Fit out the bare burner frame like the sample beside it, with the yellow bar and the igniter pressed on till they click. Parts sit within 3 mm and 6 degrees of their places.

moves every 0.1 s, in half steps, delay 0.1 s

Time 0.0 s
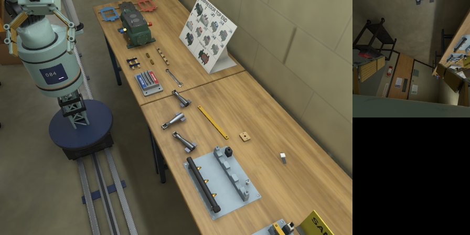C549 R376633438505559419599507512176e311496559

hold
B504500505
B514500518
B527500535
B539499550
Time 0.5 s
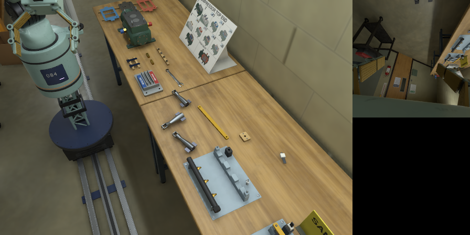C549 R382632438509558419599506515176e312496557

B548497561
B553494568
B553492569
B549490565
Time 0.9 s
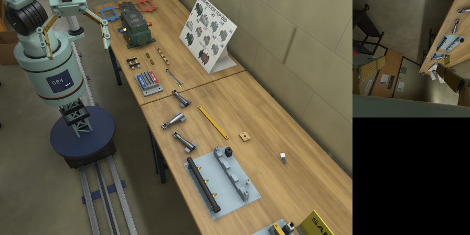C549 R413633436522558422595507532176e323496543

B541489555
B531491542
B518494525
hold
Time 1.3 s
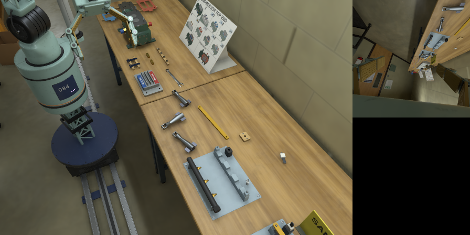C549 R437633439533559426589507545176e334496529

hold
hold
hold
hold
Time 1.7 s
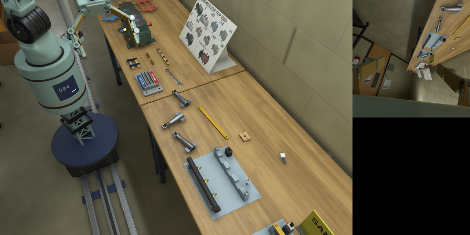C549 R437633439534559427588507547176e334496528

hold
R500498500
R500488500e500486500
R500470500e502470500
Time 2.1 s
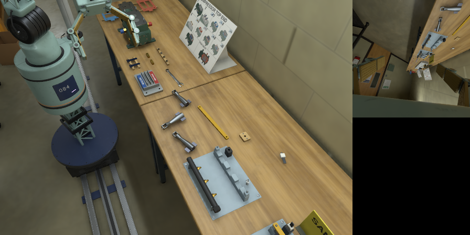C549 R437632439534559427588507547176e333496528

R500454500e498456500
R500446500e492454502
R500448500e492456502
R500454500e496458501
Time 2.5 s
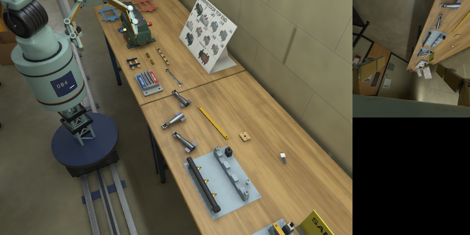C549 R437622439535559427588507547176e332488528

R500460500e502460500
R500460500e504458499
R500468500e509458496
R500482500e513470495
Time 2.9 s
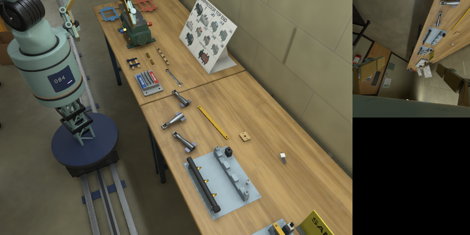C549 R437613439535559427588507547176e332479529

hold
hold
hold
hold
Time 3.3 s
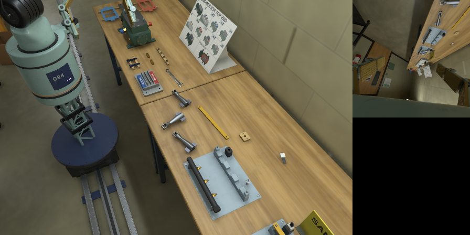C549 R437612439534559427588507547176e334475528

R504508501502504501460
R509522502507508504460
R517542502514516509460
R523558503521522511500
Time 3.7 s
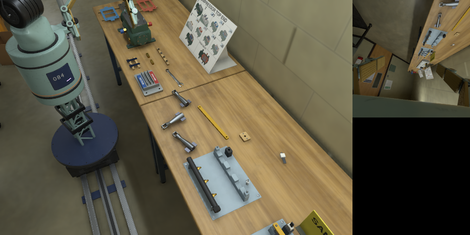C549 R438615439530562427590507543173e336475527

R530572507528526512460
R530578507531530511460
R533584509535532508460
R535588508537532508460
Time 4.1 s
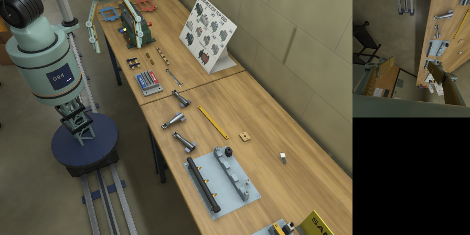C549 R444630440511577437597507525117e356479521

R537594510538534505460
R539596509541536500460
R537598510543538498467
R537600508544538494500
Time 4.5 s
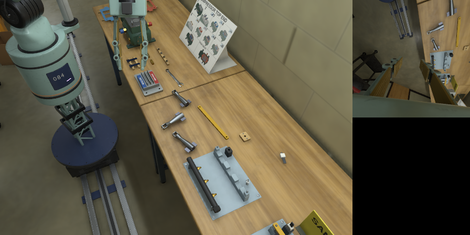C549 R452650443493591460600507500059e378488510

R539600509543538490500
R539598507542538486500
R539598507539538482500
R539598507539540480500
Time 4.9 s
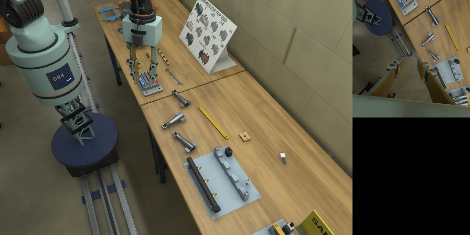C549 R461672445491599491596506473048e396500493

R537594510538540477500
R535590508535536475500
R532582507531534474500
R532576505527534475500
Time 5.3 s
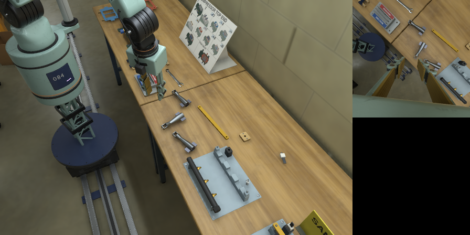C549 R469692447504599516586504449048e406513476

R526570504523532474500
R523566503521528474500
R521566503517526477500
R519566504515524478500
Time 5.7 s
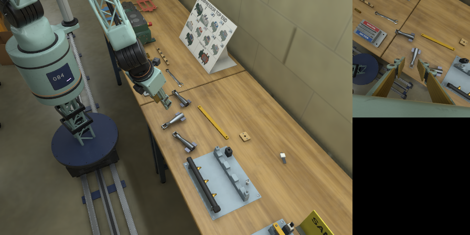C549 R476707448524593529573502432048e410524461

R515568505512522481500
R510568500508518484500
R506564501505512488500
R500558502504506493500
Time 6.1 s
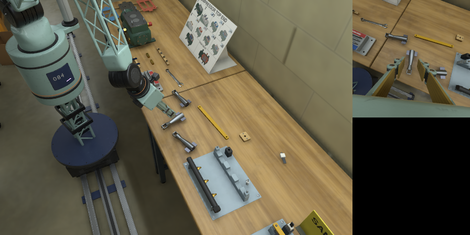C549 R479722449538587532563501423048e415536451

R499548502
R498538500
R498526500
R498514500
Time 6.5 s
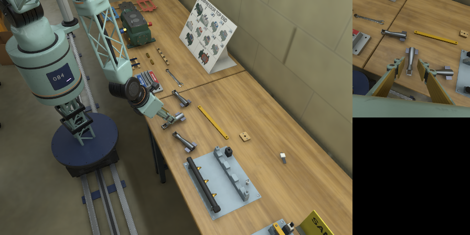C549 R480731449540586533562501422048e419546445

hold
R500500500
hold
hold
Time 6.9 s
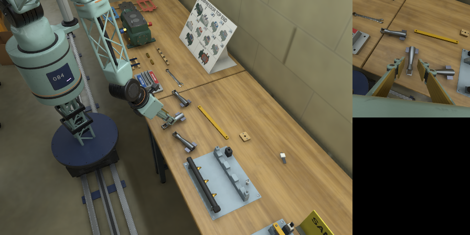C549 R480732449540586532562500422048e420547444

hold
R500502500
R500506502
R500510502
R501514504
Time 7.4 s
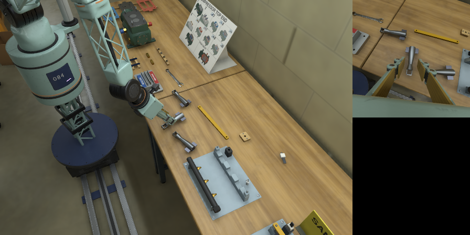C549 R480733449540586532562500422048e420547444

R501520504
R503522503
R503522503500502498500
R503520503
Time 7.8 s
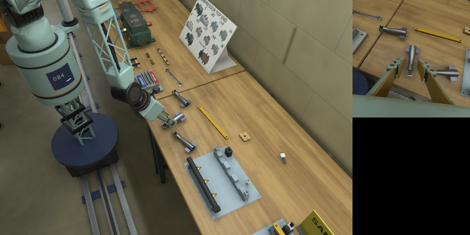C549 R480737450540586532562500422048e422551443

R501520504
R502518501
R502512500
R502506500
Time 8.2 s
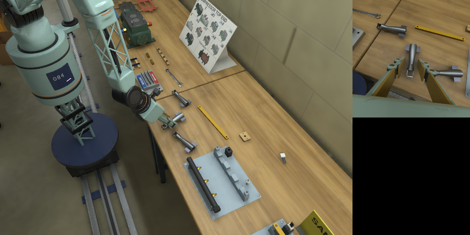C549 R481741450541586532562500421048e424554442

hold
hold
hold
R500500500498500500460
R500502500498500500460
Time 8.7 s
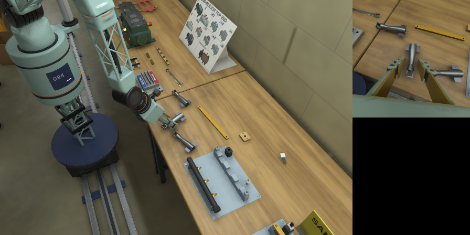C549 R481742450541586532562500421048e424555442

R500502502500500500460
R500502500500500500460
R500500500500500500465
hold
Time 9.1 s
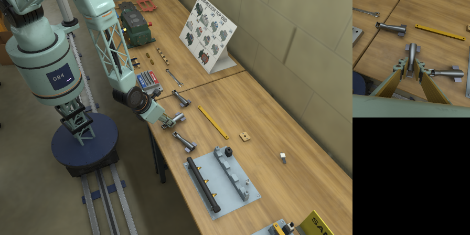C549 R481742450541586531562499421021e425555442

hold
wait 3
R500492500
R500480500
R500462500
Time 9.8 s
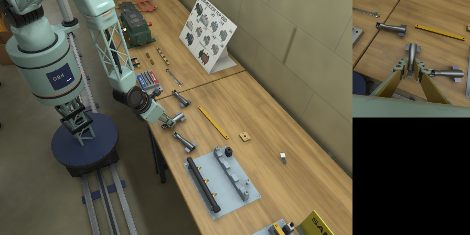C549 R481742450541586531562499421021e424555443

R500446500
R500430500
R500420500
R500426500
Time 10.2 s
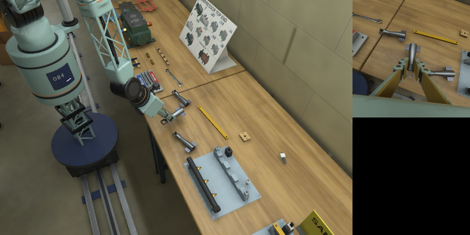C549 R481731450541586530561499421021e420545447

R500438500
R500458500
R500474500
R500490500
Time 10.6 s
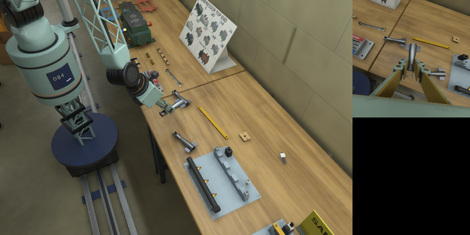C549 R481717450541586531561499421021e414534452

hold
hold
R506500490
R515498478500502500500
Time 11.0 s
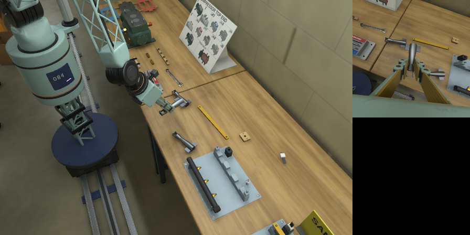C549 R481716450541586531562499421021e413534452

R529498458500504500500
R541500439500506500500
R552502424500508500500
R561500413500510498500
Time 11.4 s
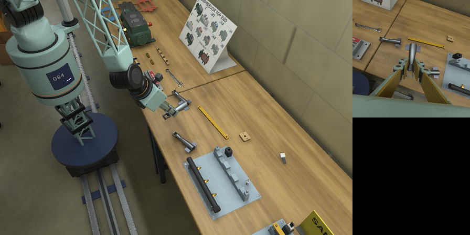C549 R486716442540586531560500420021e414536449

R564498407497510497500
R564500407497510497500
R564500408497512497500
R564500408497512497500
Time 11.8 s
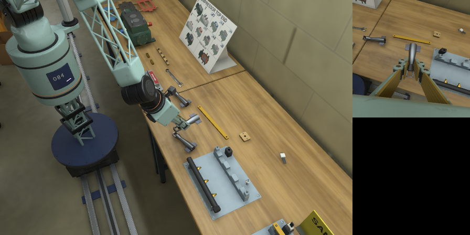C549 R499716423541586529556502417021e416545443

R566498408495512495500
R564498408497510495500
R566500408497510495500
R564500408497512495500
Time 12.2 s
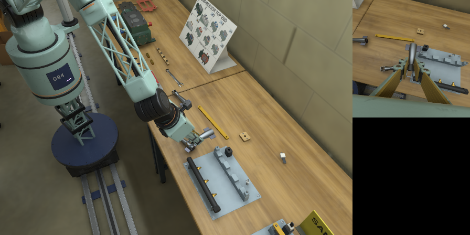C549 R512716404542587526550502414021e419555436

R563502411497512495500
R560504418497510495500
R553510430497510495500
R544518442497508495500
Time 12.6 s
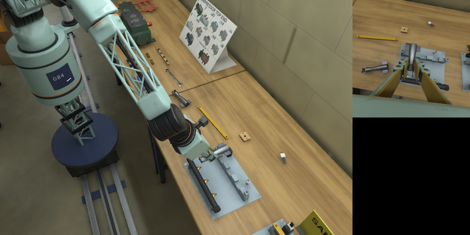C549 R525717385543587524545502411021e423569430

R531526458
R522536472497506495500
R513542487
R505542497
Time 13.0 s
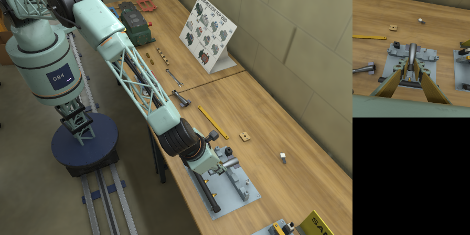C549 R532722375545587522542501409021e426581425

R502536500
R500528502
R498516500
R500506500
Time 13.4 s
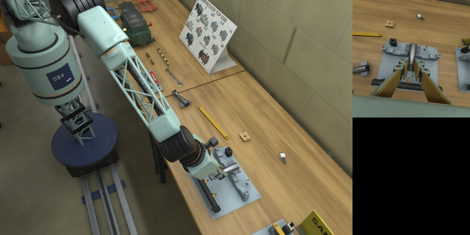C549 R532730375546586520541500409021e427586424

R500500500
hold
hold
hold
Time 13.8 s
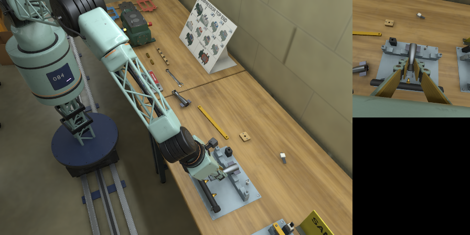C549 R532731375546586520540499409021e427586424

R500500500
R500504500
R500508500
R498512500
R496512501
R496510499
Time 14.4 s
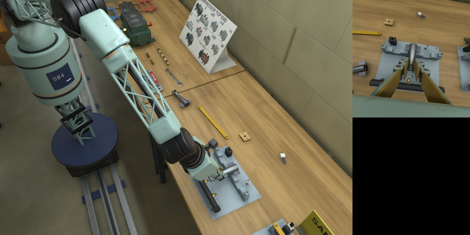C549 R532733375546586520541500409021e427588424

R493506498498500500500
R491504496
R488500495
R488500495
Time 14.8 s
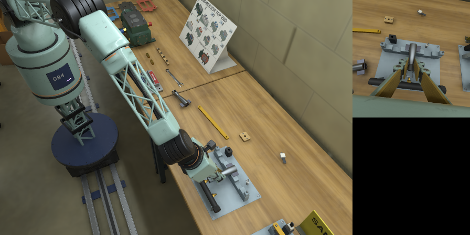C549 R531734374546587519541499409021e427588424

R491500496
R495500497
R498500499
hold
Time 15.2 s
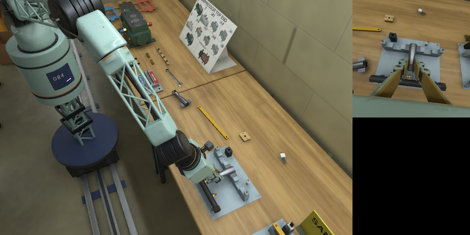C549 R529734373546587519540499409021e426587423

hold
R500500500500498500517
hold
R500500500500500500500
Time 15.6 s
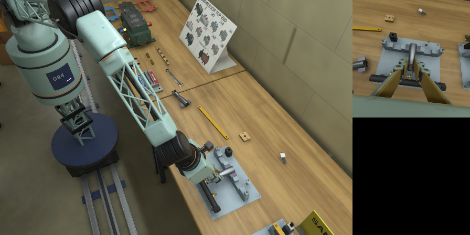C549 R529734373546586520541499409022e426587423

hold
hold
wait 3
R500492500
R500482500
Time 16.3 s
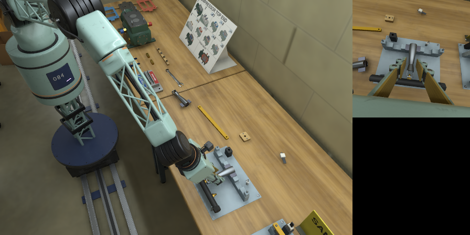C549 R529734373546586520541499409038e426587423

R500464500
R498452500
R494444508501506504500
R490442517500512508511
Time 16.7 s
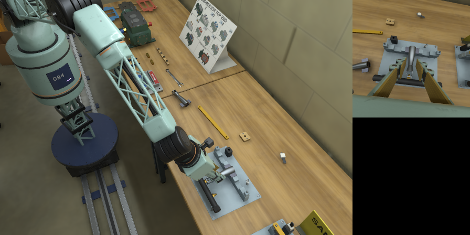C549 R529728373547586519541498409038e425582424

R479450534499524515500
R468464549498536519500
R458478566496548519500
R452490575496554517500
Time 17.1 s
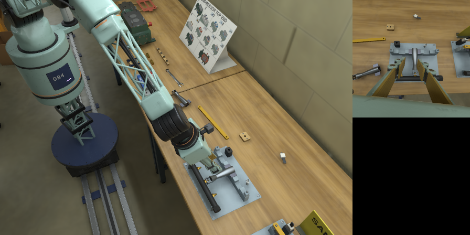C549 R524718380543590511524501403049e423566432

R448498582495558514500
R445500587494560508500
R442502594495558503500
R441500596493556498500
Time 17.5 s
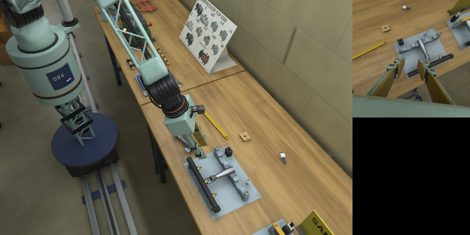C549 R514716396538592491482498402049e423547449

R443504590493552496500
R446508585494546491500
R436520577494536491500
R439526570495534489500
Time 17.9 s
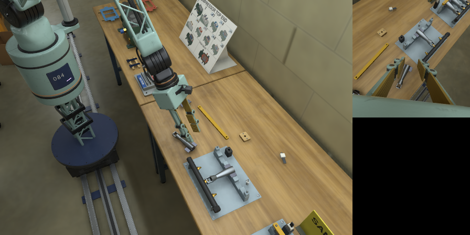C549 R504715414536589473447496415049e426536466

R453524563495530489500
R467536543496524493500
R478544530499516496500
R490550517500508498500
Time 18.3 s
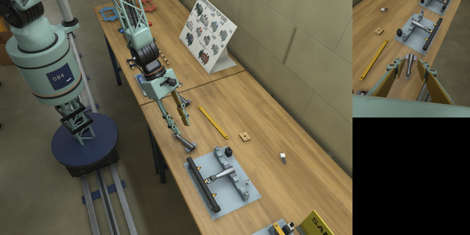C549 R494720426538584462430499429049e431536475

R495550505
R500542502
R500530502
R498516500
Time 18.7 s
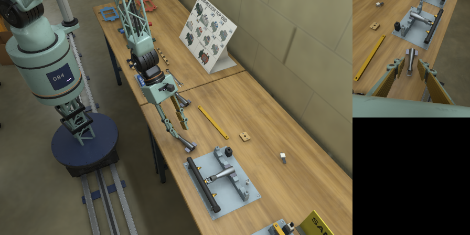C549 R493730429537584460427500431049e437544474

hold
hold
hold
hold
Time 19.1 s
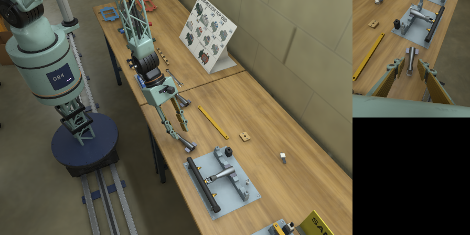C549 R492732429537584461427500431049e438546473

R500504500
R502506500
R502510500
R501514498
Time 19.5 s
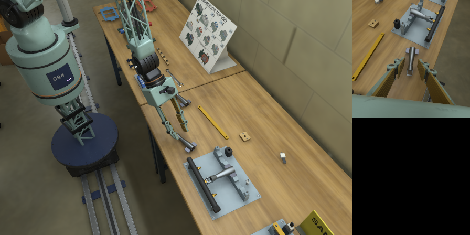C549 R493733429537584461427500431049e439546473

R503520497
R503524497
R503526497
R503522497
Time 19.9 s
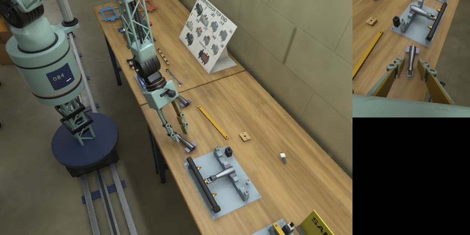C549 R493737428537584461427500431049e441550472

R503520497
R501516498
R500512498
R500506500
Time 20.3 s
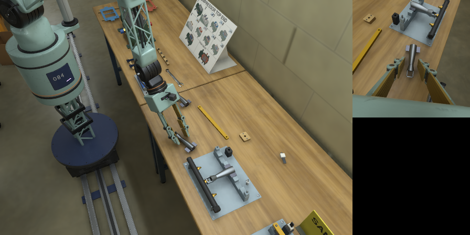C549 R494741427537584461427500431049e443554471

R500502500
hold
R500500500500500500460
R500502500500500500460
R500502500500500500460
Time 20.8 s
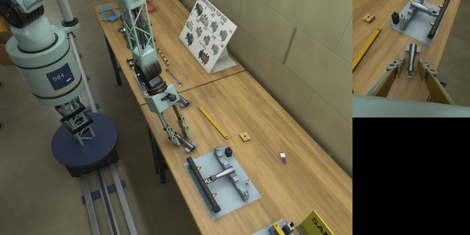C549 R494742427537584461427500431049e443555470

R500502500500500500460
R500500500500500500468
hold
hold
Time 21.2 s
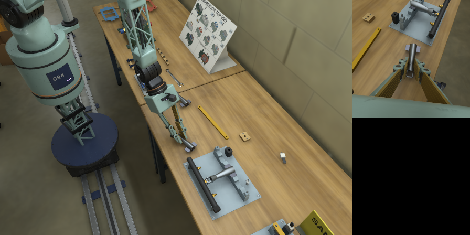C549 R494742427537584461427500431021e443555470

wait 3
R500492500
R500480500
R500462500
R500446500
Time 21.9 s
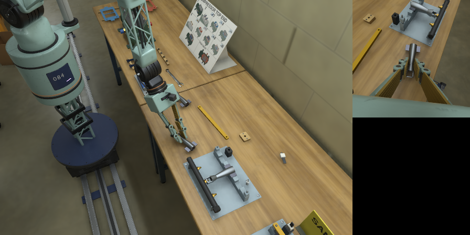C549 R494741427537584461427500431021e442554471

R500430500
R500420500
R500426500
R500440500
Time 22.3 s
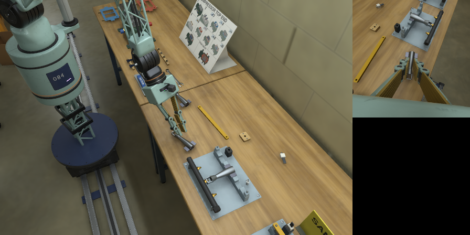C549 R494727427538584461427500431009e435541474

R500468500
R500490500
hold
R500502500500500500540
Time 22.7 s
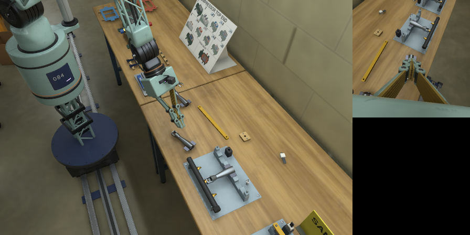C549 R494718427537584461427500431000e431535477

R498504500500500500540
R497514503500500500540
R495526505500500500540
R494538508500500500540
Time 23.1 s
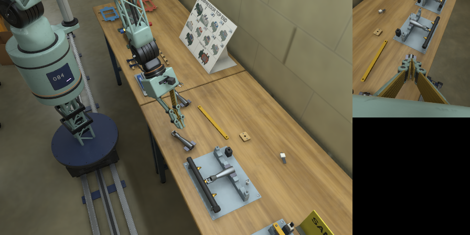C549 R494720428537584461427500431007e431535476

R494546508500498500528
R492544508
R493538506
R495526505
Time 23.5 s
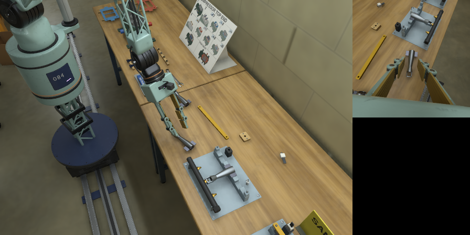C549 R492728429537584461428500431049e436542474

hold
R500504500
R500500500
hold
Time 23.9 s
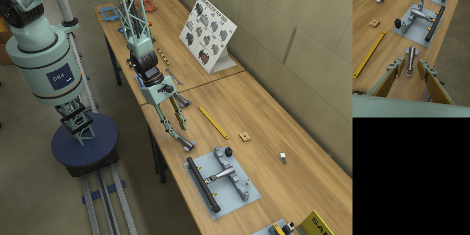C549 R491732430537584461428500431049e438545474

R500500500
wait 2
R500502500
R502506500
R502512500
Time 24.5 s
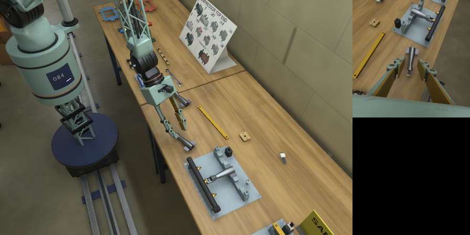C549 R491732430537584461428500431049e438545473

R501518498500500498500
R501522498
R503524497
R503524497
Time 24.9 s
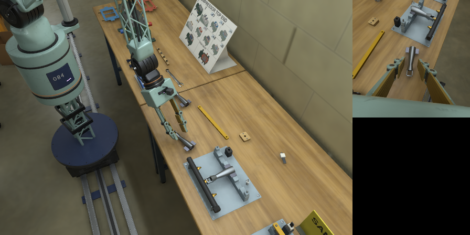C549 R492736429538584461428500431049e440549472

R501522498
R501518498
R502514500
R502510500
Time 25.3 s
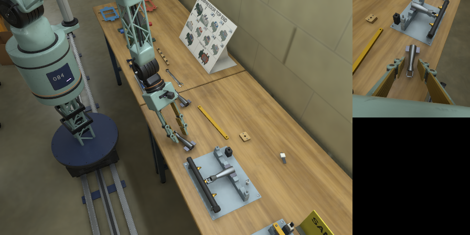C549 R492740429538584461428500431049e442553471

R500506500
R500504500
hold
hold
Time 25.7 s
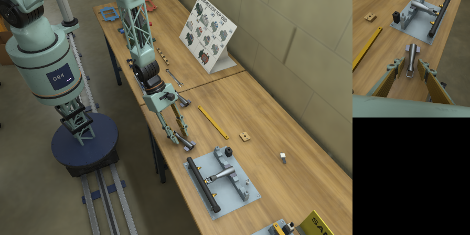C549 R493742429538584461428500431049e443554470

R500500500500500500460
R500500498500500500460
R501502498500500500460
R500500500500500500460
R500500502500500500467
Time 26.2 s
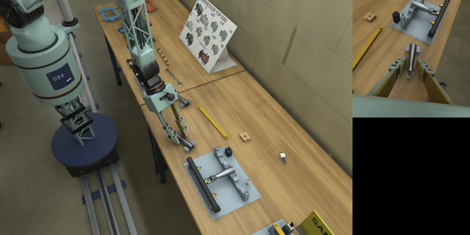C549 R493742428538584461428500431033e443555470

hold
hold
hold
hold
hold
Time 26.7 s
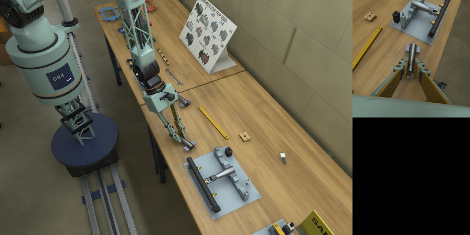C549 R493742429538584461428500431020e443555470

R500492500
R500480500
R500462500
R500446500
R498430500
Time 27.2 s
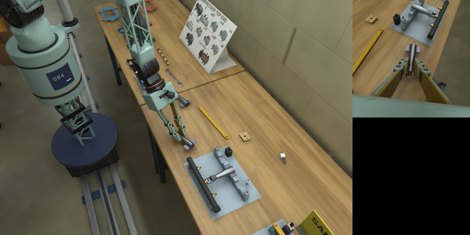C549 R493738429538584461428501431020e441551471

R498420500
R500424500
R502438500
R502458500
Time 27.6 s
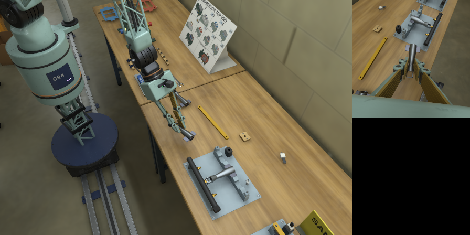C549 R492722429538584461428501430020e433538475

R502474500
R501488498
R500496500
hold
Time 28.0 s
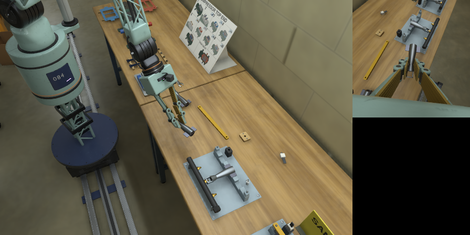C549 R493716429538584461428500431020e429532477

hold
R505500495498494500500
R511500487500488500500
R518500479500482500500
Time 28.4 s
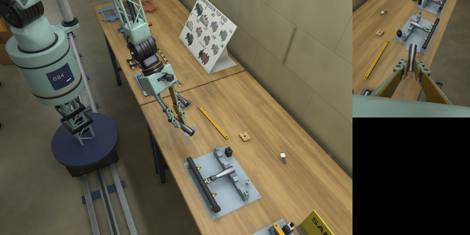C549 R493716428538584461429500429020e429533477

R522498472502478500500
R526498469501474498500
R526498469501472498500
R526498469501470498500
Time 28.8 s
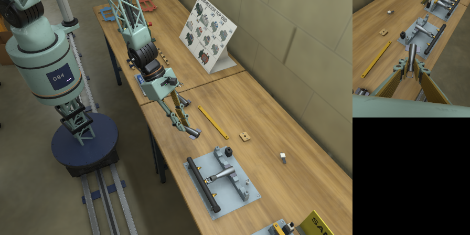C549 R498716423543584467440499420020e427534471

R526498469501472498500
R524500472501474498500
R522500472500476498500
R521498474500478498500
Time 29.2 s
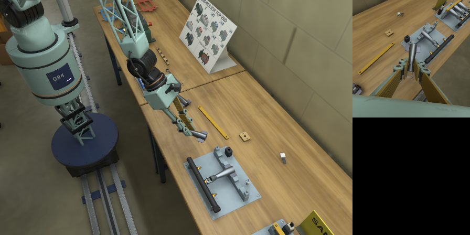C549 R503716417548584477458500409020e424536462

R519498475501478498500
R519498477501478498500
R519500477500478498500
R519500477500480498500
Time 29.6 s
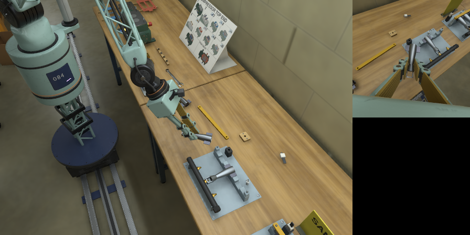C549 R507716412552584485473500404020e422539456

R521498474500478498500
R523498474500478500500
R524498472502476500500
R526500471500474498500
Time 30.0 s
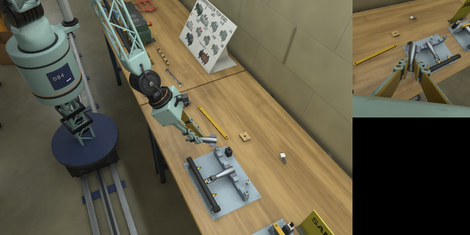C549 R512716407553585494489500401020e421543450

R527500467500470498500
R530500464500468498500
R532502462501468498500
R532506462500468498500
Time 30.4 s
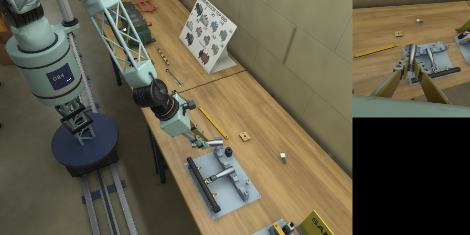C549 R518716400552585505510500401020e420550442

R532510462499468496500
R531518466499470496500
R525530474499476496500
R516536482499486496500
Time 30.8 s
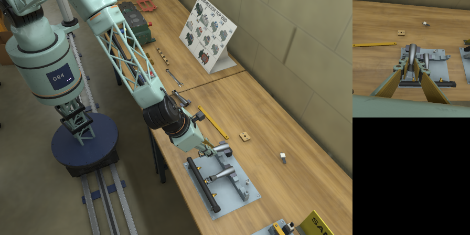C549 R524718392549585518534501406020e422562434

R508540490499494496500
R503542495
R500536500
R500524500
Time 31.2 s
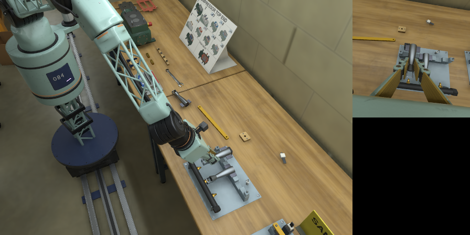C549 R526727389548585522541501409020e425573429

R500512500
hold
hold
hold
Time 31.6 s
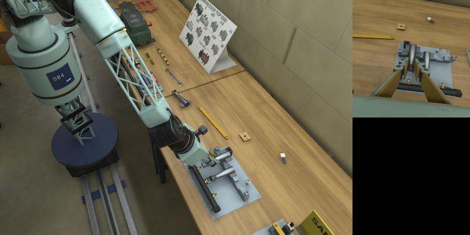C549 R526731389549585522540500409020e426575429

hold
hold
R498502500
R498504500
R500508500
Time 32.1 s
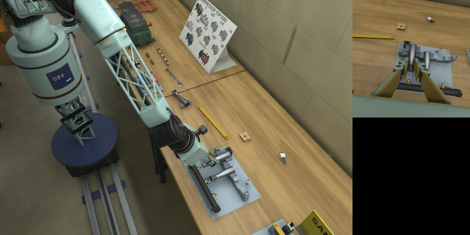C549 R526731389549585522540500409020e426575429

R498512500
R498516500
R496514499
R493508496
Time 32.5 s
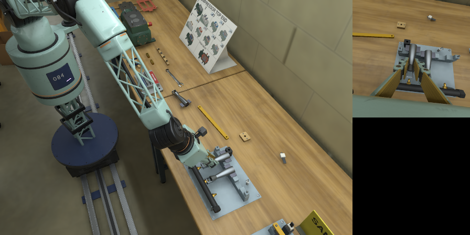C549 R526734390549585522540500409020e426577428

R488502495
R488500495
R489500496
R491500496
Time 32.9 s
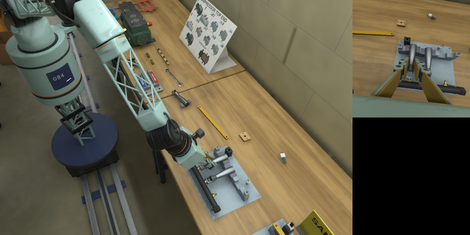C549 R524734388549585521540500409020e425577427

R493500498
R498500499
hold
hold
R500500500500500500517
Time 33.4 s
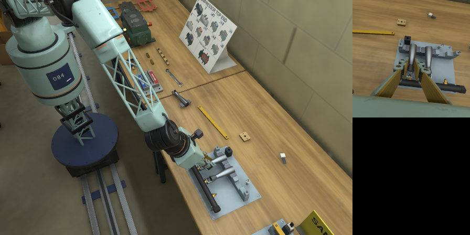C549 R523734388549585522540500409020e424577427

hold
hold
hold
hold
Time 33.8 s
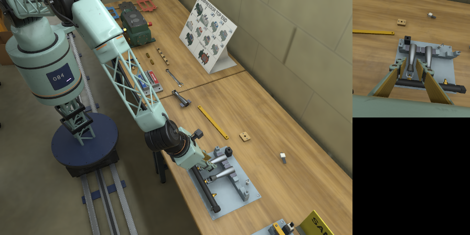C549 R523734388549585522540500409038e424577427

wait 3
R500492500
R500482500
R500464500
R499452502
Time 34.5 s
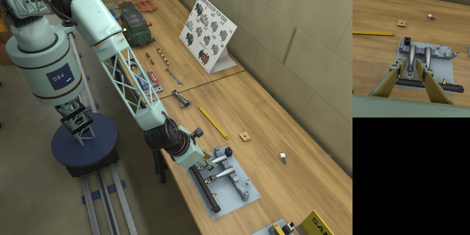C549 R523732388549585522540500409038e424575427

R496440509500502500500
R494440520500506500511
R491452539500512502500
R485466557500520502500
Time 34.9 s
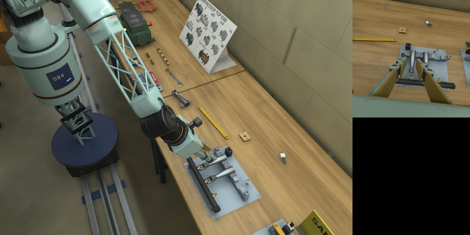C549 R522721390550584520538499408038e421565431

R479480577500526502500
R475490586500530502500
R477498584500528502500
R477502577500526502500
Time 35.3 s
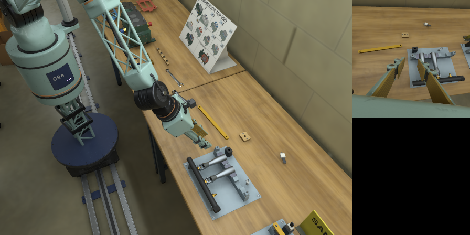C549 R518716405553584510520499402049e421550442

R478502571501522504500
R483502566501520504500
R483502560503520503500
R485502557502518501500
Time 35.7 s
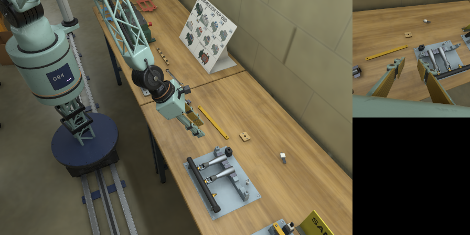C549 R513716421553585499500499400049e423541454

R484502553500518502500
R484502553500518502500
R484500553500518502500
R484500553500518502500
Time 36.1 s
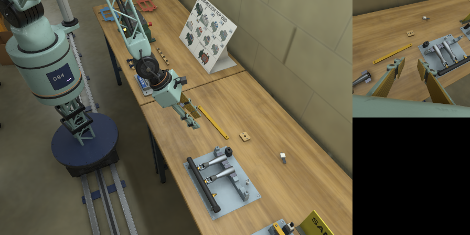C549 R510716432553585492486500401049e425537463

R486502553500518502500
R485502557500518502500
R482500562500520502500
R482500564500522502500
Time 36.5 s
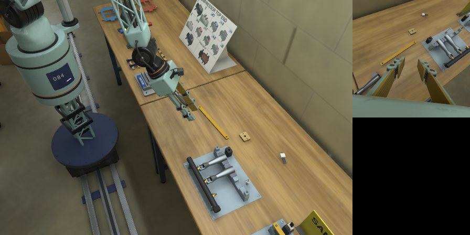C549 R506716444551585485472500404049e428534473

R481502566500524502500
R478502573500526502500
R476502582499528502500
R476502588499532504500
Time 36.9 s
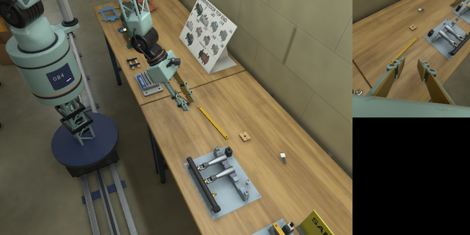C549 R502716459548585477455501411049e432531487

R475502592499534504500
R470502598500536502500
R471502602500536502500
R472506597499534502500
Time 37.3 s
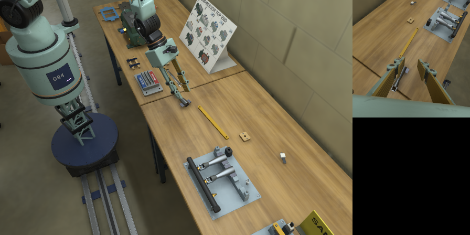C549 R496717479540585466434501424049e437529509

R477514586499530504500
R479524569501526504500
R485534551500520502500
R491542533500512502500
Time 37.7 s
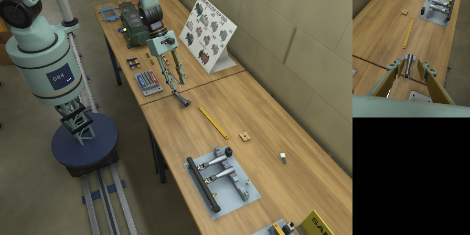C549 R491720495531585459420500440049e441531529

R498550517500506502500
R499548506
R499540502
R500526500
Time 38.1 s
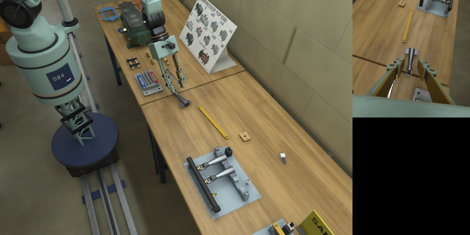C549 R490730499529586457418499443049e448540535

R502514500
hold
hold
R500500500
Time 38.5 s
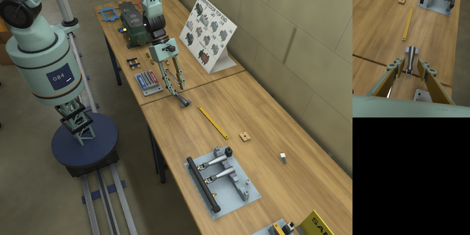C549 R490733499529586457418499443049e451543535

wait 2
R500502500
R500506500
R501510498
R501514498
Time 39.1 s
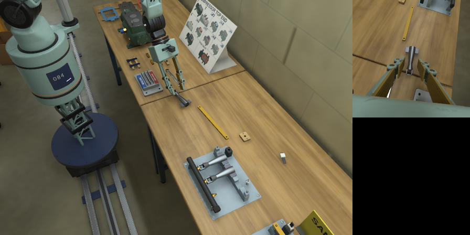C549 R490733499529586457418500443049e451544535

R503518497
R503522497502500500500
R503522497
R501520498
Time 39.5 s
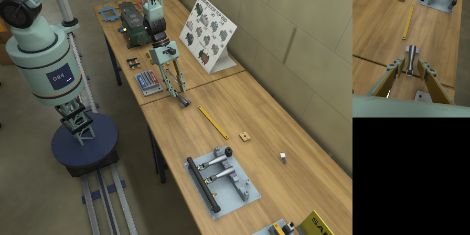C549 R491737498529586458418500443049e453547534

R501518498
R501516498
R501512498
R500508500
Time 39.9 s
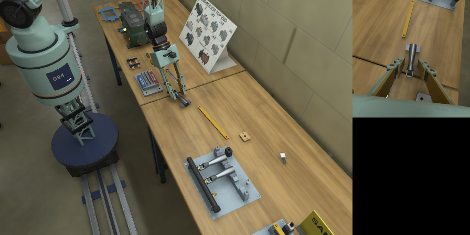C549 R491741498529586458418500443049e456551533

hold
R500502500
hold
R500500498500500500460
R500500500500500500460
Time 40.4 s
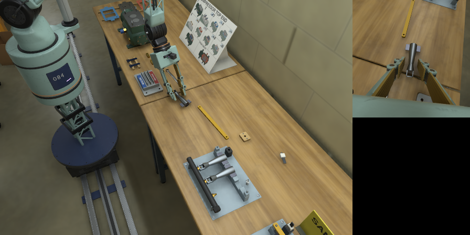C549 R491742498529586458418500443049e456552533

R500502500500500500460
R500502500500500500463
hold
hold
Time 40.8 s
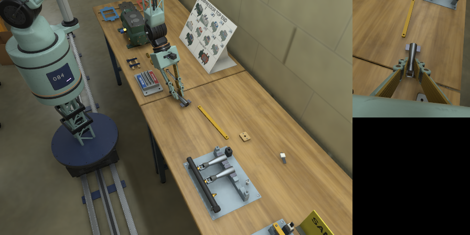C549 R491742497529586458418500443021e456552533

hold
hold
R500492500
R500480500
R500462500
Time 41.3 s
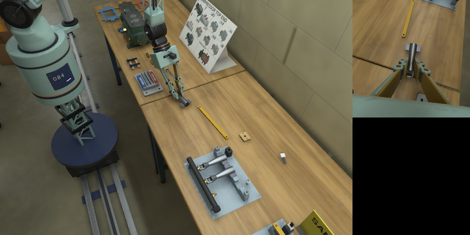C549 R491741497529586458418500443021e456552533

R500446500
R500428500
R500418500
R500424500
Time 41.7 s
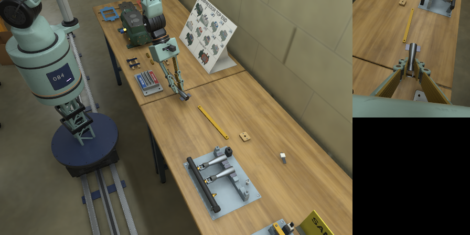C549 R491729497530586458418501443021e449541533

R502438500
R502458500
R500474500
R500488500
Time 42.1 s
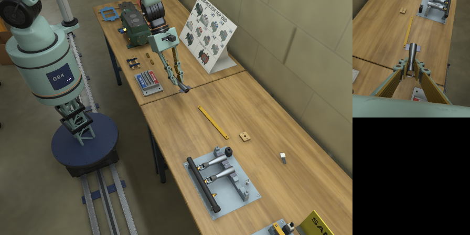C549 R491717498529586459418500443021e440530533

hold
hold
hold
B502499500
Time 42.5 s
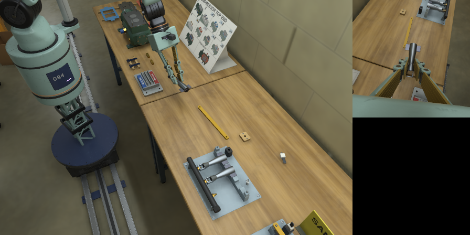C549 R491716498529586458418500443021e439528533

B508497500
B516494500
B525490500
B534486500
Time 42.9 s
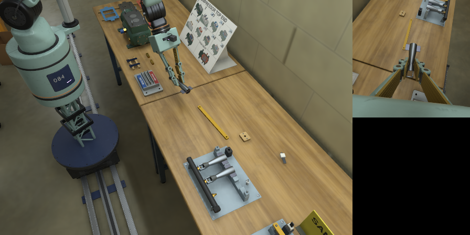C549 R493716493529586458418500443021e441529530

B542483500
B548481500
B553479500
B558477500
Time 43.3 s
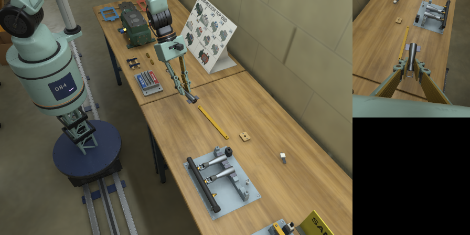C549 R501716475529586458418500443021e448528514

B562475499
B565474499
B566473500
R502500500 B566473500
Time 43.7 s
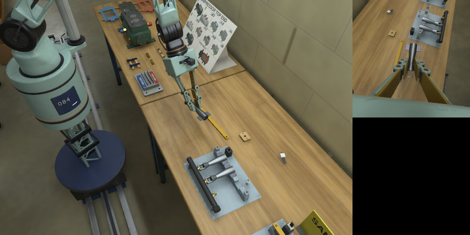C549 R512716449529586458418500443021e459528488

B565475500
B563475500
R500500500498502500500 B560476500
B555478499
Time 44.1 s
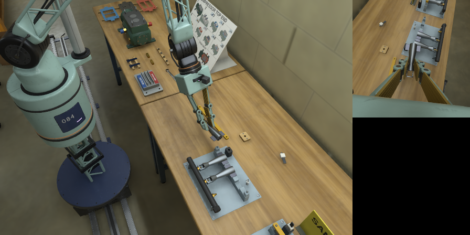C549 R524716422529586458418500443021e471528460

B549480499
B543483500
B536486500
B528489500
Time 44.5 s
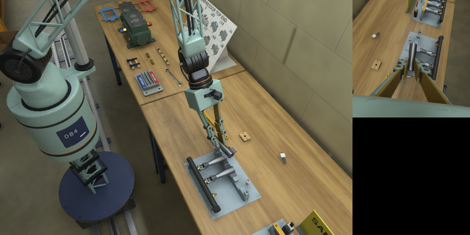C549 R534716402529586458417500444021e480528439

R498498500500500498500 B520492500
B511496500
hold
hold
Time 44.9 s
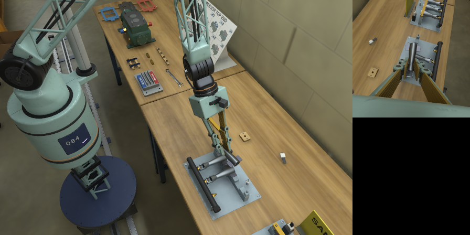C549 R537716394529586458417501444021e485528430

hold
hold
hold
hold
R501500496500494500500
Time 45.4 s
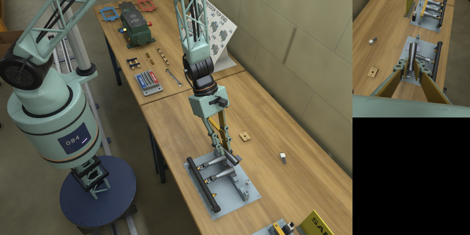C549 R536716395529586458417500444021e485529430

R502500489500488500500
R501500479500478500500
R502498473500470500500
R503498468502464500500
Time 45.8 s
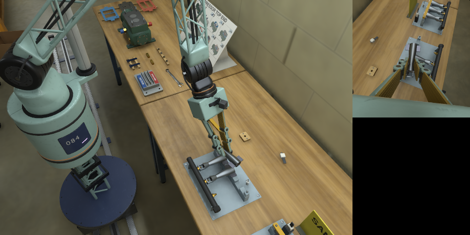C549 R537716392532586460423500437021e484528427

R502500467502462500500
R502500465502460500500
R502498465502458500500
R501498463502456500500
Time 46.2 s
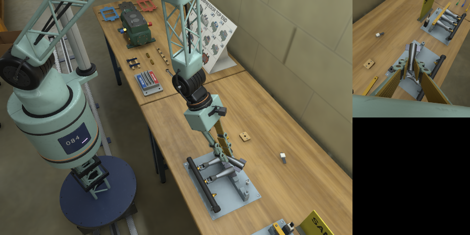C549 R537716385541586470443499418021e482527413

R503498462502456500500
R503500462504458499500
R502498465504458499500
R502498465502460500500
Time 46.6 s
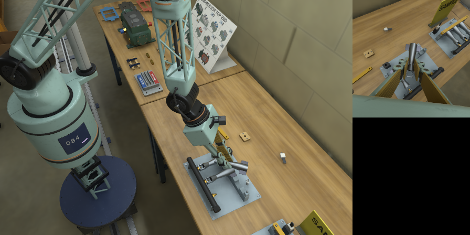C549 R538716378548586484471499404021e478527397

R502500465502462500500
R502500467502462500500
R502500467502464500500
R501500469501466498500
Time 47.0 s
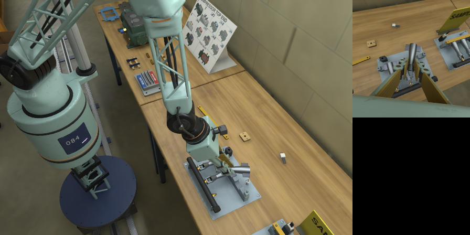C549 R538716371550587499499499400021e473527382

R501504469501466498500
R503508470502466500500
R502514473500470500500
R500518475500474500500
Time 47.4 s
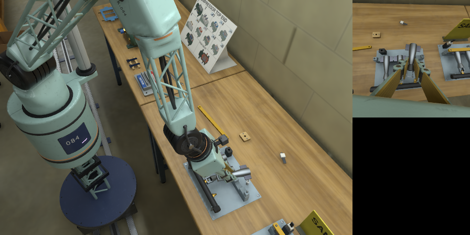C549 R539717364548587512524500403021e470530370

R500526482500480498500
R501536487500486500500
R502540493
R500540498
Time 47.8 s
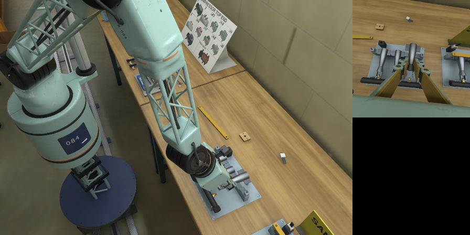C549 R539723360546587520539500408021e471537362

R500532498
R500524500498500499500
R500514500
hold
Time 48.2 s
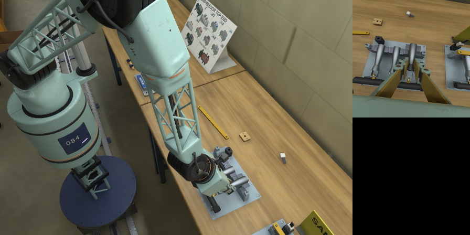C549 R539730360546587520540500408021e475543360

hold
R500500500
R500502500
R500504500
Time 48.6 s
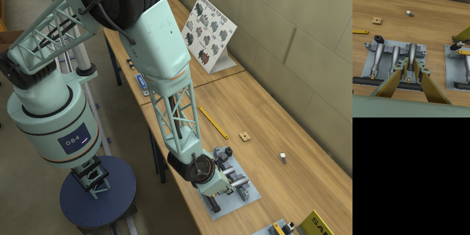C549 R539731360546587519540499408021e475543360

R500508500502498500500
R500512500
R498514500
R496512499
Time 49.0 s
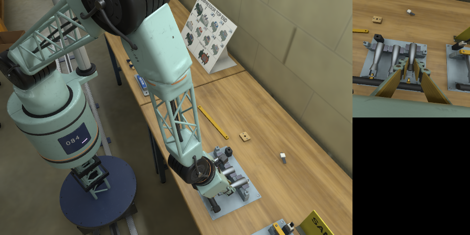C549 R539733360545587521541500409021e476545359

R493506496
R491504496
R488500495
R488500495
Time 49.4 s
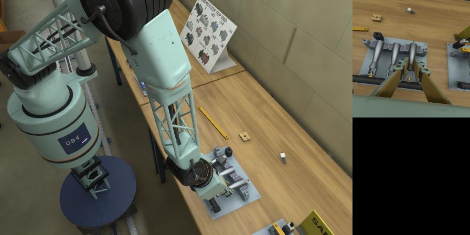C549 R537735359546586521541500409021e476546357

R491500496
R494500499
hold
hold
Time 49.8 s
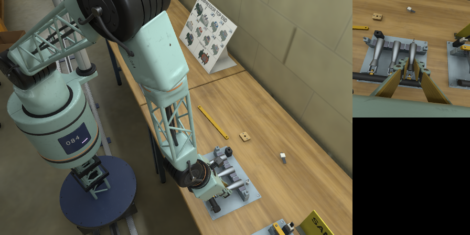C549 R535735359546586521541500409021e475546356

hold
R500502500500500500517
hold
hold
R500500500
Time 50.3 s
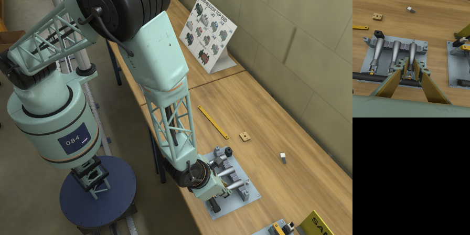C549 R535735359546586521541500409026e475546356

hold
hold
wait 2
R500492500
R500482500
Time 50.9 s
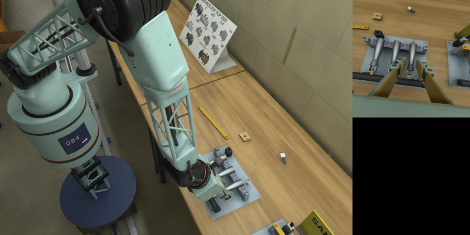C549 R535735359546587521541500409038e475546356

R500468500
R500454502500498500500
R500444508498496500500
R500440516495492503497
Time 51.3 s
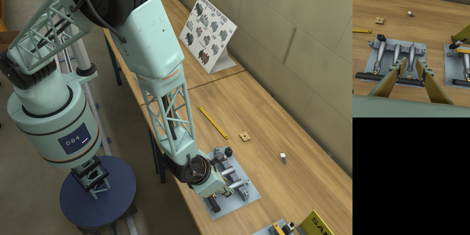C549 R535727359546586520541500409038e472541358

R498452535489486505497
R498464552483478506500
R499478574476470510500
R497490591472464511500
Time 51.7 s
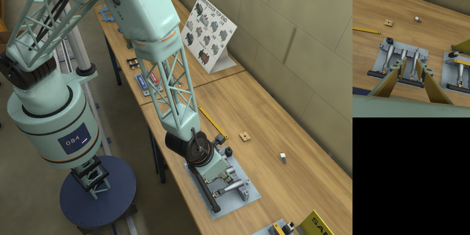C549 R535717367541590517552492415035e469530369

R497498599468458512500
R496500602466454514500
R496500604466454514500
R497502606468454512500
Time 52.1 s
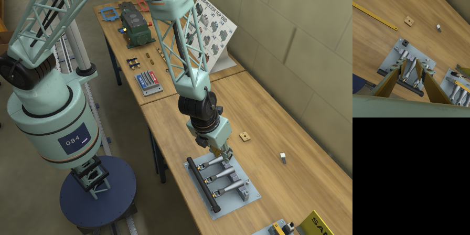C549 R534716388529595506577481439035e473524391

R496504602470454511500
R493504598470454511500
R494504596470454511500
R495504598469454509500
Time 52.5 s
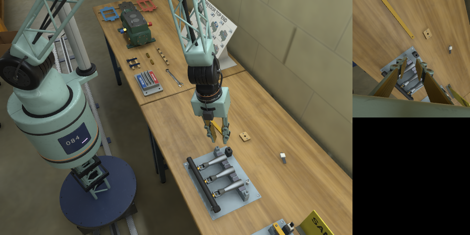C549 R534716409522597493594477473035e477522416

R495504598469454509500
R495502598469454509500
R497502597468454512500
R497504597467456510500
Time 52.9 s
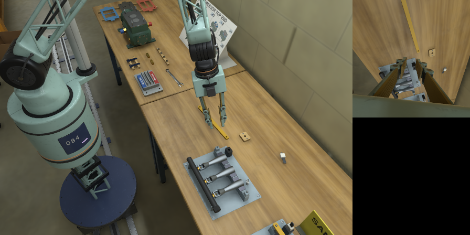C549 R533716430520595478598482512035e479523441

R498508595469458509500
R497516583473462508500
R499526566477470508500
R500540549485478506500
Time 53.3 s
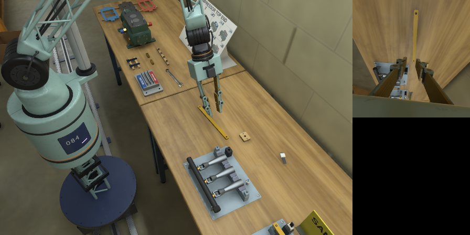C549 R532719448522590464590495543035e479528466

R500546535490486502500
R500554516494492501500
R499558506
R500548500
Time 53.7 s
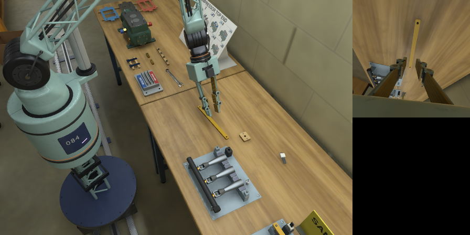C549 R532729455523588458586501551035e484539478

R500534500
R500518500
R500508500
hold
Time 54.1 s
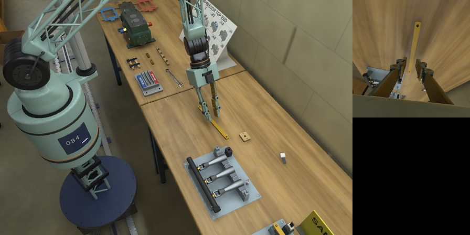C549 R532736455524588459586501551035e489546480

R500500500
R500500500502500500500
hold
hold
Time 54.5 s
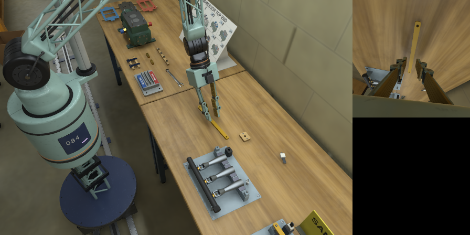C549 R532736455524588459586500551035e489546480

R500502500
hold
R502504500
R502506500
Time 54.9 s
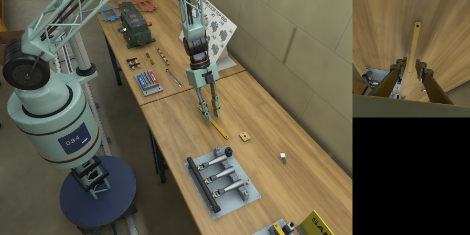C549 R532736455524588460586500551035e489546480

R501508498
R501510498
R501514498
R501518498502500500500
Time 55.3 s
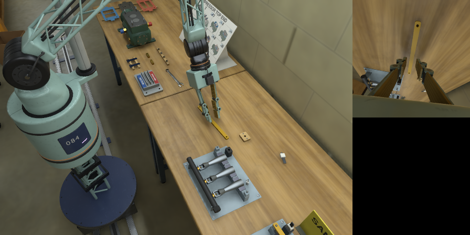C549 R533738454524588460586500551035e490547480

R501518498
R501516498
R502512500
R502506500
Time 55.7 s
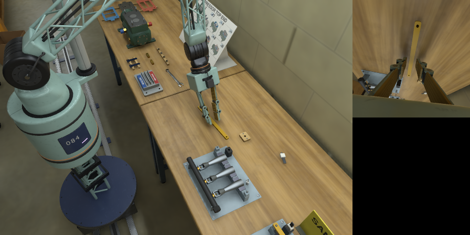C549 R533741454524589460586500551035e492550480

R500502500
R500502500
hold
hold
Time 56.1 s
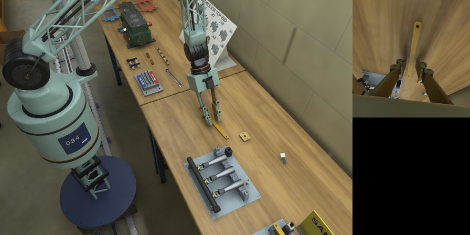C549 R533742454524589460586499551035e493551480

R500500500500500500465
hold
hold
hold
hold
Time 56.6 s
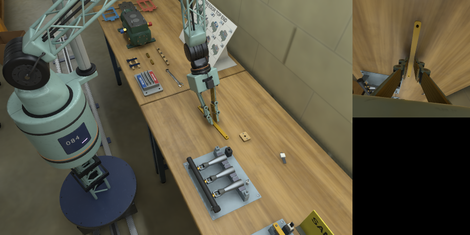C549 R533742454524589460586499551016e493551480

hold
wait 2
R500492500
R500482500
R500462500
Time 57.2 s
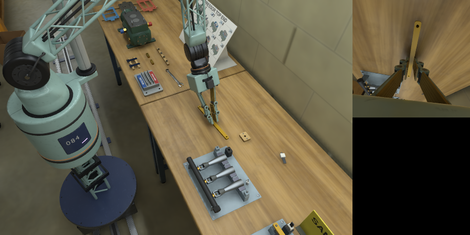C549 R533742454524589460586499551015e492551480

R500446500
R498430500
R500422500
R500426500
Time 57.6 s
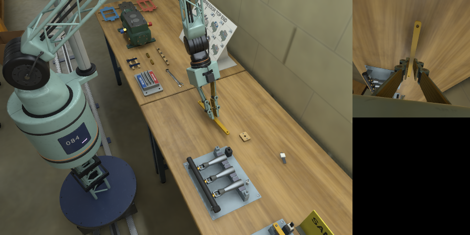C549 R533731454525589461586499551015e487541477

R500438500
R500458500
R500474500
R500488500
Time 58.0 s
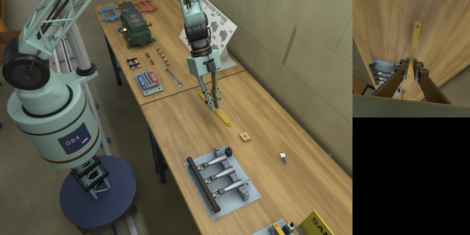C549 R533718454524589461586499551015e479530474

hold
hold
hold
R503500487
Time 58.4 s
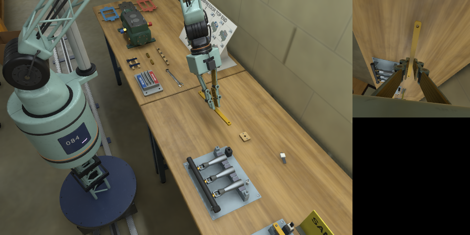C549 R533716454524589460586499551015e477529474

R506498472
R510500446500502500500
R512500423500504500500
R516500404500506500500
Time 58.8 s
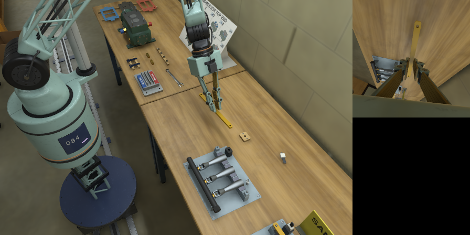C549 R534716448524589460586500550015e479529470

R517498391500506498500
R516498387498504499500
R518498387498504499500
R518498387498506499500
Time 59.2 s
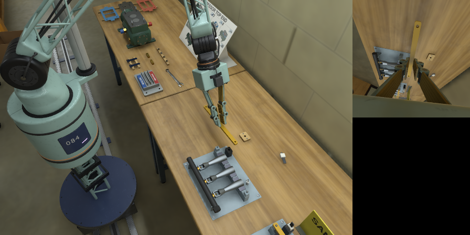C549 R538716426522589460588500547015e483529453

R518498387498506499500
R519500389498506499500
R518500393
R516502404496504499500
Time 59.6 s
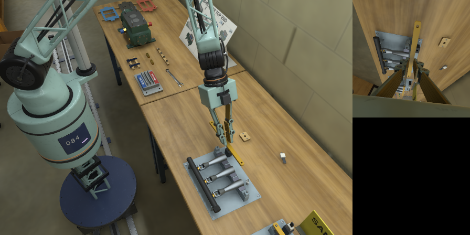C549 R541716402520589459590500543015e485530435

R513504419
R512508439498504499500
R508514455498502499500
R504518474
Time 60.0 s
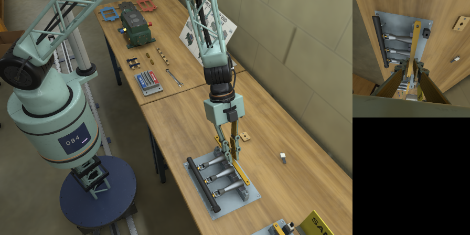C549 R544717384519589458591500541015e487532422

R504520489
R502516500
R500514502
R500508502
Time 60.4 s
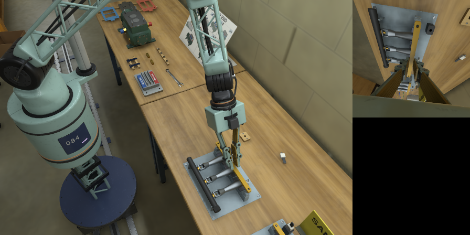C549 R545722380519588457591500541015e490535420

hold
hold
R500500500
hold
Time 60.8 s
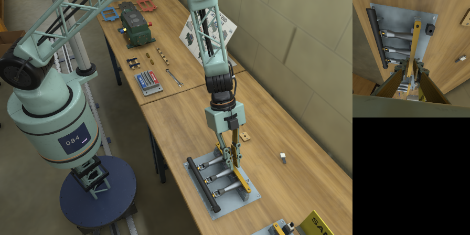C549 R545723381519588457591500541015e491536420

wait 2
R498500500
R498502500
R498504500
R498506500500502502500
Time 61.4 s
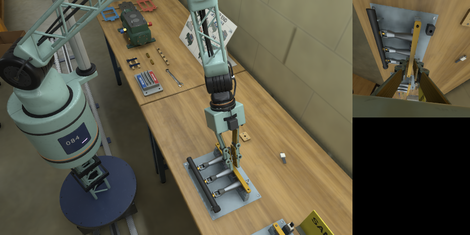C549 R545723381519588457591500541015e491536420

R498508500
R500510502
R500512502
R500514500
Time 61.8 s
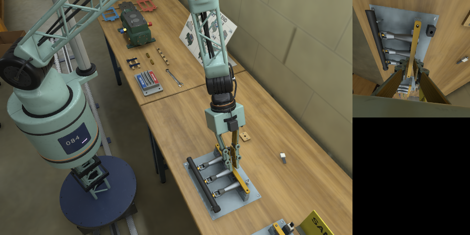C549 R545725381518589457592501540015e492538420

R500516500502500500500
R500516500
R498518500
R500524500
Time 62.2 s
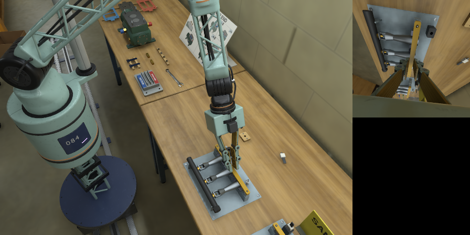C549 R545727381519589458592500540015e493540420

R500526500
hold
hold
hold
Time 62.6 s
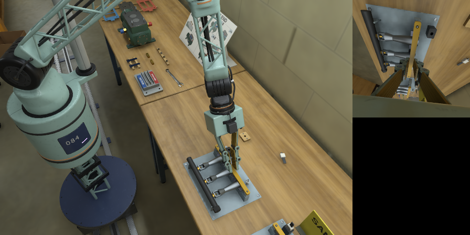C549 R545728381519588457592500540015e494541420

R500514498
R500508498
R500504500
R500498500
R500494500
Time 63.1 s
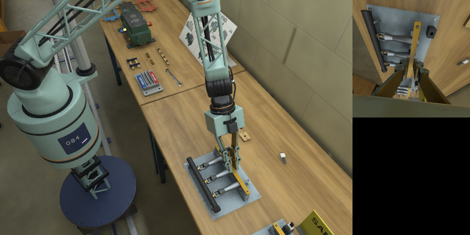C549 R545728381519588457592500540015e494540420

hold
hold
R500494500500500500515
hold
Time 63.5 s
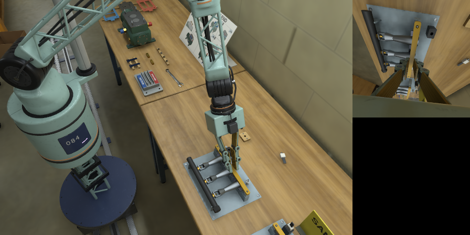C549 R545728381518589458592500540015e494540420

hold
hold
hold
hold
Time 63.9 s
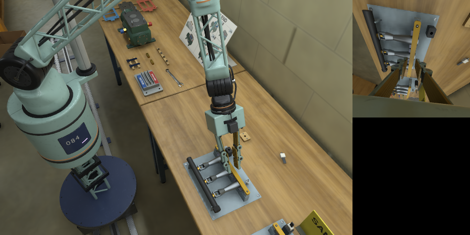C549 R545727381518589458592500540030e493540420

R500496500
R500490500
R500482500
R500474500
R504470501502500501500
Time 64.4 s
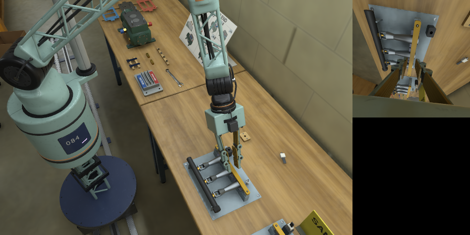C549 R545725381518589458592500540030e492538420

R509470502504502501510
R515476503507504504500
R522482505510504506500
R526488506514506505500
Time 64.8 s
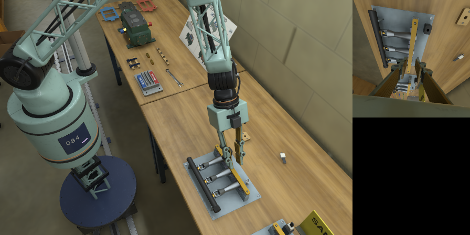C549 R547719381517590460592500539030e488533419

R530492507516506506500
R532494507518506506500
R535496508518506506500
R537498508517506504500
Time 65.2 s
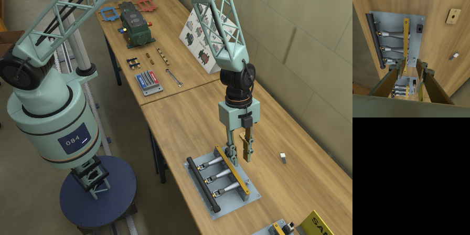C549 R553717383511594469594501535040e488533416

R539498509520506506500
R542500511522506505500
R548502511526508506500
R555502514530510507500
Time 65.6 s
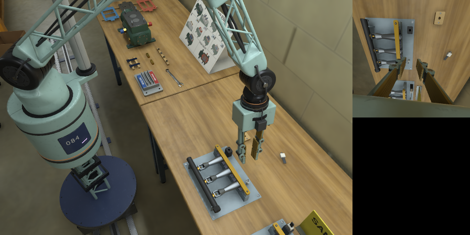C549 R561716385505598481595501530040e490537411

R563502516534512506500
R570504518539512507500
R583502521545514508500
R592504523551516506500
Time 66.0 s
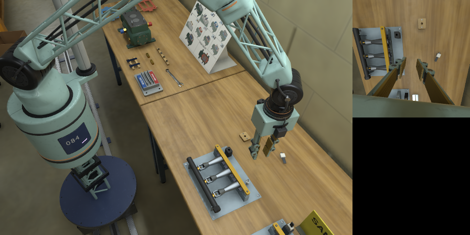C549 R574716389498600503597502523040e496547403

R594506523554518503500
R590508522552518502500
R580518518547516499500
R566530517541514498500
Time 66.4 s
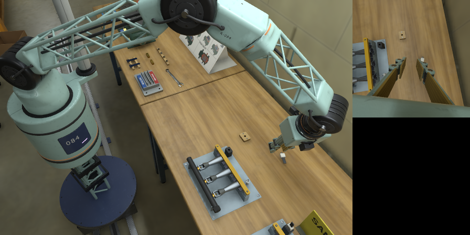C549 R591716393494595532599502513040e506570390

R548542511532512496500
R530550507524508496500
R514556505516506496500
R504560501
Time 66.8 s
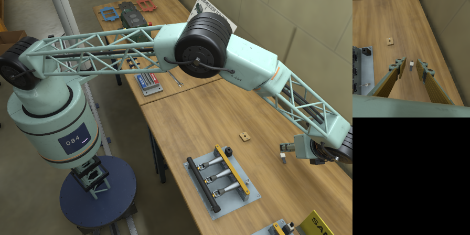C549 R605723396496584555600502506040e512593382

R500552498
R498536499
R498520499
R498510499
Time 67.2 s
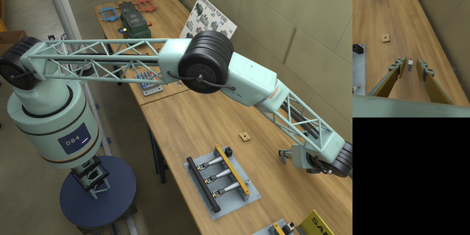C549 R606733397497582558600501504040e513601380

hold
hold
hold
hold
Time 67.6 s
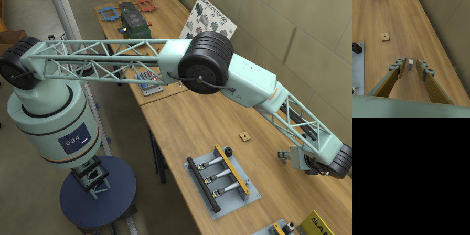C549 R605735397498582558600500504040e513601380

R500502500
R500506502
R500510502
R500512502498500500500
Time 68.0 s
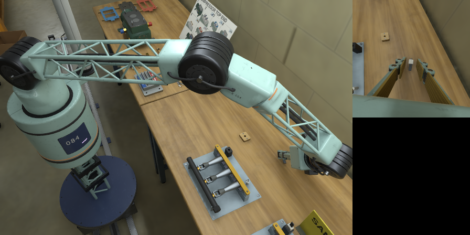C549 R605735397498582558600500504040e513602380

R500514502
R501518504
R501520504
R499518504
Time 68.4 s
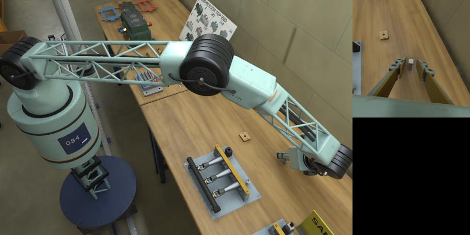C549 R605739397497582557600500504040e514604381

R499516502
R500512502
R500508500
R500504500
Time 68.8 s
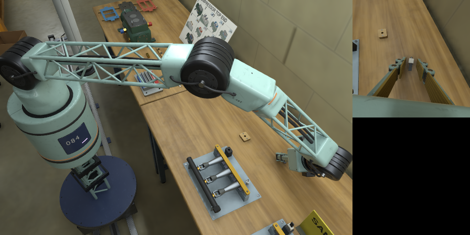C549 R606742398498582557600500504040e515606381

R500502500500500500460
hold
hold
R500502500
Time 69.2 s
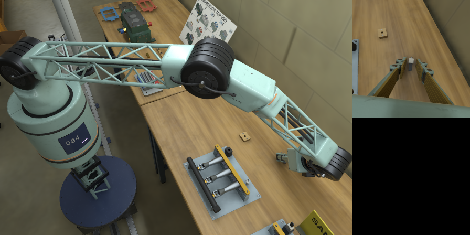C549 R605742398497582557600501504030e515607381

hold
hold
hold
hold
R500494500
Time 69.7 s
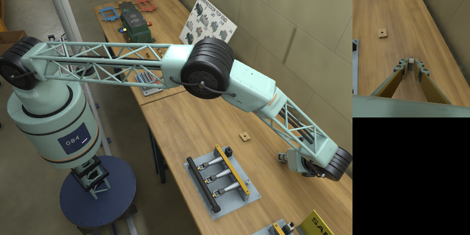C549 R606742398497582557600501504019e515607381

R500482500
R498462500
R498446500
R500430500500500500500
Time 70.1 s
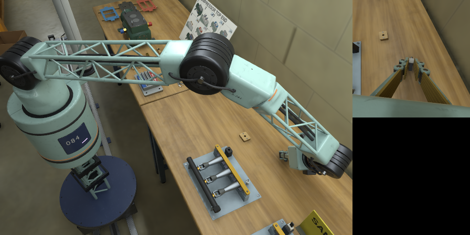C549 R605737398498582557600500503019e514603381

R500420500
R500424500
R500436500
R500458500
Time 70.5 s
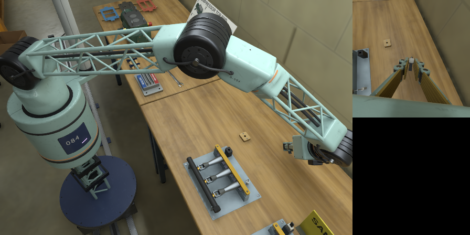C549 R605721398499583556600499503019e511591382

R500474500
R500488502
hold
hold
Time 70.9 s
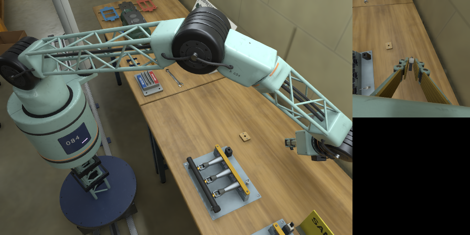C549 R605716398498582557600500503019e510587382

hold
R496500499496504499500
R488500501488508501500
R475500506478516501500
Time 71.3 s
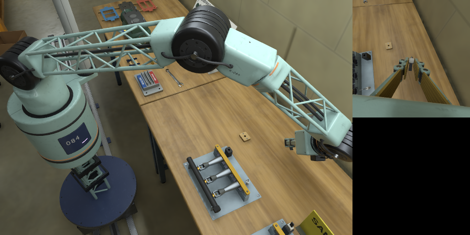C549 R605717398499583556600500502019e510586382

R465502508466522502500
R455498509458528504500
R451496510452530507500
R451496510453528511500
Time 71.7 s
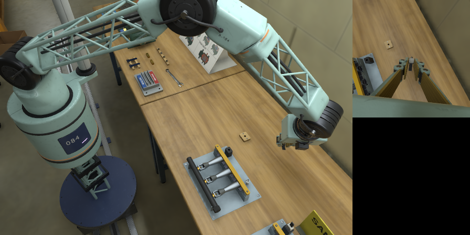C549 R597717399507593537599499483019e504567391

R455498511456526515500
R459500510459526518500
R462500511461526518500
R461500509461526518500
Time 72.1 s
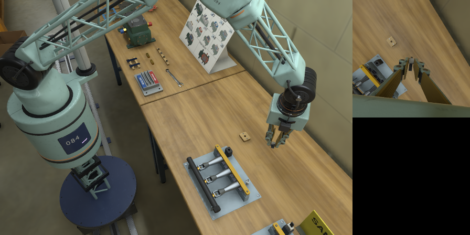C549 R587717401503600509593500463019e500552406

R459500510461526520500
R457500510462528523500
R453500509461530526500
R449500510460532530500
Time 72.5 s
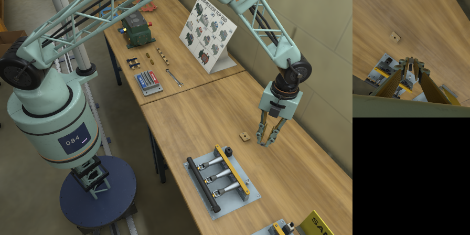C549 R579717403492599488585500447019e501551420

R447500511459534535500
R445500511460536538500
R443502512462538540500
R443504512465536543500
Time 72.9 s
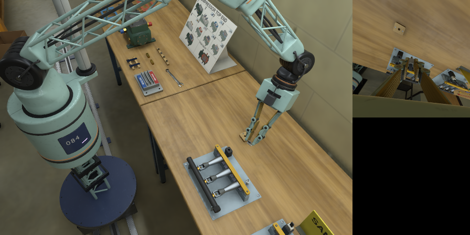C549 R566717406463587467567500425019e508563432

R446506513469534544500
R453512511475530541500
R461518507481524533500
R470526505488518526500
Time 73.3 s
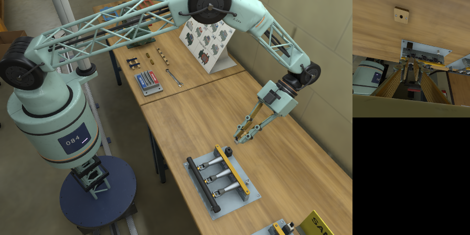C549 R557717408437569464550500413019e517585436

R478532503492514518500
R488536501495508512500
R496538501498504507500
R498534500
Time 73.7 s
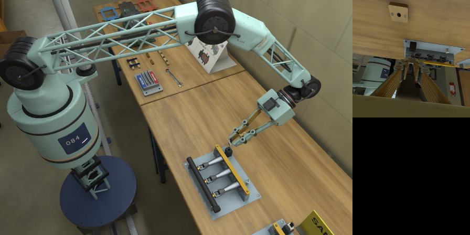C549 R552725409425557467540500408019e522602435

R500526500
R500514500
hold
hold
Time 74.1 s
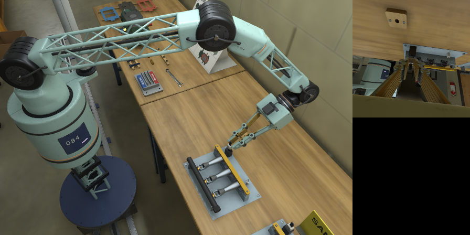C549 R552729409424556467540500408019e523609435

R500500500
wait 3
R500502500
hold
R500504498
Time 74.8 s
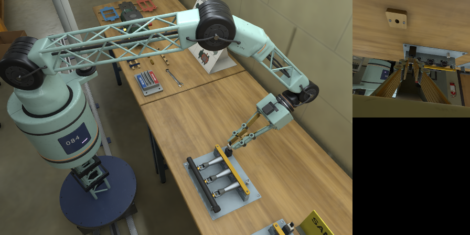C549 R552729409425557467540500408019e523608435

R500506498498498500500
R500508500
R500510502
R500512500
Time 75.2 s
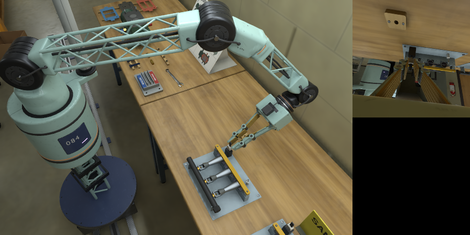C549 R552731409425556466541500409019e523609435

R500516498
R500516500501500498500
R500518500
R500524500503500495500
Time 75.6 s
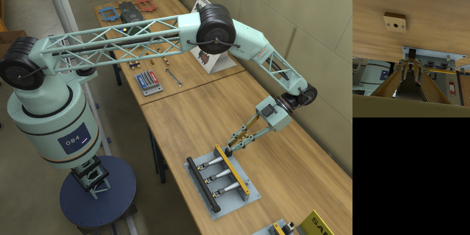C549 R552733409424556466541500409019e524612435

R500528500502500493500
R500528498
R500530498
hold
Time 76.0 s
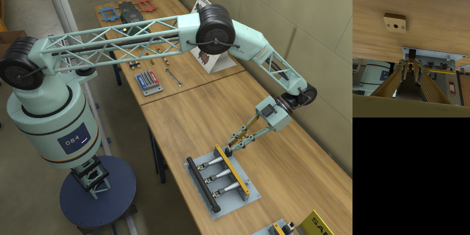C549 R552733409425556466541499409019e524612435

hold
R500526498
R498524499
R498516499503500495500
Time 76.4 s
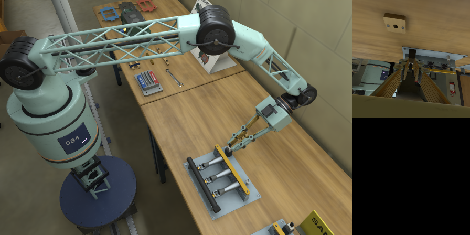C549 R552733409424556466541499409019e524613435

R498508499
R498502499501500498500
R498498499
hold
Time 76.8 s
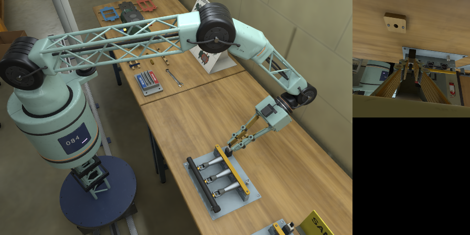C549 R552733409425557466541500409019e524610435

hold
R498498500500500502517
hold
hold
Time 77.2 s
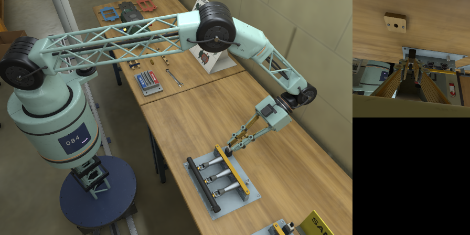C549 R552733409425557467541500409020e524610435

hold
hold
hold
R500492500
R500480500
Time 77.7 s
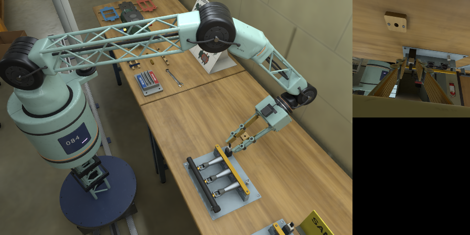C549 R552733409425557467541500409036e524610435

R500460500
R500444500
R498428500
R490420502
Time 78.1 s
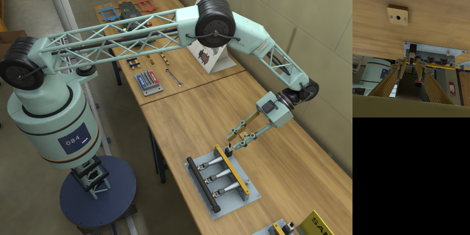C549 R552725409425557466541500409036e522604435

R480416503
R468416506
R456418506
R448420508
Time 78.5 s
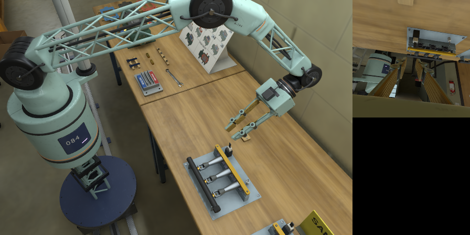C549 R548708409426558466541500409036e518586435

R450428508
R457438508
R468456506
R481472505
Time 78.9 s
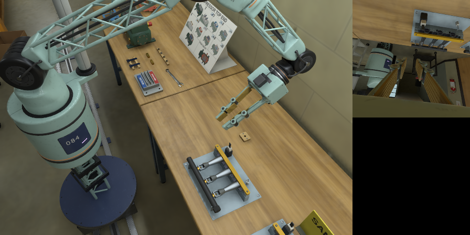C549 R537693411426558466541500409036e510567436

R492490502
hold
hold
hold
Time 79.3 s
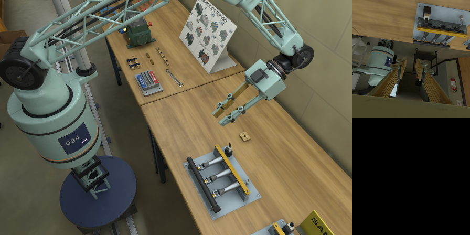C549 R535689411425557466541500409036e508564436

hold
hold
hold
hold
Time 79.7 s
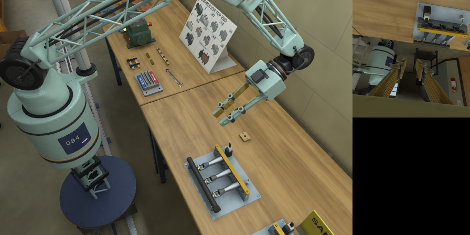C549 R535689411425557467541500409036e509564436

hold
hold
hold
hold
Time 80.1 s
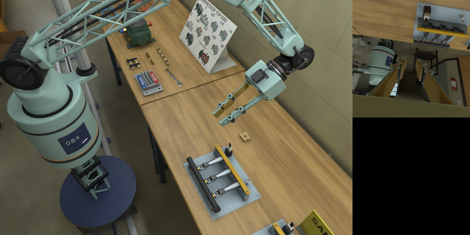C549 R535689411425557467541500409036e509564436

hold
hold
hold
hold
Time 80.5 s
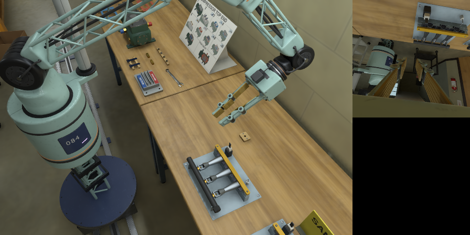C549 R535689411425557467541500409036e509564436

done
